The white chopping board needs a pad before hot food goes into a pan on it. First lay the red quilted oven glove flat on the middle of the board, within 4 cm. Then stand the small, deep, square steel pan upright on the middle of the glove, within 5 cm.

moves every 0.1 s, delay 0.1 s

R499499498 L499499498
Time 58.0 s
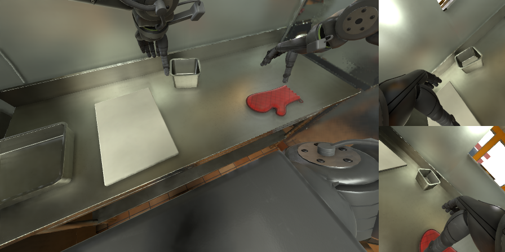C558 R568572348500600500460500591081t513490603i518589604m503590605r489590602l476588586e617527263 L479559339500600500540500408081t513510603i518411604m503411605r489410602l476412586e434497265

hold
Ri501500500r500491501l500498501
Rm501500500r500464495l502480506
Ri502500500m502500500r502446473l505455497
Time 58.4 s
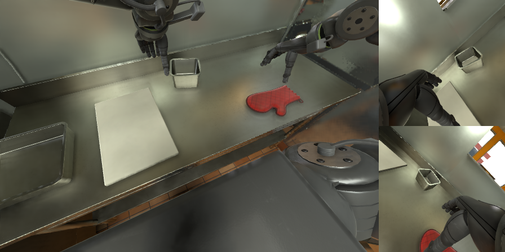C558 R568572348500600500460500591081t513490603i518589604m503590605r489585603l476586587e617527263 L479559339500600500540500408081t513510603i518411604m503411605r489410602l476412586e434497265

Rr502455456l506448474
Rl504465460
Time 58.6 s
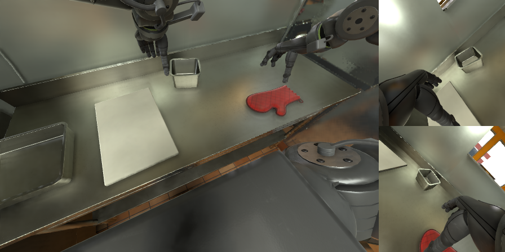C558 R568572348500600500460500591081t513490603i519589604m505590605r491537579l480545584e617527263 L479559339500600500540500408081t513510603i518411604m503411605r489410602l476412586e434497265

hold
Rl500499486
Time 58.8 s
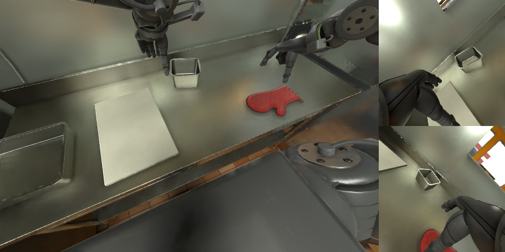C558 R568572348500600500460500591081t513490603i520589604m505590605r491533561l482532559e617527263 L479559339500600500540500408081t513510603i518411604m503411605r489410602l476412586e434497265

Ri500499500r500500495l500501495
R505504500501497500500t500506501i500492501m500494500 L493501496
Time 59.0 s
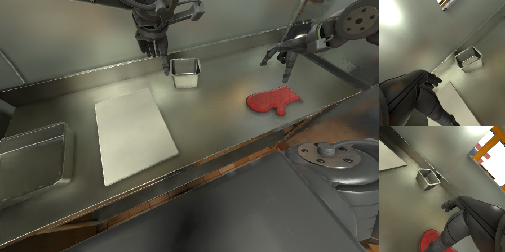C558 R568572348500600500460500591081t513489603i520589604m505590605r491533559l482532552e617527263 L479559339500600500540500408081t513510603i518411604m503411605r489410602l476412586e434497265

R514513502502493499500t500511501m500488500 L482504492
R524521504503488498500t500508501i500493501 L468507487
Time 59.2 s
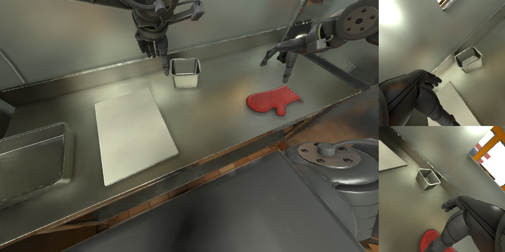C558 R569573348500600500458500591081t513492604i520584605m505587605r491533556l482533550e618528262 L478559339500600500540500408081t513510603i518411604m503411605r489410602l476412586e433497264

R531528505503483497500t500506500i500495500m500495500 L456510483
R533530506504480497500t500505501m500498500 L447512480e454505481
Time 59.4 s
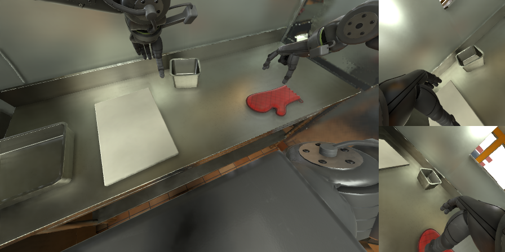C558 R575578349501600502449499586068t513499604i520580606m505579605r491533555l482533550e619530261 L470561336500600500540500408081t513510603i518411604m503411605r489410602l476412586e427497262

R533530506504478497500t500517501i500491501m500493500r500501498l501500498 L442513478e448510479
R532529506505477497500t500505500i500499500m500498500r500501500l501500500 L439514477
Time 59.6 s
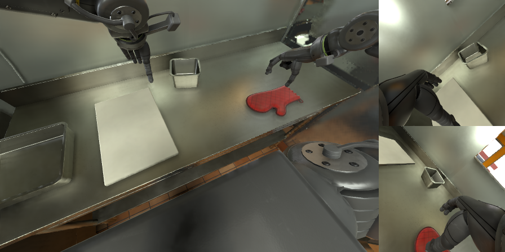C558 R581583351502600505439497579061t513504605i520576606m505577605r491533555l482533550e620534262 L461563332500600500540500408081t513510603i518411604m503411605r489410602l476412586e418498258

R531527505505477497500t500497499i500501500m500501500 L439514476
R530526505505477496500m500503500r500500501l500500501 L439514476
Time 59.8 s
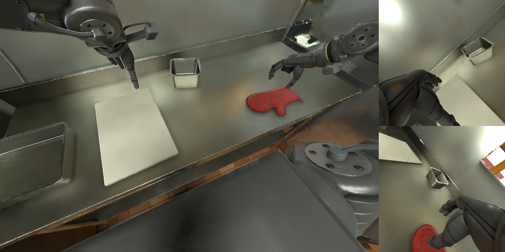C558 R585587352502600507431496572053t513509605i520575606m505575605r491534555l482533549e621538262 L453565330500600500540500408081t513510603i518411604m503411605r489410602l476412586e409500253

R529526504504477496500 L439514476
R529526504504477496500 L438514476
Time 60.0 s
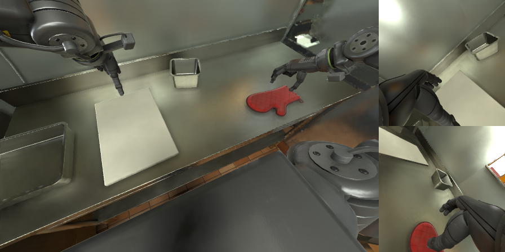C558 R590591353503599510422496562062t513502604i520577606m505577605r491534555l482533550e622542264 L443568326500600500540500408081t513510603i518411604m503411605r489410602l476412586e402503247

R528526505505477497500 L438514476e454529462
R528526505505477497500 L438514476e456535461
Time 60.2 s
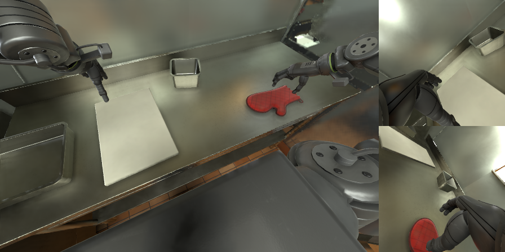C557 R596597354503599513412496548064t513501604i520577606m505577605r491534555l482533550e622545267 L430571321500600500540500408081t513510603i518411604m503411605r489410602l476412586e394507241

R529526505505477496500 L438514476e457543459
R530527505505477496500 L438515476e462545457
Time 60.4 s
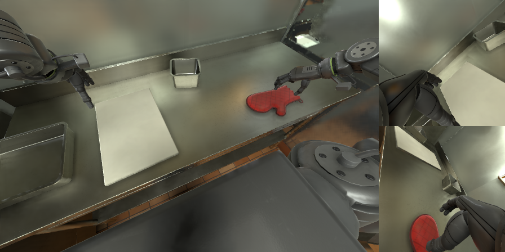C557 R600600355502599516408496539064t513501604i520577606m505577605r491534555l482533550e622547270 L423572318500600500540500408081t513510603i518411604m503411605r489410602l476412586e386514234

R532528505505477496500 L439515476e467548457
R532532506505477496500 L439515476e474544456
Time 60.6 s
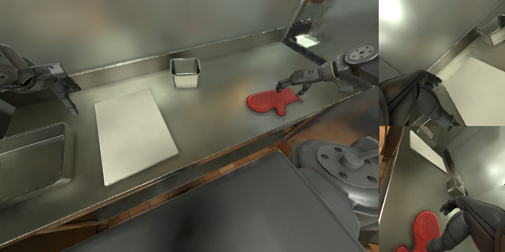C557 R605605357502598519404497526064t513501604i520577606m505577605r491534555l482533550e621550274 L412575314500600500540500408081t513510603i518411604m503411605r489410602l476412586e380522226

R532536506504478496500 L439514476
R527538505503482497500 L441514477e486539460
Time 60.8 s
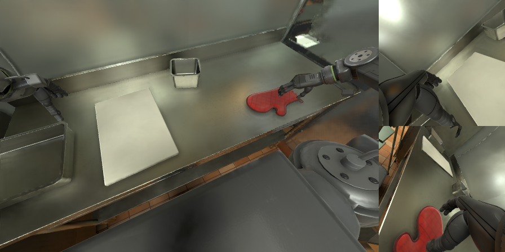C557 R612612358500598522401498510064t513501604i520577606m505577605r491534555l482533550e620552280 L400578310500600500540500408081t513510603i518411604m503411605r489410602l476412586e377529219

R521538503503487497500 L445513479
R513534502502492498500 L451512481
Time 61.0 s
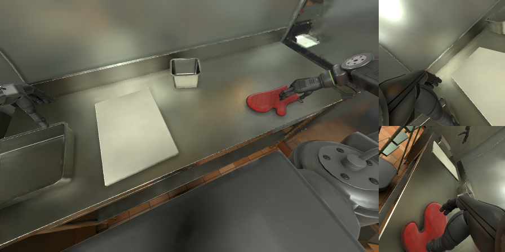C557 R616619359499597524400499501064t513501604i520577606m505577605r491534555l482533550e618554285 L390580306500600500540500408081t513510603i518411604m503411605r489410602l476412586e375536212

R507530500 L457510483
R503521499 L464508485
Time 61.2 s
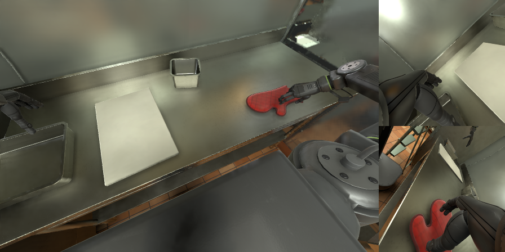C558 R617623360499597524400499498064t513501604i520577606m505577605r491534555l482533550e617555288 L384582304500600500540500408081t513510603i518411604m503411605r489410602l476412586e375540207

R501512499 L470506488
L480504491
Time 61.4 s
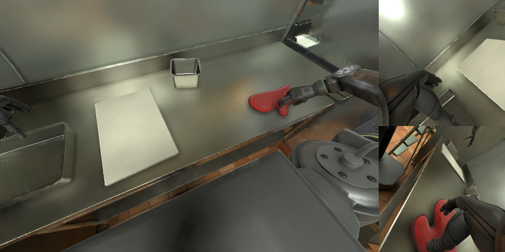C557 R618627360499597524400499497064t513501604i520577606m505577605r491534555l482533550e616556290 L379583302500600500540500408081t513510603i518411604m503411605r489410602l476412586e375542205

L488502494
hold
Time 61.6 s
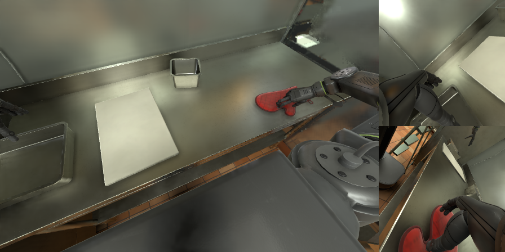C557 R618627360499597525400500497064t513501604i520577606m505577605r491534555l482533550e616556290 L375584300500600500540500408081t513510603i518411604m503411605r489410602l476412586e375543203

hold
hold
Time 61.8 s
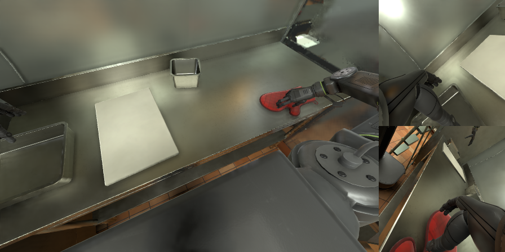C557 R618627360499597525400500497064t513501604i520577606m505577605r491534555l482533550e616556290 L375584300500600500540500408081t513510603i518411604m503411605r489410602l476412586e375544203

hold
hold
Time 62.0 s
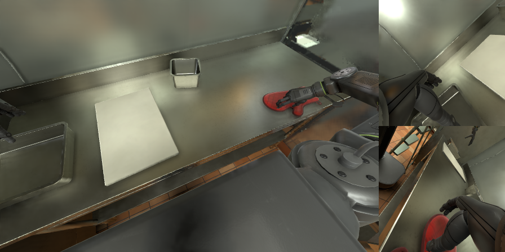C557 R618627360499597524400500497064t513501604i520577606m505577605r491534555l482533550e616556290 L375584300500600500540500408081t513510603i518411604m503411605r489410602l476412586e375544203

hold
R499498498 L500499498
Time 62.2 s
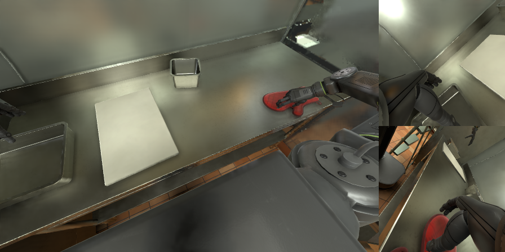C557 R618627360499597524400500497064t513501604i520577606m505577605r491534555l482533550e616556290 L374584300500600500540500408081t513510603i518411604m503411605r489410602l476412586e375544203

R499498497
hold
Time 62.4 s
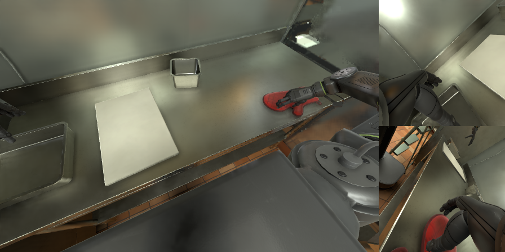C557 R618627360499597524400500497064t513501604i520577606m505577605r491534555l482533550e616556289 L375584300500600500540500408081t513510603i518411604m503411605r489410602l476412586e375544203

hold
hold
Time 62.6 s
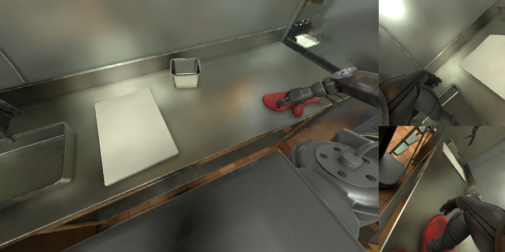C557 R618627359499597525400500497064t513501604i520577606m505577605r491534555l482533550e617556289 L375584300500600500540500408081t513510603i518411604m503411605r489410602l476412586e375544203

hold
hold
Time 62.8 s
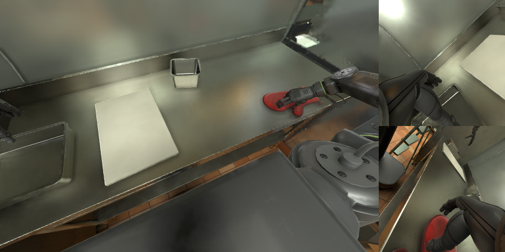C557 R618627359499597525400500497064t513501604i520577606m505577605r491534555l482533550e617556289 L375584300500600500540500408081t513510603i518411604m503411605r489410602l476412586e375544203

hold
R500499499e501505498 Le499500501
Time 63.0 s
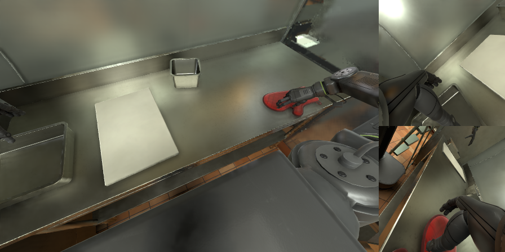C557 R618627359499597524400500497064t513501604i520577606m505577605r492534555l482533550e617556289 L375584300500600500540500408081t513510603i518411604m503411605r489410602l476412586e375544203

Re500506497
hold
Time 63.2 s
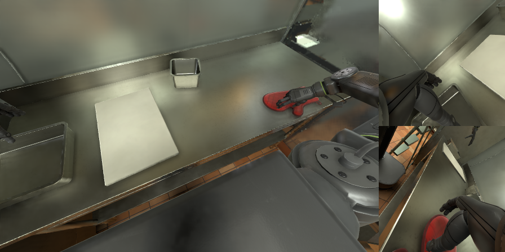C557 R618627359499597525400500498064t513501604i520577606m505577605r491534555l482533550e617557289 L375584300500600500540500408081t513510603i518411604m503411605r489410602l476412586e375544203

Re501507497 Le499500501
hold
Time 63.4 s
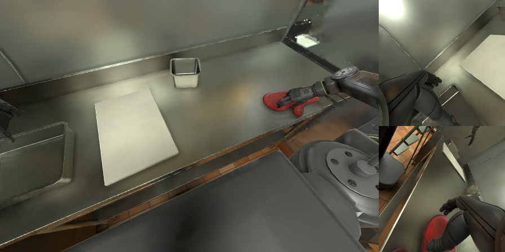C557 R618627359499597525400500498064t513501604i520577606m505577605r491534555l482533550e617557288 L375583300500600500540500408081t513510603i518411604m503411605r489410602l476412586e375544203

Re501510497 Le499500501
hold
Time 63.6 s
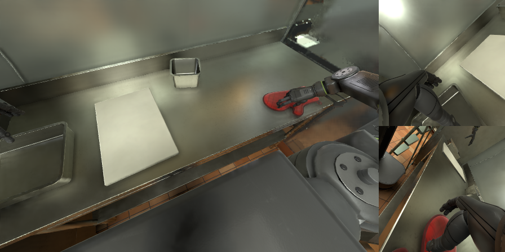C557 R618618359500597525400500498064t513501604i520577606m505577605r491534555l482533550e616550287 L374575301500600500539500408081t513510603i518411604m503411605r489410602l476412586e373535204

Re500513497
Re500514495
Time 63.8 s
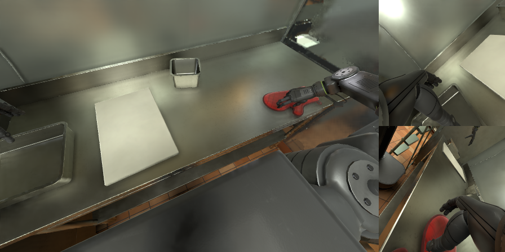C557 R618627360499597525400500497064t513501604i520577606m505577605r491534555l482533550e617560287 L375583300500600500540500408081t513510603i518411604m503411605r489410602l476412586e375544203

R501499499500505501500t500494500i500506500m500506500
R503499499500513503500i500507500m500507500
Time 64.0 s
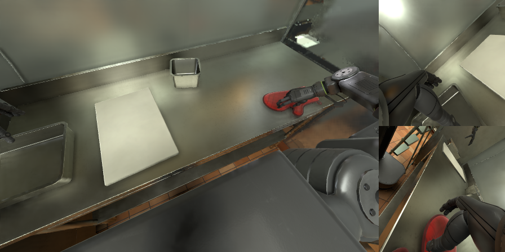C557 R618627359499597524400500499066t513500604i520579606m505578605r491534555l482533550e617563286 L375583300500600500540500408081t513510603i518411604m503411605r489410602l476412586e375544203

R505499500500519505500
R506499499500522506500t500498500e504514480
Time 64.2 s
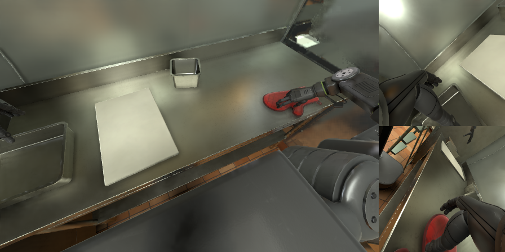C557 R618627360500597524400498506075t513496604i520584606m505583605r492534555l482533550e618565283 L375584300500600500540500408081t513510603i518411604m503411605r489410602l476412586e375544203

R506499499500523506500
R506498499500524506500
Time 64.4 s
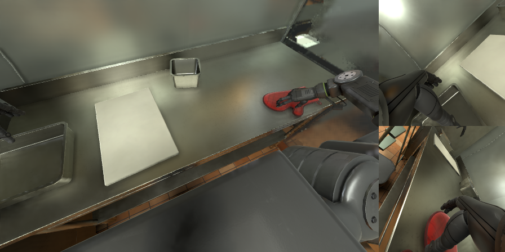C557 R619627360499597524402495519077t513495604i520584606m505584605r491534555l482533550e619567280 L375584300500600500540500408081t513510603i518411604m503411605r489410602l476412586e375544203

R505498500501524506500
R505498500501524506500
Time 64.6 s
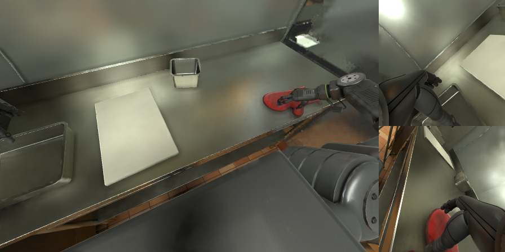C557 R621627360499597524407491535077t512495604i520584606m505584605r491534555l482533550e619569277 L375584300500600500540500408081t513510603i518411604m503411605r489410602l476412586e374544203

R505499499501524506500
R505499499500524506500
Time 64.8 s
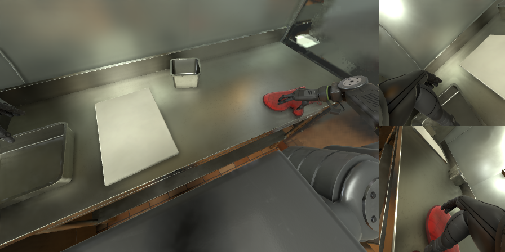C557 R621627360499597524411488545077t512495604i520584606m505584605r491534555l482533550e620570273 L375584300500600500540500408081t513510603i518411604m503411605r489410602l476412586e374544203

R505499499500524506500
R505498499500523506500
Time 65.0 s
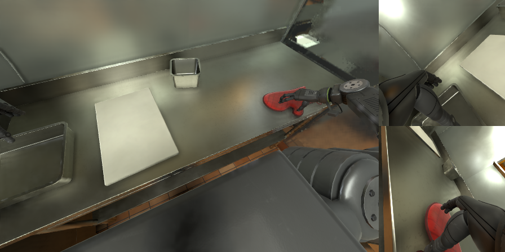C557 R622627360500597524419486557077t512495604i520584606m505584605r491534555l482533550e620571270 L375584300500600500540500408081t513510603i518411604m503411605r489410602l476412586e375544203

R505499499500523506500
R505499499500523506500
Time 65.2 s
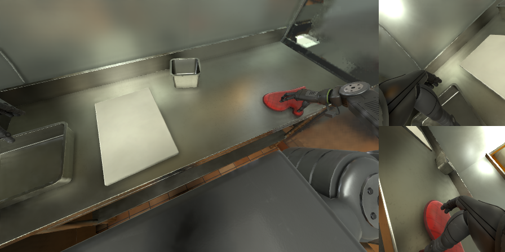C557 R623627360499597524428483567077t512495604i520584606m505584605r491534555l482533550e621571267 L375584300500600500540500408081t513510603i518411604m503411605r489410602l476412586e374544203

R505499499501524506500
R505499499501524506500
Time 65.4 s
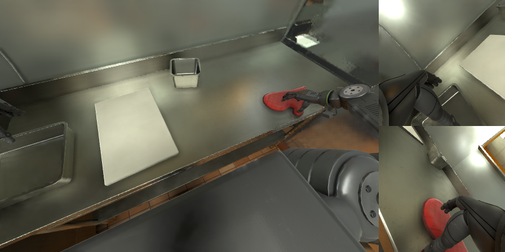C557 R624627360499597524442481579077t512495604i520584606m505584605r491534555l482533550e621571264 L375584300500600500540500408081t513510603i518411604m503411605r489410602l476412586e374544203

R504499499501524506500
R504498499500523506500
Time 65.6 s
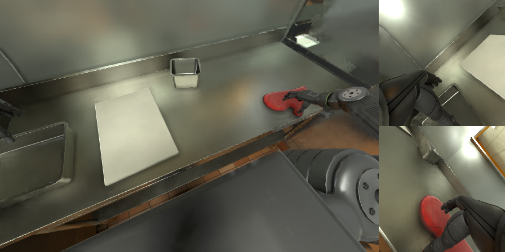C557 R625627360499597524454478586077t512495604i520584606m505584605r491534555l482533550e621569262 L375584300500600500540500408081t513510603i518411604m503411605r489410602l476412586e374544203

R504499499500523506500
R504499499500524506500
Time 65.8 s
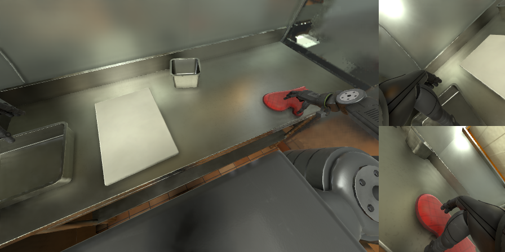C557 R625627360499597524464478590077t512495604i520584606m505584605r491534555l482533550e622567260 L375584300500600500540500408081t513510603i518411604m503411605r489410602l476412586e374544204

R504499499500524505500
R505498499500524505500
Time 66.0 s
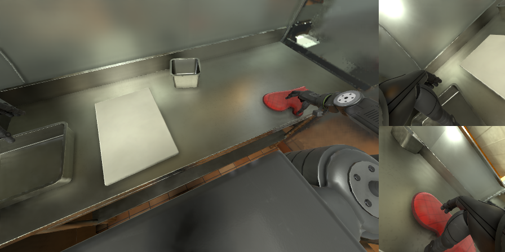C557 R626627360499597523478477595077t512495604i520584606m505584605r491534555l482533550e623562260 L375584300500600500540500408081t513510603i518411604m503411605r489410602l476412586e374544204

R504498499501522505500e500454517
R500499499501517506500e500466516
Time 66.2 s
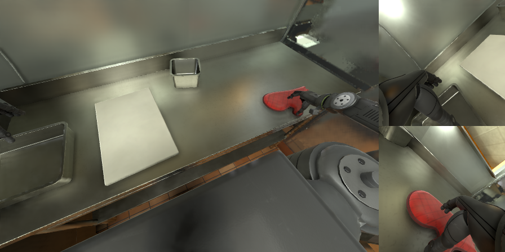C557 R628626360500597523492477597077t512495604i520584606m505584605r491534555l482533550e623554263 L375584300500600500540500408081t513510603i518411604m503411605r489410602l476412586e374544204

R499500499501514505500e500492503 Le500500500
R500500500500514505500
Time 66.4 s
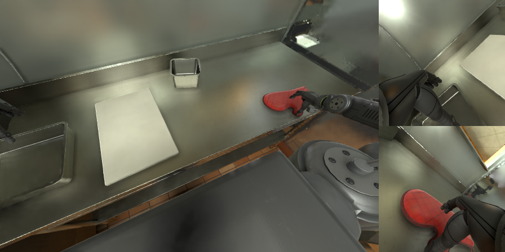C557 R627627360499597524503476597077t512495604i520584606m505584605r491534555l482533550e623551264 L374584300500600500540500408081t513510603i518411604m503411605r489410602l476412586e374544204

R504499500500518504500
R505499500500521505500
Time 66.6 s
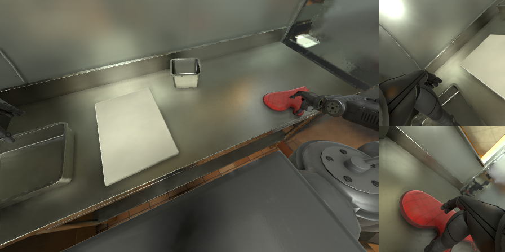C557 R628626360499597523510477597077t512495604i520584606m505584605r491534555l482533550e623555261 L375584300500600500540500408081t513510603i518411604m503411605r489410602l476412586e375544203

R505499499500523505500
R505499500501524505500
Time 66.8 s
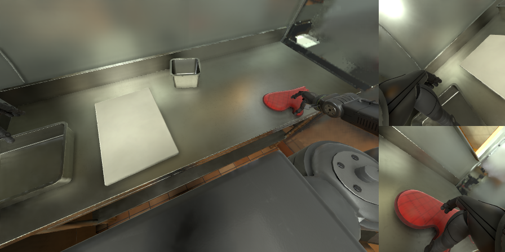C557 R628626360499597523523477595077t513495604i520584606m505584605r491534555l482533550e623561259 L375583300500600500540500408081t513510603i518411604m503411605r489410602l476412586e375544203

R505499500501524505500
R505499500500524506500
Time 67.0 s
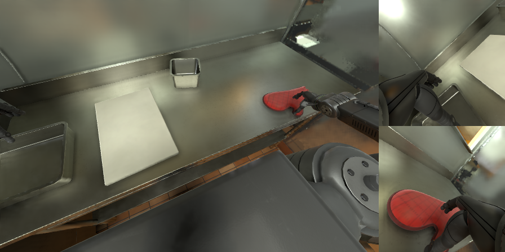C557 R629626361499597524536478591077t513495604i520584606m505584605r491534555l482533550e622566258 L374584300500600500540500408081t513510603i518411604m503411605r489410602l476412586e374544204

R504499499500524506500
R504498499500524506500
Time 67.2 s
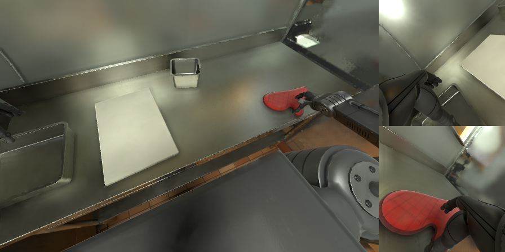C557 R630626361499597524552480583077t513495604i520584606m505584605r491534555l482533550e622569258 L375584300500600500540500408081t513510603i518411604m503411605r489410602l476412586e375544203

R505499499500524506500
R505498500500524506500
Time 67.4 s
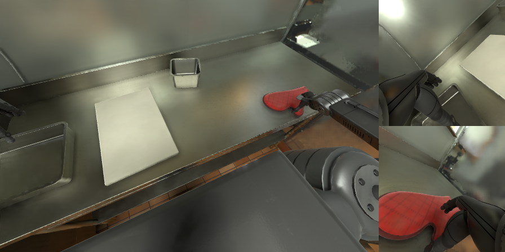C557 R631626361499597524561482577077t513495604i520584606m505584605r491534555l482533550e621571259 L375584300500600500540500408081t513510603i518411604m503411605r489410602l476412586e375544204

R505499499500524505500
R505499499500523505500
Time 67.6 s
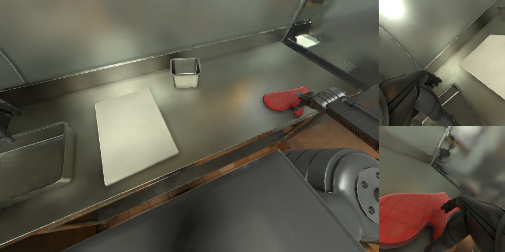C557 R632626361498597524572484568077t513495604i520584606m505584605r491534555l482533550e621572261 L375584300500600500540500408081t513510603i518411604m503411605r489410602l476412586e375544204

R505499499500523505500
R505499499500524506500
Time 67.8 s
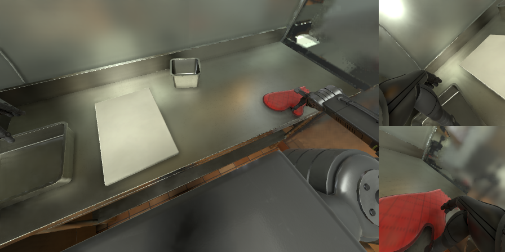C557 R633626361499597524583487554077t513495604i520584606m505584605r491534555l482533550e621572263 L375584300500600500540500408081t513510603i518411604m503411605r489410602l476412586e375544203

R505499500500524506500
R506499500500524506500e500490520
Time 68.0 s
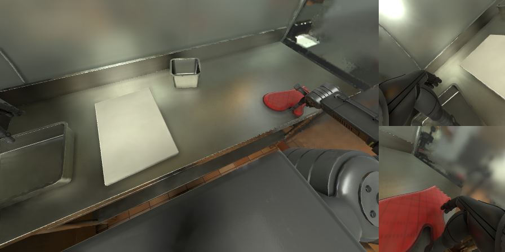C557 R634626361499597525590491542077t513495604i520584606m505584605r491534555l482533550e621572266 L375584300500600500540500408081t513510603i518411604m503411605r489410602l476412586e375544203

R506499499499523506500e501481523
R507499499499523506500e501476524
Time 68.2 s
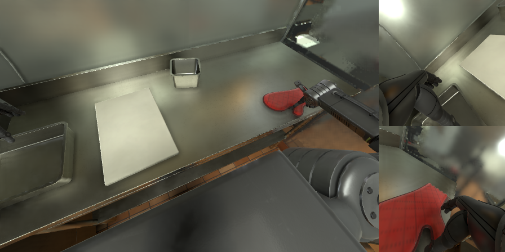C557 R635626361499597524595494529077t513495604i520584606m505584605r491534555l482533550e621570269 L375584300500600500540500408081t513510603i518411604m503411605r489410602l476412586e375544203

R510500500499522505500e500477522
R513503500500519504500e499481521
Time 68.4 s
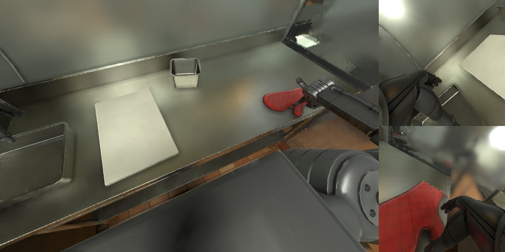C557 R636627361498597524598497520077t513495604i520584606m505584605r491534555l482533550e621566273 L375584300500600500540500408081t513510603i518411604m503411605r489410602l476412586e375544203

R513513500500513503500e498482520
R511523500e497484520
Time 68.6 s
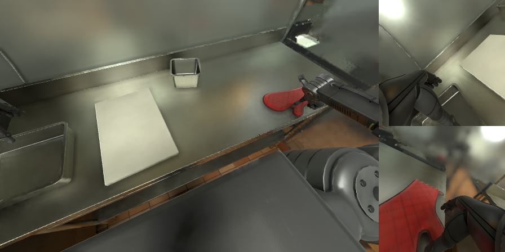C557 R638627361499597524600499509077t513495604i520584606m505584605r491534555l482533550e621563276 L375584300500600500540500408081t513510603i518411604m503411605r489410602l476412586e375544203

R506527500e496486519
R503525499e496490517
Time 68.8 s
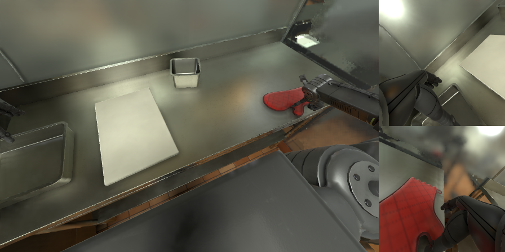C557 R640624361499597524600500504077t513495604i520584606m505584605r491534555l482533550e619551279 L374574301500600500539500408081t513510603i518411604m503411605r489410602l476412586e373535204

R501516499
hold
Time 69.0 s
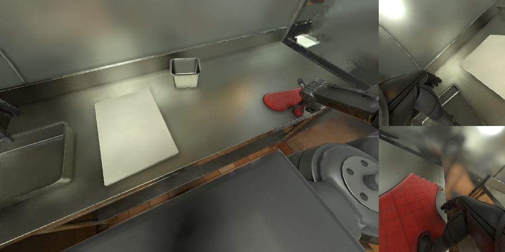C557 R640627361499597524600500504077t513495604i520584606m505584605r491534555l482533550e618550281 L374575301500600500539500408081t513510603i518411604m503411605r489410602l476412586e373535204

hold
hold
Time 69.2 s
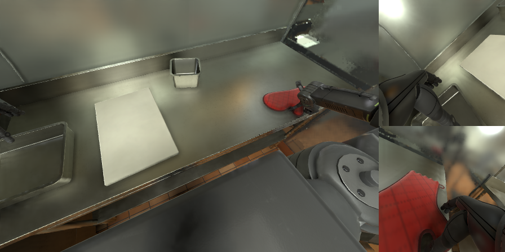C557 R640628360499597524600500504077t513495604i520584606m505584605r491534555l482533550e618550281 L374575301500600500539500408081t513510603i518411604m503411605r489410602l476412586e373535204

hold
Rt500506500i500496500m500495500
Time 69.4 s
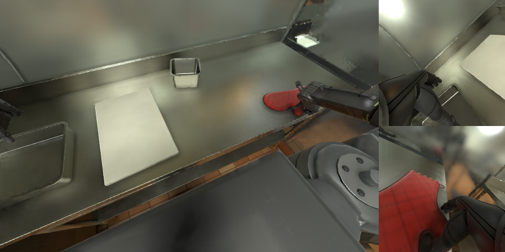C557 R640628360499597524600500504077t513495604i520584606m505584605r491534555l482533550e618550281 L374575301500600500539500408081t513510603i518411604m503411605r489410602l476412586e373535204

hold
Ri500496500
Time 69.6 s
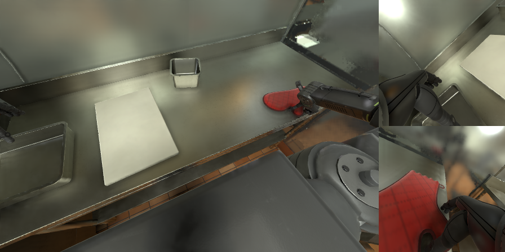C557 R640628361499597524600500504072t513497605i520582606m505582605r491534555l482533550e618550282 L374575301500600500539500408081t513510603i518411604m503411605r489410602l476412586e373535205

Rt500505500i500496500m500495500
Rt500505500m500495500
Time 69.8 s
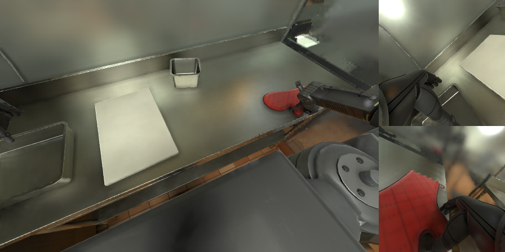C557 R640628361499597524600500504067t513500604i520580606m505579605r491534555l482533550e618550282 L374575301500600500539500408081t513510603i518411604m503411605r489410602l476412586e373535204

Rt500506500i500496500m500495500
Rt500501500i500501500m500495500
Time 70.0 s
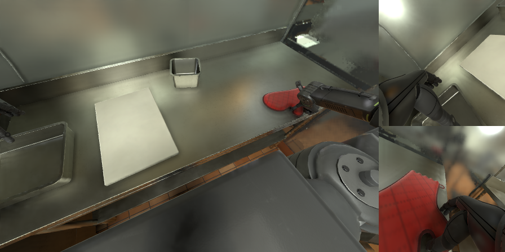C557 R640628361499597524600500504063t513502604i520579605m505576605r491534555l482533550e618550282 L374575301500600500539500408081t513510603i518411604m503411605r489410602l476412586e373535204

Rm500495500
Rm500495500
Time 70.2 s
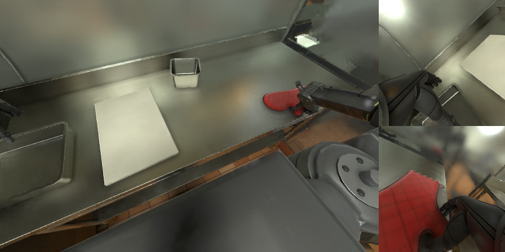C557 R640628361499597524600500504061t513502604i520580605m505572605r491534555l482533550e618550282 L374575301500600500539500408081t513510603i518411604m503411605r489410602l476412586e373535204

Rm500495500
Rm500495500
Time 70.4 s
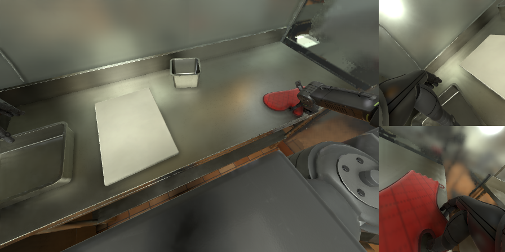C557 R640628361499597524600500504060t513502604i520581605m505570605r491534555l482533550e618550282 L374575301500600500539500408081t513510603i518411604m503411605r489410602l476412586e373535204

Rm500495500
Rm500495500
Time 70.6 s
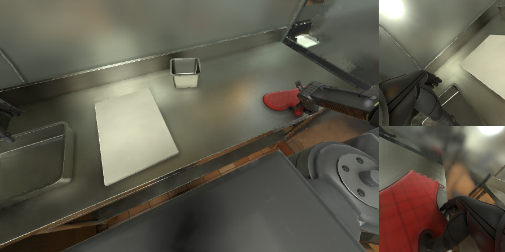C557 R640628361499597524600500504059t513502604i520580605m505567605r491534555l482533550e618550282 L374575301500600500539500408081t513510603i518411604m503411605r489410602l476412586e373535204

Rt500508500i500497500m500497499
Rt501523499i500490501m500491498r500500498l500500498
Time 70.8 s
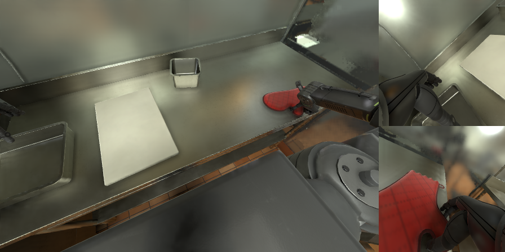C557 R640628361499597524600500504059t513502604i520580605m505566606r491534555l482533550e618550282 L374575301500600500539500408081t513510603i518411604m503411605r489410602l476412586e373535204

Rt502537494i499483501m500485495
R499494499t502539491i499481500m500482494r500500497l501500498
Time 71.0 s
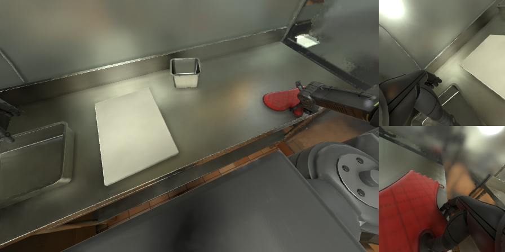C557 R640628361499597524600500504053t513506605i520578606m505566605r492534554l482533549e618550282 L374575301500600500539500408081t513510603i518411604m503411605r489410602l476412586e373535204

R499484499t502538490i499479499m500480493l501500498
R500471499500500499500r500500498
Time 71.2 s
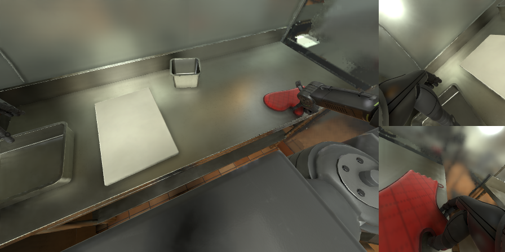C557 R640627361499597524600500504050t513509605i519577606m505566605r492534553l482533548e619550281 L374575301500600500539500408081t513510603i518411604m503411605r489410602l476412586e373535204

R500459498t503535490i499481498m499477492r500500498l500500498
R498448498r500500498l500500498
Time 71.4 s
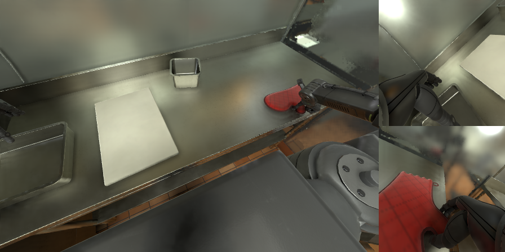C557 R640622360499597524600500504046t512511604i520574606m506566605r492534552l482533547e619550278 L374575301500600500539500408081t513510603i518411604m503411605r489410602l476412586e373535204

R496439498
R487438498500498500500i499486499m499478492r500500498l500501498e504492486
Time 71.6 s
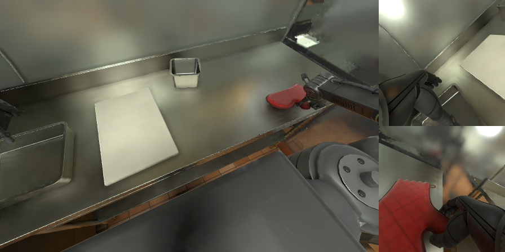C557 R640613360500597524600499504043t512512604i519570606m505564605r492534551l482533546e620549275 L374575301500600500539500408081t513510603i518411604m503411605r489410602l476412586e373535204

R474442497500495500500e503487490
R459452497500491500500e502480492 Le500498499
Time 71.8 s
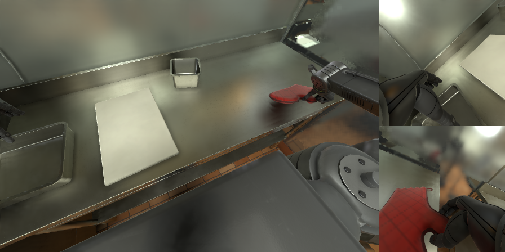C557 R638603360499597524600499505042t511512604i519569606m505563605r492533550l482534545e621548273 L374575301500600500539500408081t513510603i518411604m503411605r489410602l476412586e373535204

R446465496500487500500t505534489r500501498l500501499e500475494
R437478495500484501500e499475499
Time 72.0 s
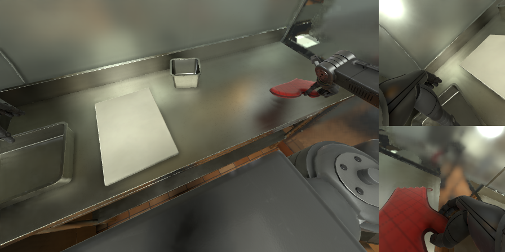C557 R628603361498597524599499514040t512513604i519569606m505563605r492534549l482534544e622553272 L374584300500600500540500408081t513510603i518411604m503411605r489410602l476412586e374543203

R433488494500481501500e498475501
R431495494500479501500e497479505
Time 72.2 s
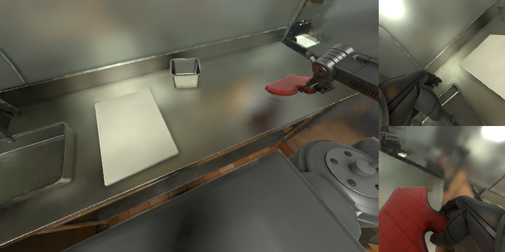C557 R620601360496597524598499521040t512514604i519569606m505563605r492534548l482535543e622549272 L374584300500600500540500408081t513510603i518411604m503411605r489410602l476412586e374544203

R430498494500477501500e496480508
R430500494500476501500t505531490r500501499l500500499e496482510
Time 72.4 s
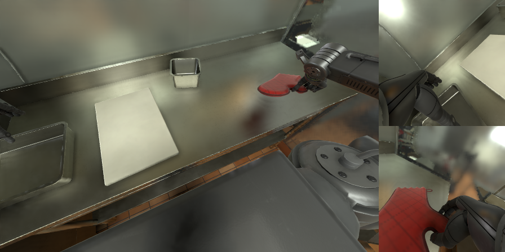C557 R609600359494597523595499532039t512515604i519569606m505563605r492534548l482535543e621545273 L375584300500600500540500408081t513510603i518411604m503411605r489410602l476412586e375543203

R432500494500476501500e495483513
R433500494500476501500e493487518
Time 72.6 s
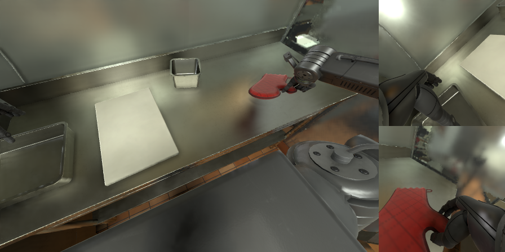C557 R595600358490597521588498548038t513515604i519569606m505562605r492535547l482535543e620543275 L375584300500600500540500408081t513510603i518411604m503411605r489410602l476412586e375544203

R435501495499476501500e495496519
R436501495499475502500
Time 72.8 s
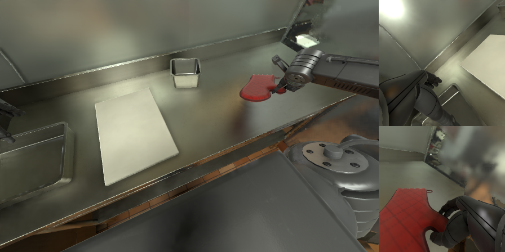C557 R586600357488597520582498557038t514515604i519568606m505562605r492535547l482535542e619541279 L375584300500600500540500408081t513510603i518411604m503411605r489410602l476412586e375544203

R438501495500475502500
R439500495500475502500
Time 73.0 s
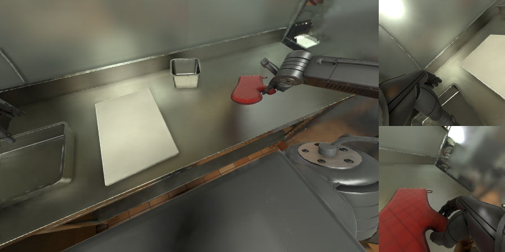C557 R573601356484597517571499570037t514516604i519568606m505562605r492535547l482535542e619543282 L375584300500600500540500408081t513510603i518411604m503411605r489410602l476412586e375544203

R440500495500475501500t502529490r499501500
R440500495500475501500
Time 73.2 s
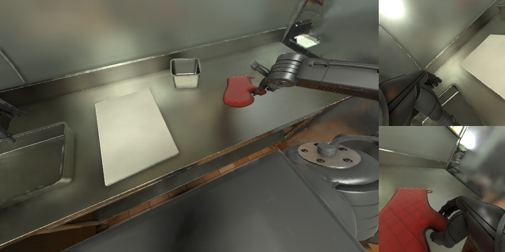C557 R563601355482597514560500580036t514516604i519568606m505561605r492535547l482535542e618546286 L375584300500600500540500408081t513510603i518411604m503411605r489410602l476412586e375544203

R441500495500476501500
R441500495500476501500
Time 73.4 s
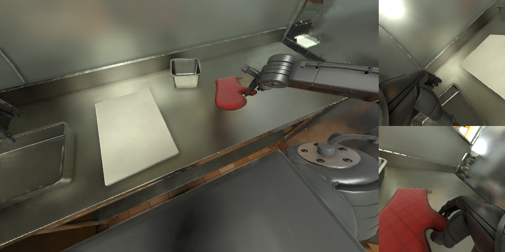C557 R555601355480597512551500586036t513517604i519568606m505562605r491536547l481535542e616550290 L375584300500600500540500408081t513510603i518411604m503411605r489410602l476412586e375544203

R441499496500476501500
R441499496500475501500t504534488i499481496m499473490
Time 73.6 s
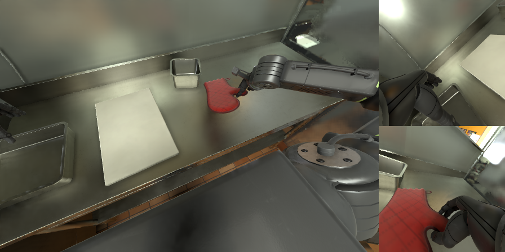C557 R546601354479597509539500592035t513517603i519568606m505561605r491536547l481535542e613555296 L375584300500600500540500408081t513510603i518411604m503411605r489410602l476412586e375544203

R441499495500476501500
R440499495500476501500
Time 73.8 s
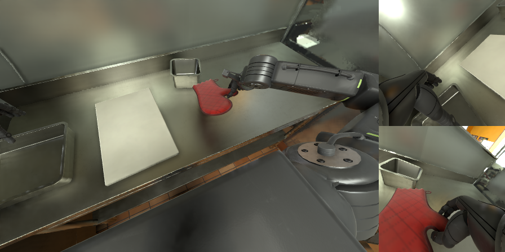C557 R533601353478597505522500597032t512517604i520562605m511560606r491536547l481535542e610560301 L375584300500600500540500408081t513510603i518411604m503411605r489410602l476412586e375544203

R439500495500476501500t505535487i498489497m493474488e470523535
R438499495500476501500t507536486e466514536
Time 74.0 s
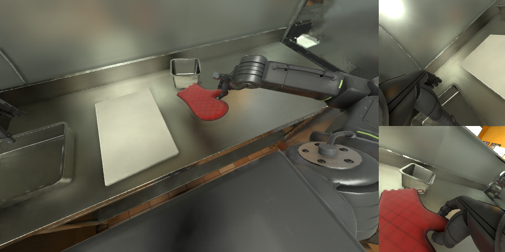C557 R526601352477597502512500599031t510516604i520561605m511559606r491536547l481535542e605565307 L375584300500600500540500408081t513510603i518411604m503411605r489410602l476412586e375544203

R436499495500476501500e465506536
R434499495500476501500t509535486m493474487e460497537
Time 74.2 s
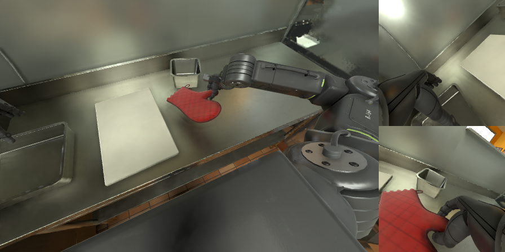C557 R512601351477597498495501600030t510517604i520561605m511559606r491536547l481535542e598567313 L375584300500600500540500408081t513510603i518411604m503411605r489410602l476412586e375544203

R433499495500476501500e457491536
R433499495500477501500e454490534
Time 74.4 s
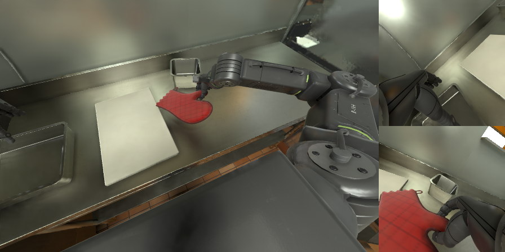C558 R504601351477597496484501599030t511518604i520561605m509559606r491536547l481535542e591566320 L375584300500600500540500408081t513510603i518411604m503411605r489410602l476412586e375544203

R432499495500478501500e450495531
R432499495500479501500e446499528
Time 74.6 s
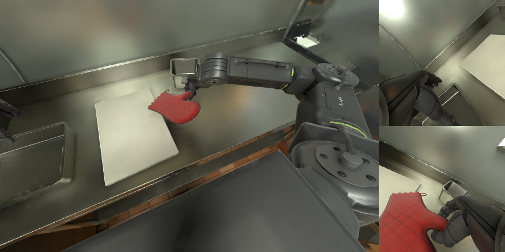C558 R490601350478597492468501595029t514518604i519562605m507558606r491536547l481535542e583564325 L375584300500600500540500408081t513510603i518411604m503411605r489410602l476412586e375544203

R432498495500480501500
R432499495500483501500
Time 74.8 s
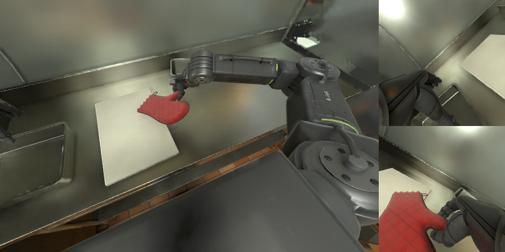C558 R481601349479597490459501591028t515519604i519561605m507558606r491536547l481535542e574564329 L375584300500600500540500408081t513510603i518411604m503411605r489410602l476412586e375544203

R432501495500487501500
R433507494500491502500
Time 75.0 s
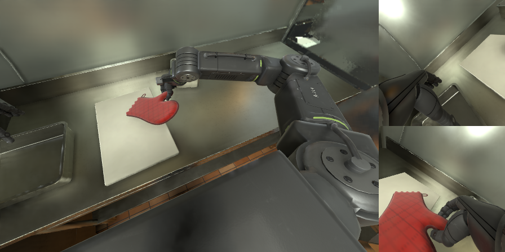C557 R469592348481597488451501587028t515519604i518561605m507557606r491536547l481535542e563556332 L374575301500600500539500408081t513510603i518411604m503411605r489410602l476412586e374535204

R435514494
R442526495t503532487i501490497e443514501
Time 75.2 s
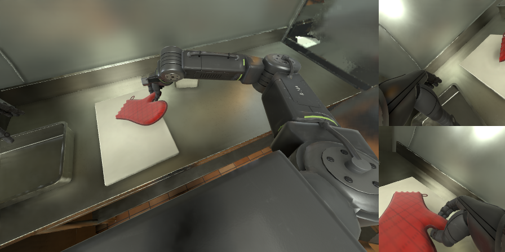C557 R458593347481597486447501585027t515520604i518561605m507557606r491536547l481535542e553558333 L374575301500600500539500408081t513510603i518411604m503411605r489410602l476412586e374535204

R453538496501500501500e453518497
R468547497
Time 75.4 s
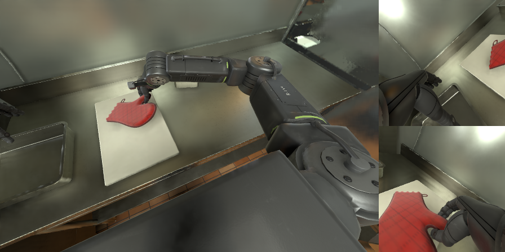C557 R446599346481597486446501584026t515520604i520561605m507557606r491536547l481535542e544560333 L374575301500600500539500408081t513510603i518411604m503411605r489410602l476412586e374534204

R483551498
R494549499
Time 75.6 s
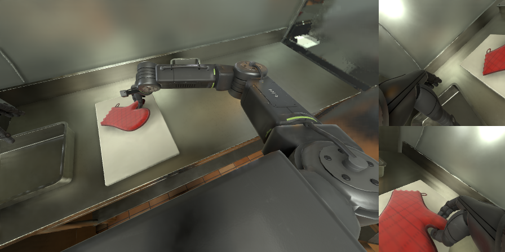C557 R438610350481597487445501584026t515520604i520561604m507556606r491536547l481535542e537567336 L371578304500600500540500408081t513510603i518411604m503411605r489410602l476412586e371537208

R500544500
R502537500
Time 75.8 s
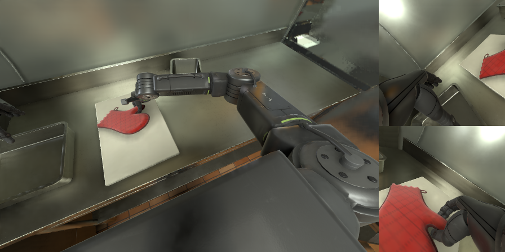C557 R438616350481597487445500584025t515520604i520560604m507556606r491536547l481535542e536571335 L371577305500600500540500408081t513510603i518411604m503411605r489410602l476412586e371537208

R502529500
R502520500
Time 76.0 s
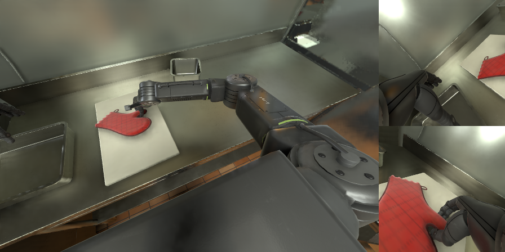C558 R441630346480597487445500584024t515521604i520560604m507555605r491536547l481535542e539581330 L375584299500600500540500408081t513510603i518411604m503411605r489410602l476412586e375544203

R502511499
Rt502531488i499492499
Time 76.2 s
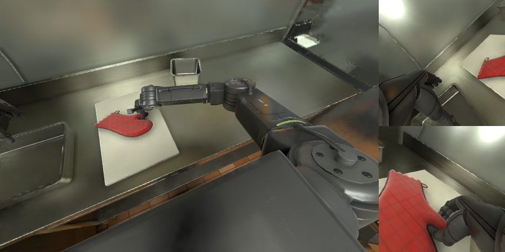C558 R441632346480597487445500584024t515521604i520560604m507554605r491536547l481535542e539582329 L375584299500600500540500408081t513510603i518411604m503411605r489410602l476412586e375544203

hold
hold
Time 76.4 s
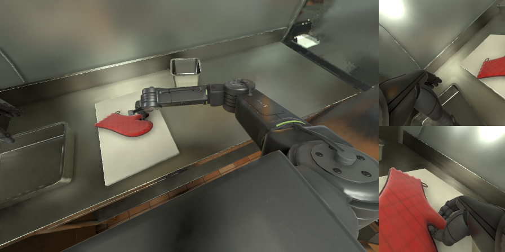C558 R442633345480597487445500584023t515522604i520560604m507554605r491536547l481535542e539582329 L375584299500600500540500408081t513510603i518411604m503411605r489410602l476412586e375544203

hold
hold
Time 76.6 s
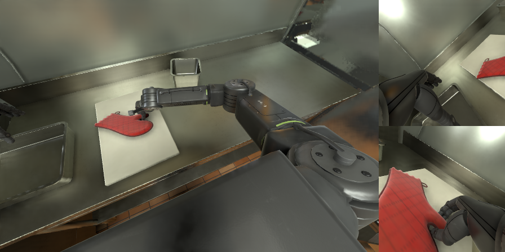C557 R441633345480597487445500584023t515522604i520560604m507554605r491536547l481535542e539582329 L375584300500600500540500408081t513510603i518411604m503411605r489410602l476412586e375544203

hold
R503500501t501529488
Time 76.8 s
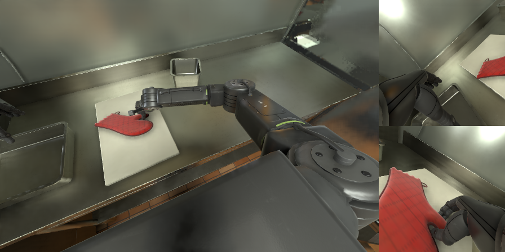C557 R441633345480597487445500584022t515522604i520560604m507554605r491536547l481535542e539582329 L375584300500600500540500408081t513510603i518411604m503411605r489410602l476412586e375544203

hold
hold
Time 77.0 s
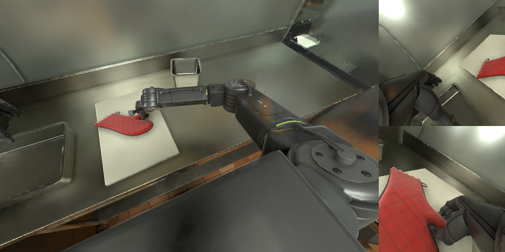C557 R442633346480597487445500584022t515522604i520560604m507554605r491536547l481535542e540582329 L375584300500600500540500408081t513510603i518411604m503411605r489410602l476412586e375544203

hold
hold
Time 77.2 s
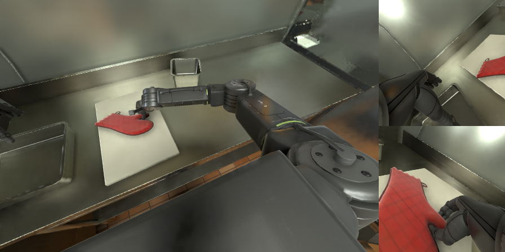C557 R442633346480597487445500584022t515522604i520560604m507554605r491536547l481535542e540582329 L375584300500600500540500408081t513510603i518411604m503411605r489410602l476412586e375544203

Rt500516495i500496499m498487494
Rt500501500i500499500m500499500
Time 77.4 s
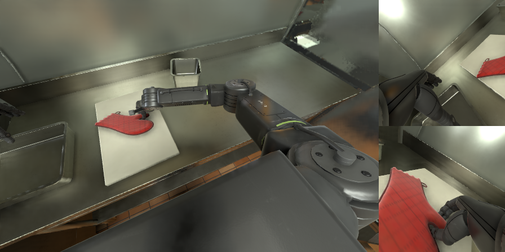C557 R442633346480597487445500584022t515522604i520560604m507554605r491536547l481535542e540582329 L375584300500600500540500408081t513510603i518411604m503411605r489410602l476412586e375544203

Rt500499500i500501500m500501500
Rt500498500i500502500m501502500
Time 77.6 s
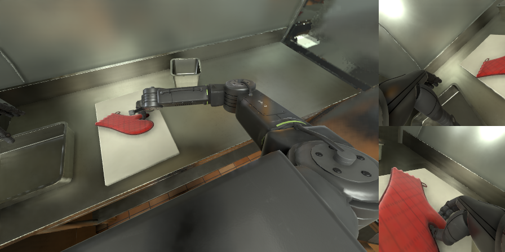C557 R442633346480597487445500584024t515521604i520560604m506554606r491536547l481535542e540582329 L375584300500600500540500408081t513510603i518411604m503411605r489410602l476412586e375544203

Rt500499499i500503500m500503499
Rt500499499i500503500
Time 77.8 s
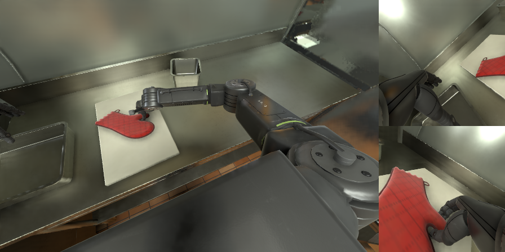C557 R442633346480597487445500584028t515519604i520562604m507557606r491536547l481535542e540582329 L375584300500600500540500408081t513510603i518411604m503411605r489410602l476412586e375544203

Rt499493500i500509501m500511500r500500501l500500501
Rt498486500i500517500m499518499r500498505l501498504
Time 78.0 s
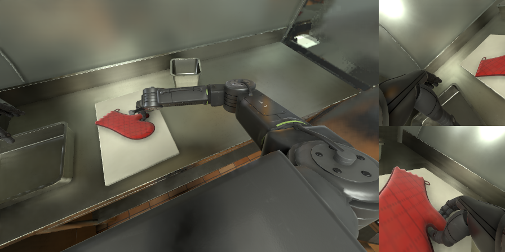C558 R442633346480597487445500584033t515517604i520565605m507560605r491536547l481535543e540582329 L375584300500600500540500408081t513510603i518411604m503411605r489410602l476412586e375544203

Rt497481500i500517500m499520499r500499504l500499503
Rt498489500i500509500m499511499r501497504l501499505
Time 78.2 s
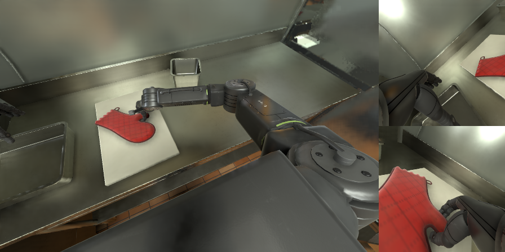C558 R442633346480597487445500584050t514510604i520575605m506570605r491535549l482534545e540582329 L375584299500600500540500408081t513510603i518411604m503411605r489410602l476412586e375544203

Rt499496500i500501500m499503500r500499504
Ri500496501r500499504l501499503
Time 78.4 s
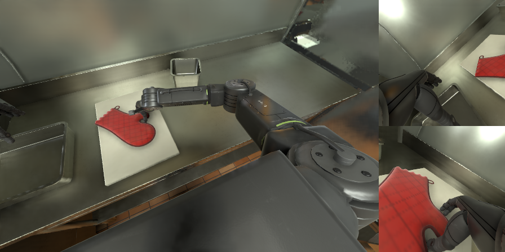C558 R442633346480597487445500584065t513501604i520581605m506577604r492534552l482533547e540582329 L375584300500600500540500408081t513510603i518411604m503411605r489410602l476412586e375544203

R501494499i500496501r500501503l500499502
R501484499i500497500r500500501l500500501
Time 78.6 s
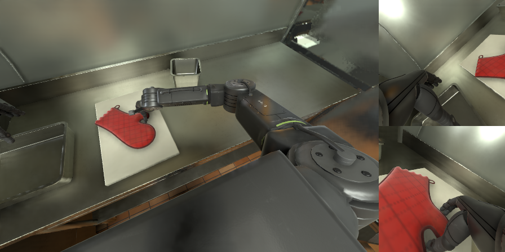C558 R442633346480597487445500584062t513502604i520578605m505576605r491533554l482533549e540582329 L375584300500600500540500408081t513510603i518411604m503411605r489410602l476412586e375544203

R501471500r500500501l500500501
R502458500
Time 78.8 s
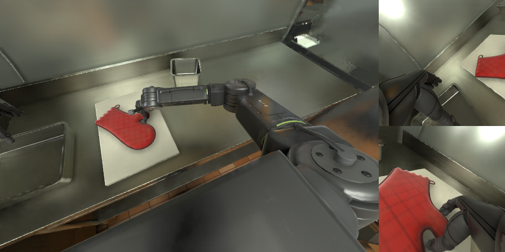C558 R442630346480597487445500584061t513503604i520576606m505576605r492534555l482533549e540581330 L375584300500600500540500408081t513510603i518411604m503411605r489410602l476412586e375544203

R504448501
R508441506501501500500
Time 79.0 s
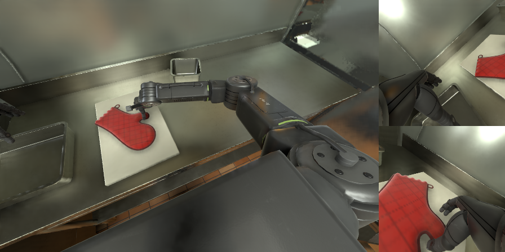C558 R442621346480597487446500584061t513503604i520576605m505576605r492533555l482533550e541577331 L375584299500600500540500408081t513510603i518411604m503411605r489410602l476412586e375544203

R515442514504502500500t500507500i500494500m500495500
R527451526507504499500m500490500e519472507
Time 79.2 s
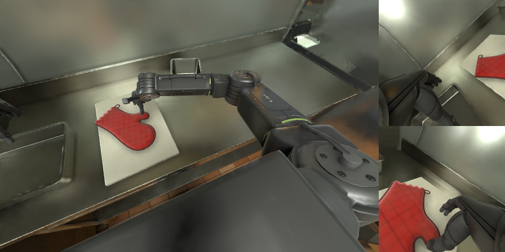C558 R443613347480597488446499584061t513503604i520576605m505576605r492533556l482533550e542573333 L375584299500600500540500408081t513510603i518411604m503411605r489410602l476412586e375544203

R537465536509506499500i500494500m500495500
R544478544511507498500t500506500i500495500m500495500
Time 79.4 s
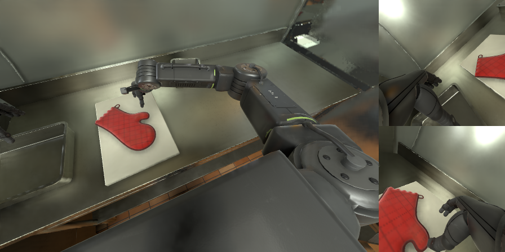C557 R449604354480598494449495586048t513509604i520570605m505569605r492533556l482533550e547568334 L375584300500600500540500408081t513510603i518411604m503411605r489410602l476412586e375544203

R547489547513508498500i500498500m500499500
R549495548514508498500t501517498i499492499m500492499r500501498l500500499
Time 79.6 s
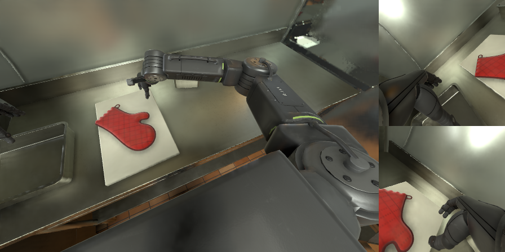C557 R455602360481598500452491587045t513511604i520568605m505569605r492533556l482533550e552567334 L375584300500600500540500408081t513510603i518411604m503411605r489410602l476412586e375544203

R549498548514508498500t500501500i500498500m500498500r500501500l501500500e533497496
R549499548514508498500t501513498i500492499m500493499r500500499l500500499e531497495
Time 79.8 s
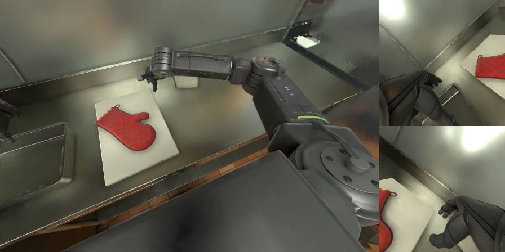C558 R462601369482598509456484588034t513518604i519565605m505565604r491534555l482533550e558567333 L375584300500600500540500408081t513510603i518411604m503411605r489410602l476412586e375544203

R549500548514508499500t499493501i501502501m500502501r500500501l500500501e529499494
R549500549514508499500e527502493
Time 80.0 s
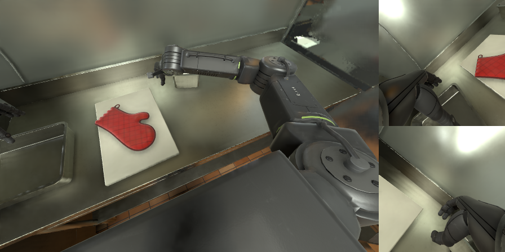C558 R472601379484597519460476589029t513521603i520562605m505563604r492534555l482533549e563566332 L375584299500600500540500408081t513510603i518411604m503411605r489410602l476412586e375544203

R548502547513508499500t499492501m500503501e524502493
R545503545511507499500i500501500
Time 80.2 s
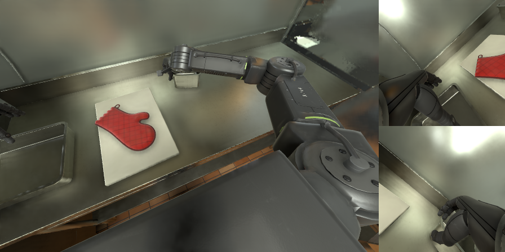C558 R478601386485595526463471588038t513515604i520565606m505565605r492534555l482533550e568567331 L375584299500600500540500408081t513510603i518411604m503411605r489410602l476412586e375544203

R541505540508505499500
R535509535505503499500
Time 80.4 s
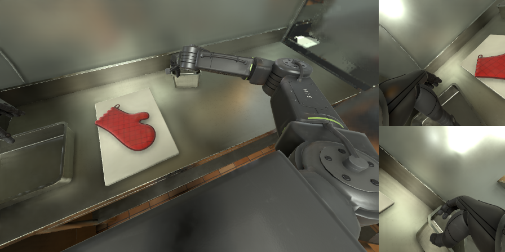C558 R485602394486594532467465588040t512513604i520566606m505566605r492534555l482533550e571567330 L375584300500600500540500408081t513510603i518411604m503411605r489410602l476412586e375544203

R528513527
R519518517
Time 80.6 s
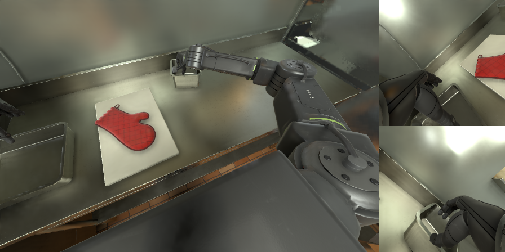C558 R492604401487593534468463587040t512513604i520565605m505566605r492534555l482533550e572568329 L375584299500600500540500408081t513510603i518411604m503411605r489410602l476412586e375544203

R511517509
R504511503
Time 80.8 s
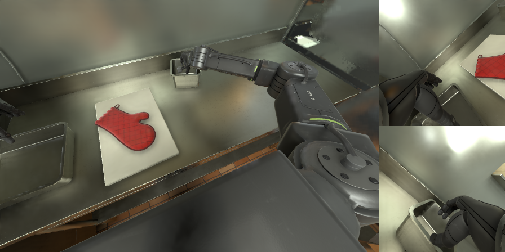C558 R494607403487593535468463587040t512513604i520565605m505566605r492534555l482533550e573569329 L375584300500600500540500408081t513510603i518411604m503411605r489410602l476412586e375544203

hold
hold
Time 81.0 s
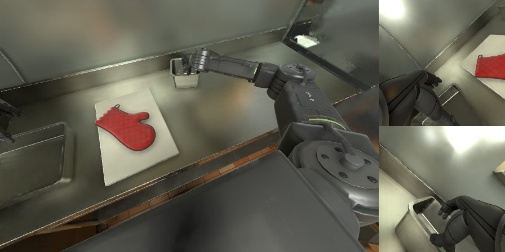C558 R494609403487593535468463587040t512513604i520565605m505566605r492534555l482533550e573570329 L375584299500600500540500408081t513510603i518411604m503411605r489410602l476412586e375544203

hold
hold
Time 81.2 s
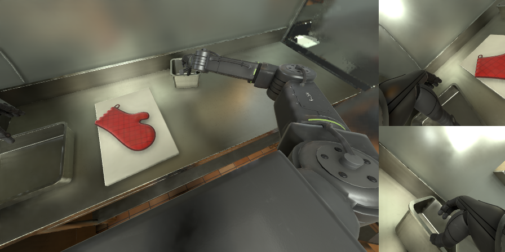C558 R494609403487593535468463587040t512513604i520565605m505566605r492534555l482533550e573570329 L375584299500600500540500408081t513510603i518411604m503411605r489410602l476412586e375544203

hold
hold
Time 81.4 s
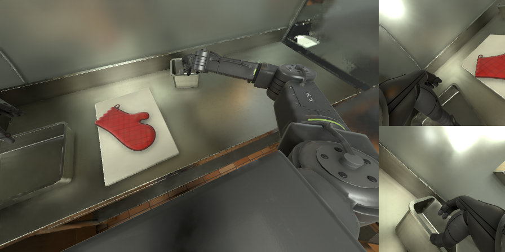C558 R494609403487593535468463587040t512513604i520565605m505566605r492534555l482533550e573570329 L375584299500600500540500408081t513510603i518411604m503411605r489410602l476412586e375544203

hold
R500499498
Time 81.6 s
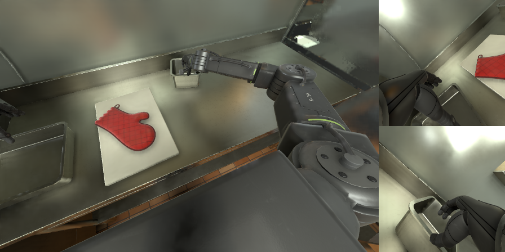C558 R494609403487593535468463587040t512513604i520565605m505566605r492534555l482533550e573570329 L375584299500600500540500408081t513510603i518411604m503411605r489410602l476412586e375544203

hold
hold
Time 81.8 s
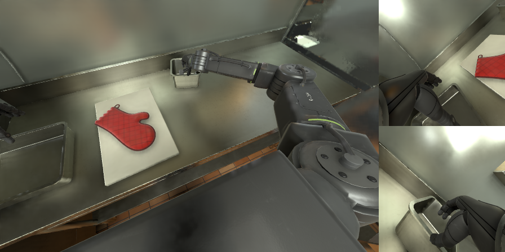C558 R494609403488593535468463587040t512513604i520565605m505566605r492534555l482533550e573570329 L375584299500600500540500408081t513510603i518411604m503411605r489410602l476412586e375544203

hold
hold
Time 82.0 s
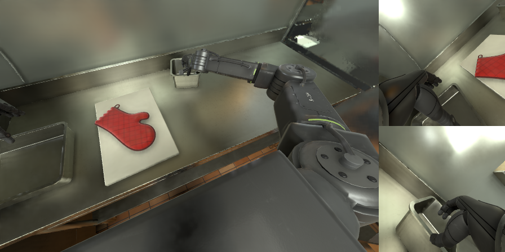C558 R494609403488593535468463587040t512513604i520565605m505566605r492534555l482533550e573570329 L375584299500600500540500408081t513510603i518411604m503411605r489410602l476412586e375544203

Rt500498501i500503501m500501500
Rt500491501i499511501m500507501r500498509l501500502
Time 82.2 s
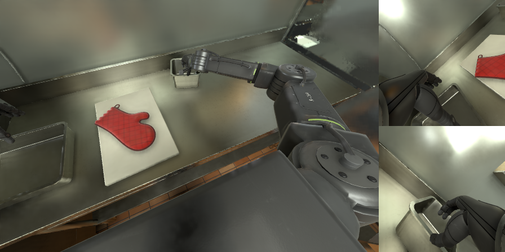C558 R494609403487593535468463587040t512513604i520565605m505566605r492534555l482533550e573570329 L375584299500600500540500408081t513510603i518411604m503411605r489410602l476412586e375544203

Rt500483500i498518500m499515501r499507531l501499519
Rt500480498i498518498m498521500r497535546l498517537
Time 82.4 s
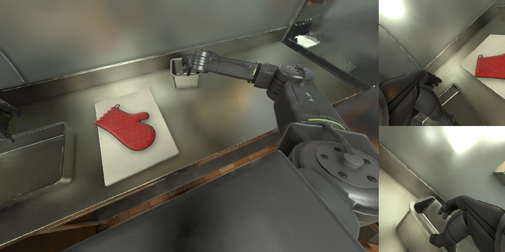C558 R494609403487593535468463587049t512509605i520572607m505569606r492532560l482533552e573570329 L375584299500600500540500408081t513510603i518411604m503411605r489410602l476412586e375544203

Rt501484498i498513498m498518499r498550538l493545536
Ri499507498r499546518l493551520
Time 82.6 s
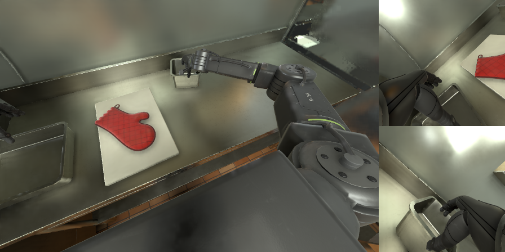C558 R494609403487593535468463587075t512496604i518584605m504583606r490549595l482537579e573570329 L375584299500600500540500408081t513510603i518411604m503411605r489410602l476412586e375544203

Rr500529501l495540500
Rt500499500r500514498l500517495
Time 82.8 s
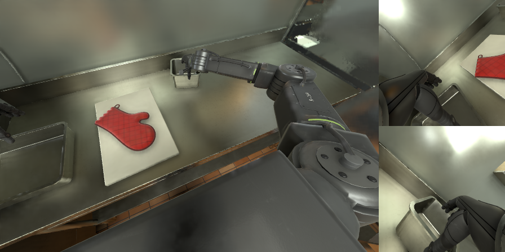C558 R494609403487593535468463587081t513490603i518588605m503589605r489580604l476576591e573570329 L375584299500600500540500408081t513510603i518411604m503411605r489410602l476412586e375544203

Rl501508496
hold
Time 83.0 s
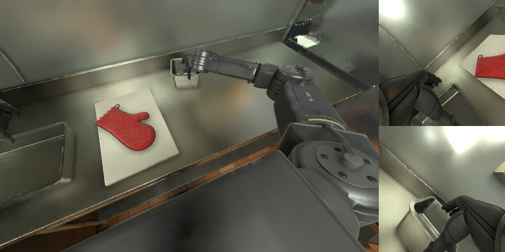C558 R494609403487593535468463587081t513489603i518586605m503590605r489589603l476585587e573570329 L375584299500600500540500408081t513510603i518411604m503411605r489410602l476412586e375544203

R501500500t500510501i500496500m500494500r500494500l500497502
R502502502t500512501i500491500m500489500r500488500l500491504
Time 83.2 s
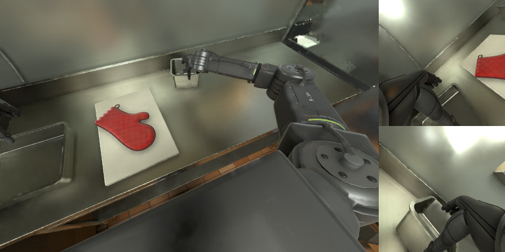C558 R494609403487593535468463587081t513490603i518585605m503590605r489590602l477587586e573570329 L375584299500600500540500408081t513510603i518411604m503411605r489410602l476412586e375544203

R502504503t500512501i500491500m500488500
R502505503500499500500t500512500m500488500r500489500l500492503
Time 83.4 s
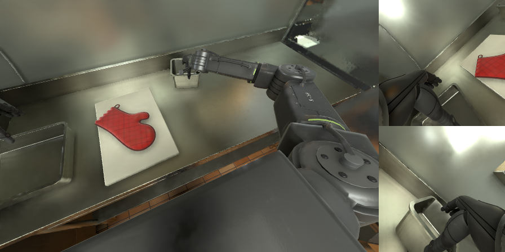C558 R494609404487593535468463587069t513499605i517578607m503582605r489582603l476581589e572570329 L375584299500600500540500408081t513510603i518411604m503411605r489410602l476412586e375544203

R502506503t500512500i500494499m500488500r500489500l500492502
R501506501t500506500i500491500m500488500r500489500l500491501
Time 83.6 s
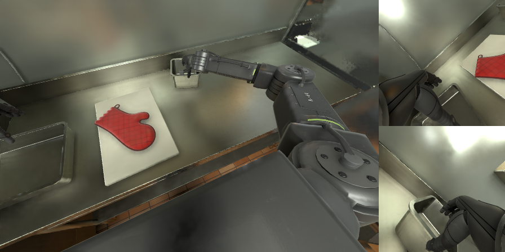C558 R494610405487593535467463587054t513507605i517574606m503574605r489574603l476576591e572570329 L375584300500600500540500408081t513510603i518411604m503411605r489410602l476412586e375544203

R501506500t500505500i500491500m500495500r500496500l500493501
R501507499t500503500i500496500m500496500r500496500l500496500
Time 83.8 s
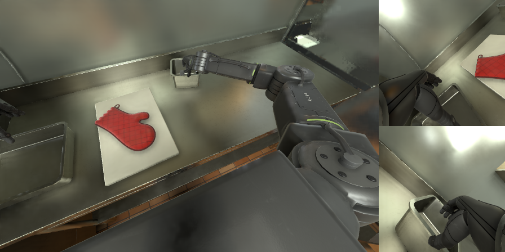C558 R494612405487593535467463587045t513510605i517568606m503567605r489568602l477570592e572571329 L375584299500600500540500408081t513510603i518411604m503411605r489410602l476412586e375544203

R501507499
R501507499t500513498i500495499m500495499
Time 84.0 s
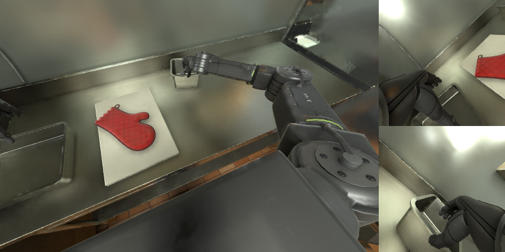C558 R494613405487593535467463587042t513512605i517567606m503566605r489567602l476568592e572571329 L375584299500600500540500408081t513510603i518411604m503411605r489410602l476412586e375544203

R501506500t499500500i500499500m500499500
R501507499t500499500
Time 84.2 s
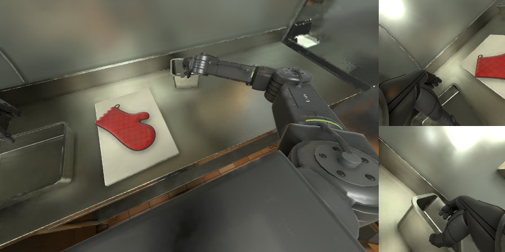C558 R494614405487593535467463587033t513518604i517564605m503564605r489566602l476568592e572572328 L375584299500600500540500408081t513510603i518411604m503411605r489410602l476412586e375544203

R501507499
R500507499
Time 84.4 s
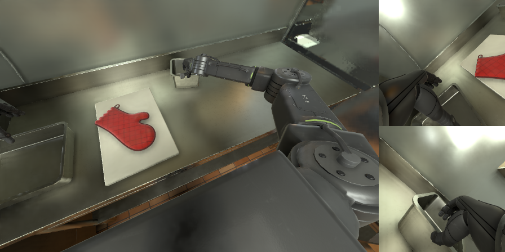C558 R495615405487593535467463587039t513514604i517566606m503565605r489566602l476568592e571573328 L375584299500600500540500408081t513510603i518411604m503411605r489410602l476412586e375544203

R500507499t500499500e496502501
R501506499e497501501
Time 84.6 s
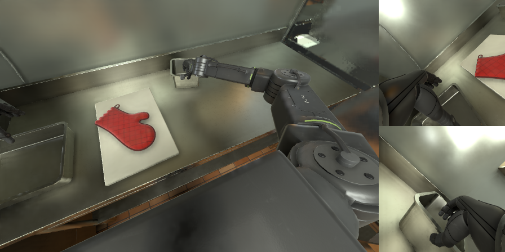C558 R494616405487593535467463587039t513514604i517566606m503565605r489566602l476568592e571573328 L375584299500600500540500408081t513510603i518411604m503411605r489410602l476412586e375544203

R501506499t500504500i500495500m500496500r500496500l500495500e498501500
R501506499t500505500i500494500m500495500r500494500l500494500e498502500
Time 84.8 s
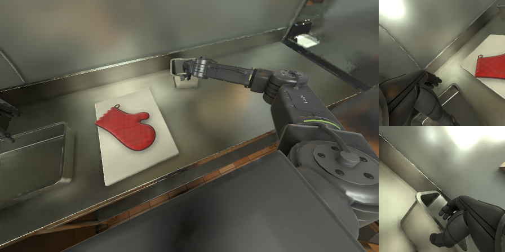C558 R494618405487593535467463587039t513514604i517565606m503565605r489566603l476567592e571573328 L375584299500600500540500408081t513510603i518411604m503411605r489410602l476412586e375544203

R501507499m500495500
R501507499t500502500m500499500
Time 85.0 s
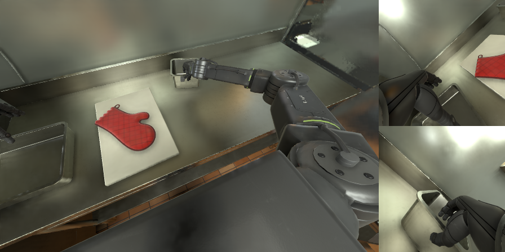C558 R494619405487593535467463587031t513517604i517560606m503561605r489561603l476563592e571574328 L375584299500600500540500408081t513510603i518411604m503411605r489410602l476412586e375544203

R501507499t501510498i500494498m500497499
R501507499t500501500i500500499m500499500
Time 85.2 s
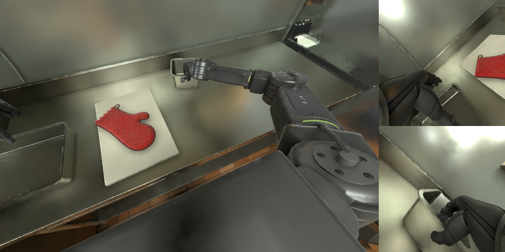C558 R494620405487593535467463587030t513518604i517560606m503561605r489561603l476562592e571574328 L375584299500600500540500408081t513510603i518411604m503411605r489410602l476412586e375544203

R501506499i500501500
R501504499
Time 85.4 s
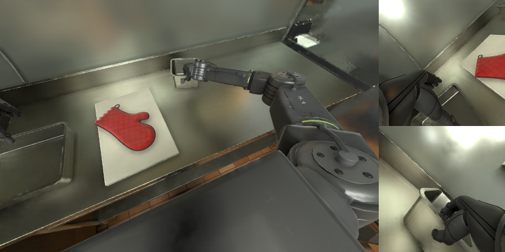C558 R494621405487593535467463587024t513522604i517558604m503559605r489560603l476562592e570575328 L375584299500600500540500408081t513510603i518411604m503411605r489410602l476412586e375544203

hold
hold
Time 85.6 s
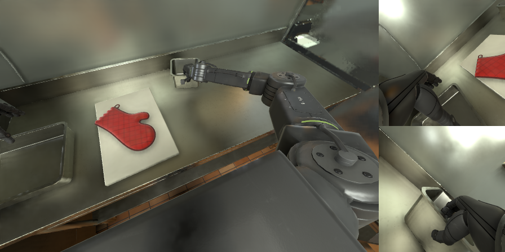C558 R494622405487593535467463587028t513519604i517560605m503559605r489560603l476562592e570575328 L375584299500600500540500408081t513510603i518411604m503411605r489410602l476412586e375544203

hold
Rt500503500i500497500m500496500r500496500l500496500
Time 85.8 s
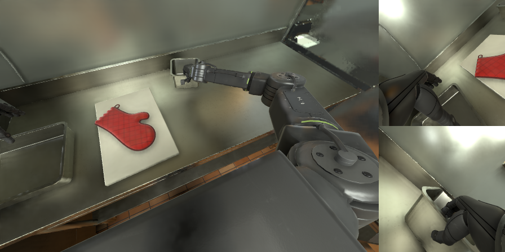C558 R494622405487593535467463587028t513519604i517560605m503559605r489560603l476562592e570575328 L375584299500600500540500408081t513510603i518411604m503411605r489410602l476412586e375544203

Rt500505500i500495500m500495500r500494500l500495500
Ri500495500m500495500l501495500
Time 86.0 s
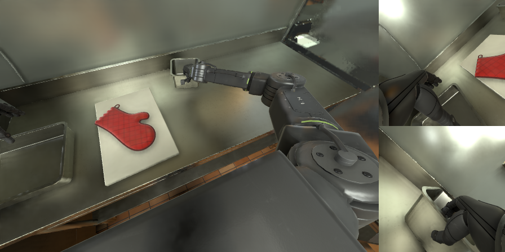C558 R494622405487593535467463587026t513520604i517559605m503558605r489559603l476560592e570575328 L375584299500600500540500408081t513510603i518411604m503411605r489410602l476412586e375544203

Rt500504500i500495500m500495500r500494500l501495500
Rt500504500i500495500m500495500r500494500l500495500
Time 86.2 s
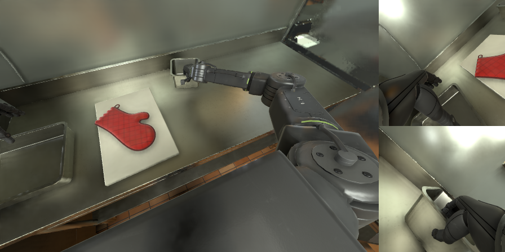C558 R494622405487593535467463587018t513524604i517555605m503554605r489554603l477557592e570575328 L375584299500600500540500408081t513510603i518411604m503411605r489410602l476412586e375544203

Ri500495500m500495500r500494500l500495500
Rt500504500i500494500m500495500r500494500l500495500
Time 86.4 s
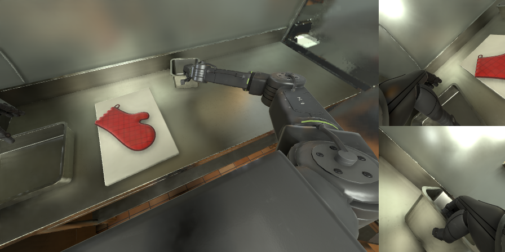C558 R494622405487593535467463587013t513526604i517552605m503551605r489550603l477553592e570575328 L375584299500600500540500408081t513510603i518411604m503411605r489410602l476412586e375544203

Rt500504500i500494500m500495500r500494500l500495500
Rt500504500i500494500m500494500r500494499l500495500
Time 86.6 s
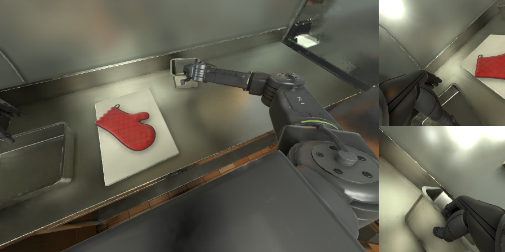C558 R494622405487593535467463587008t513528604i517548606m503548606r489547603l477550592e570575328 L375584299500600500540500408081t513510603i518411604m503411605r489410602l476412586e375544203

Rt500504500i500494500m500494500r500495499l500495500
Rt500501499i500498499m500499499r500495500l500493500
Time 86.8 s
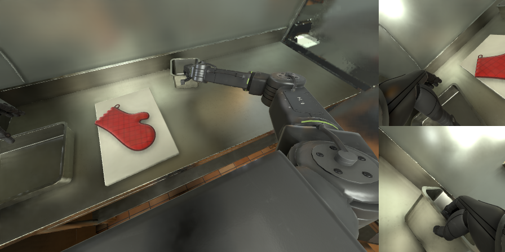C558 R494622405487593535467463587004t513529605i517546606m503545606r489544602l477548592e570575328 L375584299500600500540500408081t513510603i518411604m503411605r489410602l476412586e375544203

Rt501513495i500493497m500498498
Rt503526488i499485492m501496496
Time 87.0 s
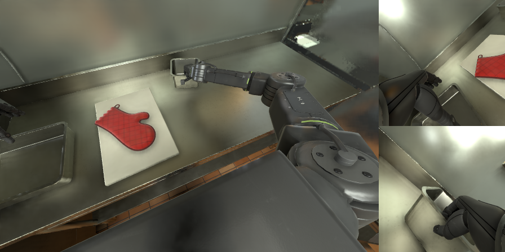C558 R494622405487593535467463587004t513528604i518545606m503544605r489541603l476543592e570575328 L375584300500600500540500408081t513510603i518411604m503411605r489410602l476412586e375544203

R501500499501500501500t505536479i499481489m501492495
R501498499t505538477i498481488
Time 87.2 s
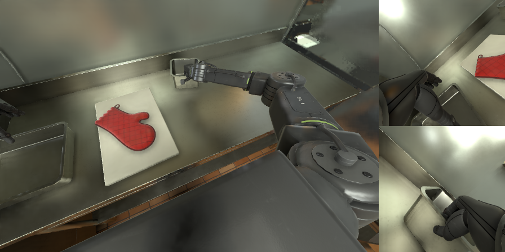C558 R495623405487593534467463587000t514533603i518543605m504542603r489540603l476542592e570575328 L375584299500600500540500408081t513510603i518411604m503411605r489410602l476412586e375544203

R501489499i498480488m500492496
R501479499i499477487m500490495r502493496l500499500
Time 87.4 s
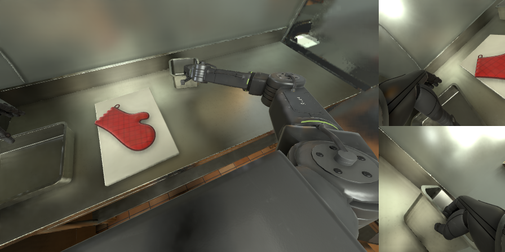C558 R494622405487593535467463587000t514534603i517544605m504543603r489541603l476542592e571575328 L375584299500600500540500408081t513510603i518411604m503411605r489410602l476412586e375544203

R501468499r502492496
R499461496501498501500i498477487l502498499
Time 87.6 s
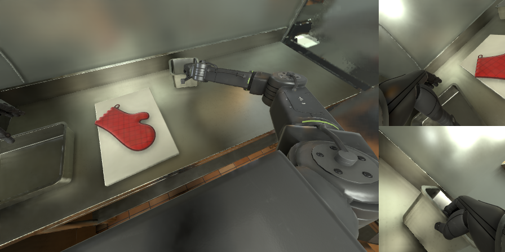C558 R495618405487593535467463587000t514534603i517544605m503542604r490539602l476542592e571573328 L375584299500600500540500408081t513510603i518411604m503411605r489410602l476412586e375544202

R495455489501494501500m501490494r501495497l501498499e508479502
R489454479501489500500e510477501
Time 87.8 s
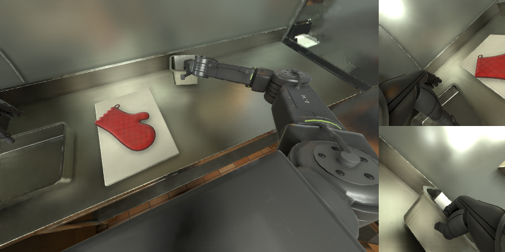C558 R494611404485593535466462586000t515534603i517545605m504541603r490537601l477540591e573570328 L375584299500600500540500408081t513510603i518411604m503411605r489410602l476412586e375544202

R481462465501484500500e512480499
R473473454501480500500t503534479r500498499
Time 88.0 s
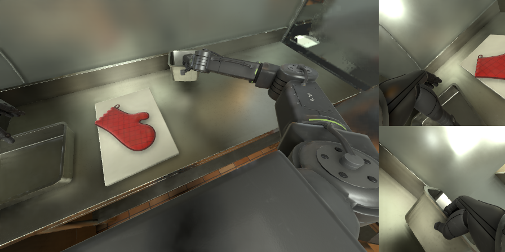C558 R491604399483593534459462583000t515534603i517544605m504541603r490538601l477540591e575566328 L375584299500600500540500408081t513510603i518411604m503411605r489410602l476412586e375544202

R469486447500478500500
R468493446500476500500
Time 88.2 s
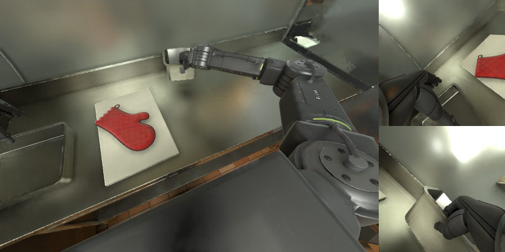C558 R486601391479593532449462577000t515534603i517544605m504541603r490538602l477540591e577565328 L375584299500600500540500408081t513510603i518411604m503411605r489410602l476412586e375544202

R469497446500475500500
R469499448500475500500
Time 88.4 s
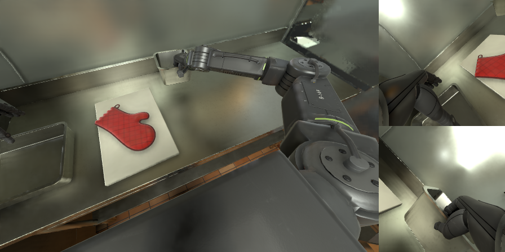C558 R481600382475593528439462570000t515534603i517545605m504541603r489538602l477540591e577565328 L375584299500600500540500408081t513510603i518411604m503411605r489410602l476412586e375544203

R470499448501475501500t502533479m501490494
R469499449500475501500e495495503
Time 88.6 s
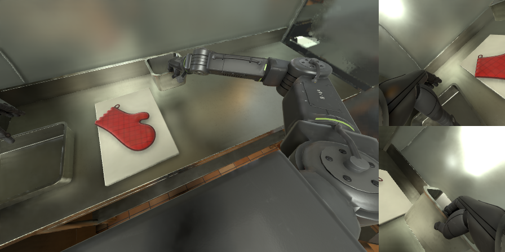C558 R476600373472593525430463560000t515534603i517545605m503541603r489538602l477540591e577565328 L375584299500600500540500408081t513510603i518411604m503411605r489410602l476412586e375544203

R469499448500475501500e490493505
R468498447500475501500
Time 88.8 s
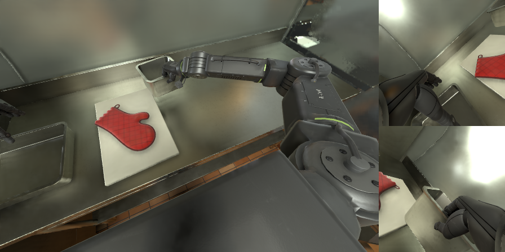C558 R472600367469593521424462553000t515534603i517545605m503541603r489538602l477540591e576563328 L375584299500600500540500408081t513510603i518411604m503411605r489410602l476412586e375544203

R468499445500475501500
R467499444501476501500
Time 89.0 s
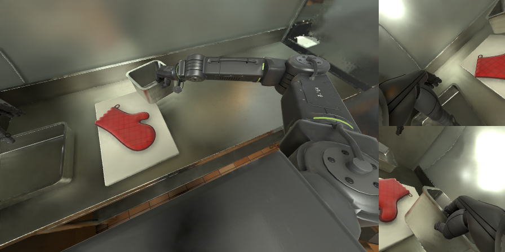C558 R465600356466593516416463538000t515534603i517545605m502541603r489538602l477540591e574563329 L375584299500600500540500408081t513510603i518411604m503411605r489410602l476412586e375544203

R467499445501478501500t501533479m502489493
R468500446500481501500
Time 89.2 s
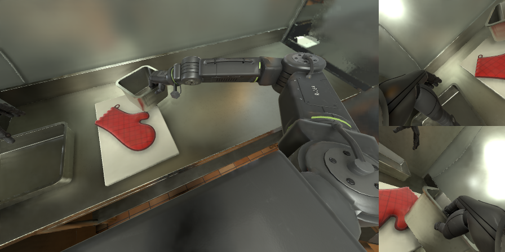C558 R459601347464593511411462527000t515534603i517545605m503541603r489538602l477540591e571562331 L375584299500600500540500408081t513510603i518411604m503411605r489410602l476412586e375544203

R471501450500486501500
R474504455500491501500e474510505
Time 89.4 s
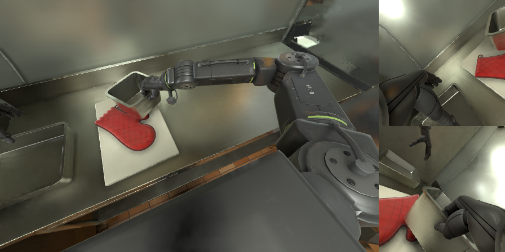C558 R454601338463593508409462518000t514534603i517545605m504541603r489538602l477540591e566563332 L375584299500600500540500408081t513510603i518411604m503411605r489410602l476412586e375544203

R478510462e476516503
R483515470
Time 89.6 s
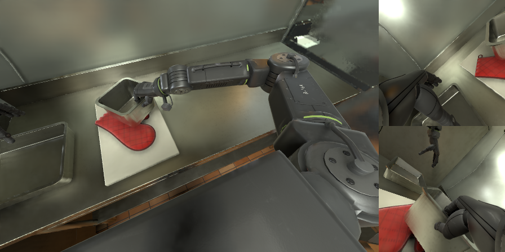C558 R451602333463593507409463516000t514534603i517545605m504541603r489538602l477540591e562565332 L375584299500600500540500408081t513510603i518411604m503411605r489410602l476412586e375544203

R489519479
R494520488
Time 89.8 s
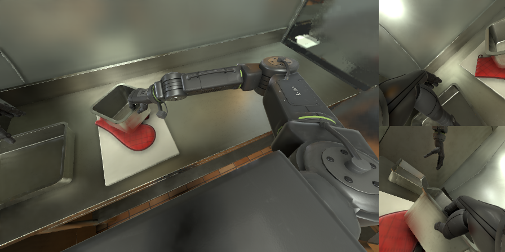C558 R447606327463593506409463515000t514534603i517544605m504541603r489538602l477540591e559569332 L375584299500600500540500408081t513510603i518411604m503411605r489410602l476412586e375544203

R499518494
R501515497
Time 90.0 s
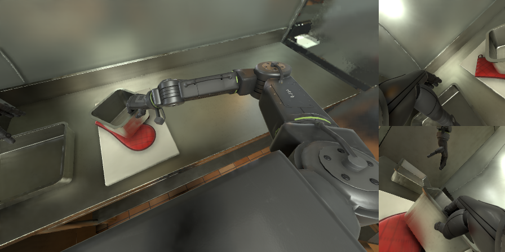C558 R447609326463593506409463515000t514534603i517544605m504541603r489538602l477540591e559572332 L375584299500600500540500408081t513510603i518411604m503411605r489410602l476412586e375544203

Rt500532480m501488492
hold
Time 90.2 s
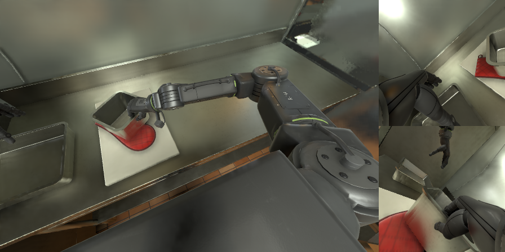C558 R447612326463593506409462515000t514534603i517544605m504541603r489538602l477540591e559574331 L375584299500600500540500408081t513510603i518411604m503411605r489410602l476412586e375544203

hold
Rt500531481
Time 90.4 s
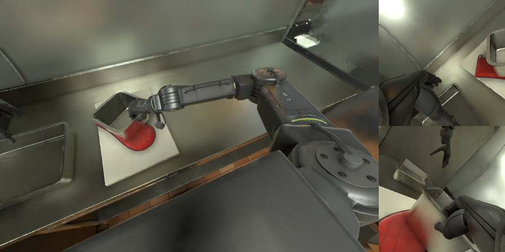C558 R447612326462592506409462515000t514534603i517545605m503541603r489538602l477540591e559574331 L375584299500600500540500408081t513510603i518411604m503411605r489410602l476412586e375544203

R501501500t499516493i499489495m501494496r501499499
Rt500499500i500501500m501500500r500501500
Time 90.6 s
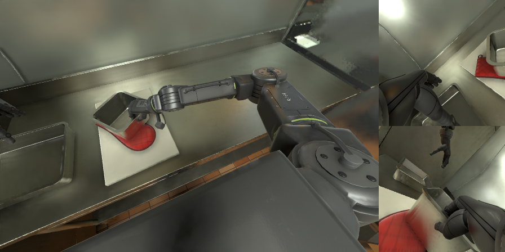C557 R447612326462592506409462515000t514534603i517545605m503541603r489538602l477540591e559574332 L375584300500600500540500408081t513510603i518411604m503411605r489410602l476412586e375544203

Rm500501500l500501500
Rt500499500i501501500m500501500r500502500l500502500
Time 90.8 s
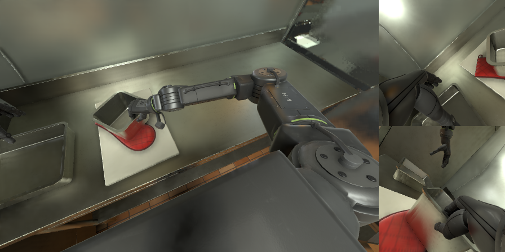C557 R447612326462592506409462515000t514532603i517546606m504543604r489539602l477540591e559574331 L375584300500600500540500408081t513510603i518411604m503411605r489410602l476412586e375544203

Rt500499500i500502500m499502500r500502500l500503500
Rt500497500i500503500m500503500r500504500l499504500
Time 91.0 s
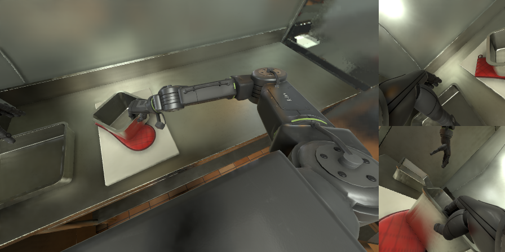C557 R447612326462592506409462515001t514532603i518547606m503543604r489540602l477541591e559574331 L375584300500600500540500408081t513510603i518411604m503411605r489410602l476412586e375544203

Rt499490500i500510499m500512500r500514500l498513501
Rt498483501i500514500m500514501r500517500l499519501
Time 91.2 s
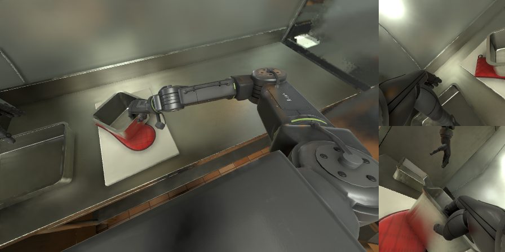C557 R447612326462592506409462515004t514530603i517549605m503545604r489542602l477543591e559574331 L375584300500600500540500408081t513510603i518411604m503411605r489410602l476412586e375544203

Ri500514500m500515501r500520500l500518501
Rt499491501m500511501l500512500
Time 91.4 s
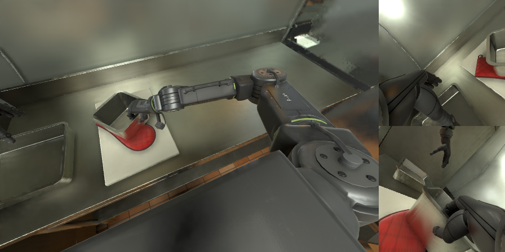C557 R447612326462592506409462515028t513518604i517560605m503557605r489557602l476559592e559574331 L375584300500600500540500408081t513510603i518411604m503411605r489410602l476412586e375544203

Rl501507500
Ri500501500
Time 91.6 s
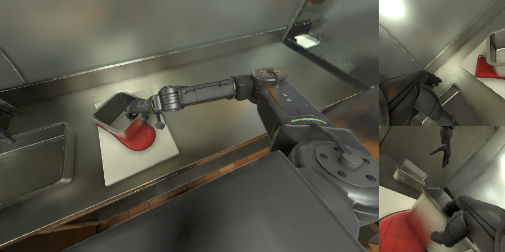C557 R447612326462592506409462515036t513515605i517564605m503563605r489564602l476564592e559574331 L375584300500600500540500408081t513510603i518411604m503411605r489410602l476412586e375544203

hold
Rt500501500i500499500r500499500
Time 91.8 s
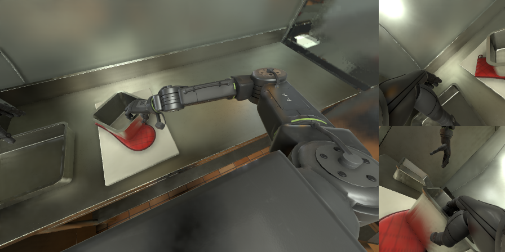C557 R447612326462592506409462515036t513515605i517564605m503564605r489564602l477565592e559574331 L375584300500600500540500408081t513510603i518411604m503411605r489410602l476412586e375544203

R501494499t500496500i500504500m500505500r500504500l500505500
R501485499
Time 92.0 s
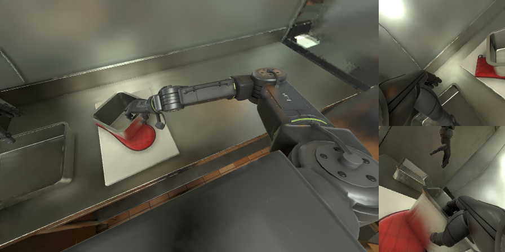C557 R447612326462592506409462515036t513515605i517563605m503564605r489564602l477566592e559574331 L375584300500600500540500408081t513510603i518411604m503411605r489410602l476412586e375544203

R502473499m500504500
R502463499
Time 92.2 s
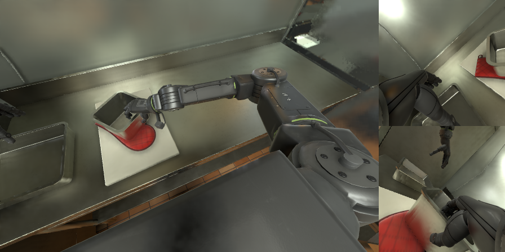C558 R446608326462592507409462515044t512511605i517567605m503568605r489568602l477570592e559572332 L375584300500600500540500408081t513510603i518411604m503411605r489410602l476412586e375544203

R508458498e506468505
R516455496e514465503
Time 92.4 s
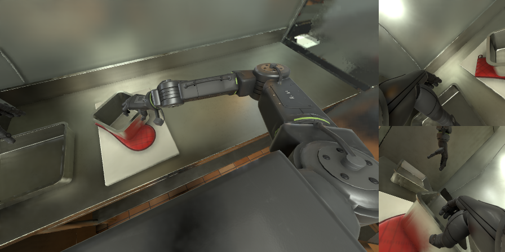C558 R447601326462592507409462515044t512511605i517568605m503568605r489568602l477570592e559567333 L375584300500600500540500408081t513510603i518411604m503411605r489410602l476412586e375544203

R526459495e524469499
R534465494e530478494
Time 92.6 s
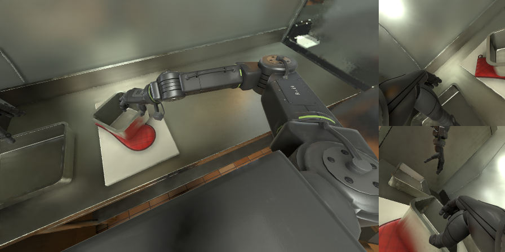C558 R449596326462592507409462515045t512511605i517568605m503568605r489568602l477570592e563562333 L375584300500600500540500408081t513510603i518411604m503411605r489410602l476412586e375544203

R537474493e534483491
R536481493
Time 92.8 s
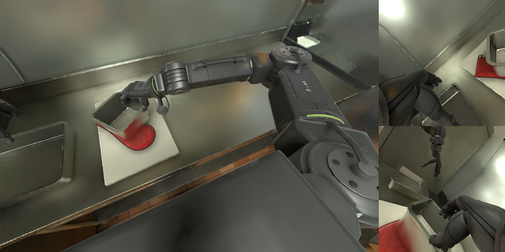C557 R456580325462592507409461516045t512511605i517568605m503568605r489568602l477570592e568549331 L374574301500600500539500408081t513510603i518411604m503411605r489410602l476412586e374535204

R531486494
R526489495
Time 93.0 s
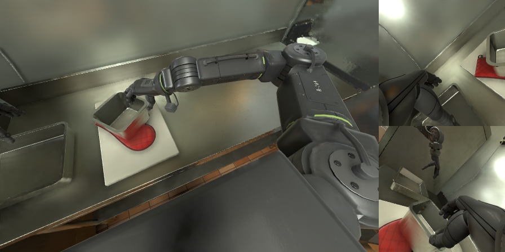C557 R462586324462592507409461515045t512511605i517568605m503568605r489568602l477570592e574557330 L375584300500600500540500408081t513510603i518411604m503411605r489410602l476412586e375544203

R518492497
R511495498
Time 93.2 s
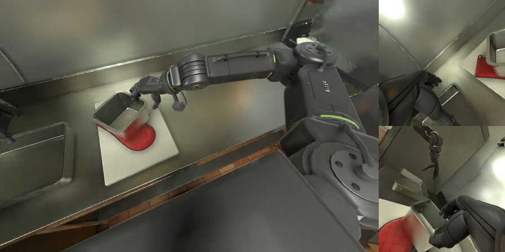C557 R465585323462592507409461515045t512511605i517568605m503568605r489568602l477570592e577556329 L375584300500600500540500408081t513510603i518411604m503411605r489410602l476412586e375544203

hold
hold
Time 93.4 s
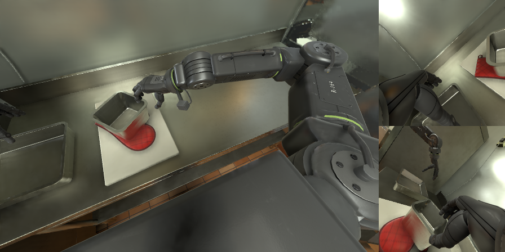C557 R466584323462592507409462515045t512511605i517568605m503568605r489568602l477570592e578555328 L375584300500600500540500408081t513510603i518411604m503411605r489410602l476412586e375544203

hold
hold
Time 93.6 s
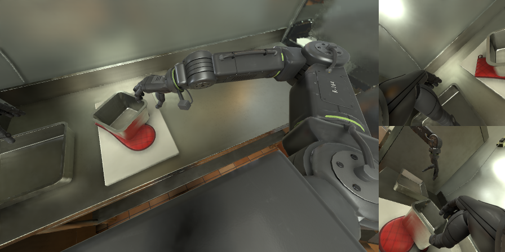C557 R466584323462592507409462515045t512511605i517568605m503568605r489568602l477570592e579555328 L375584300500600500540500408081t513510603i518411604m503411605r489410602l476412586e375544203

hold
hold
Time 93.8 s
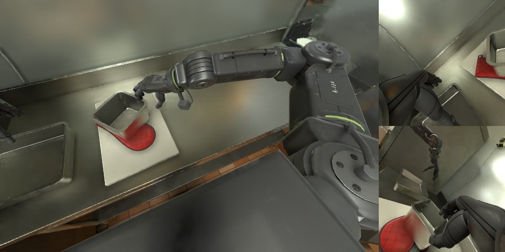C557 R466584323462592506409462515045t512511605i517568605m503568605r489568602l477570592e579555328 L375584300500600500540500408081t513510603i518411604m503411605r489410602l476412586e375544203

hold
hold
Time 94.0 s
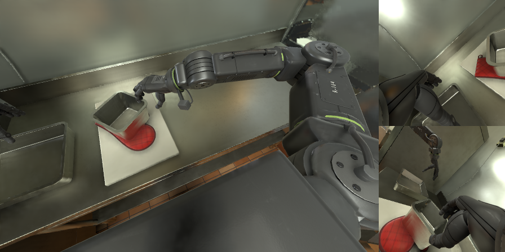C557 R466584323462592506409462515045t512511605i517568605m503568605r489568602l477570592e579555328 L375584300500600500540500408081t513510603i518411604m503411605r489410602l476412586e375544203

hold
hold
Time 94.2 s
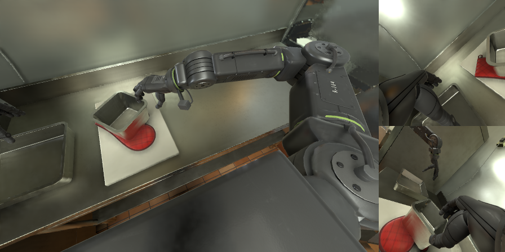C557 R466584323462592506409462515045t512511605i517568605m503568605r489568602l477570592e579555328 L375584300500600500540500408081t513510603i518411604m503411605r489410602l476412586e375544203

hold
hold
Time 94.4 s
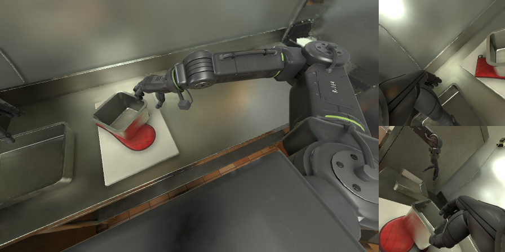C557 R466584323462592506409462515045t512511605i517568605m503568605r489568602l477570592e579555328 L375584300500600500540500408081t513510603i518411604m503411605r489410602l476412586e375544203

hold
hold
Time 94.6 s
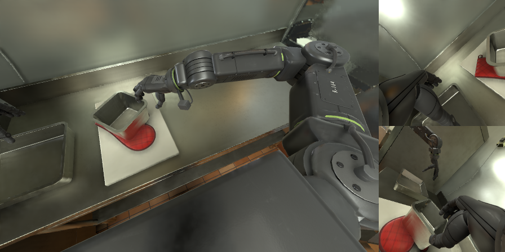C557 R466584323462592506409462515045t512511605i517568605m503568605r489568602l477570592e579555328 L375584300500600500540500408081t513510603i518411604m503411605r489410602l476412586e375544203

hold
hold
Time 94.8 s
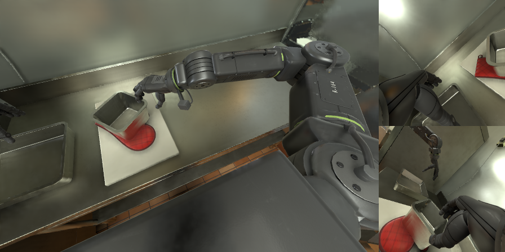C557 R466584323462592506409462515045t512511605i517568605m503568605r489568602l477570592e579555328 L375584300500600500540500408081t513510603i518411604m503411605r489410602l476412586e375544203

done
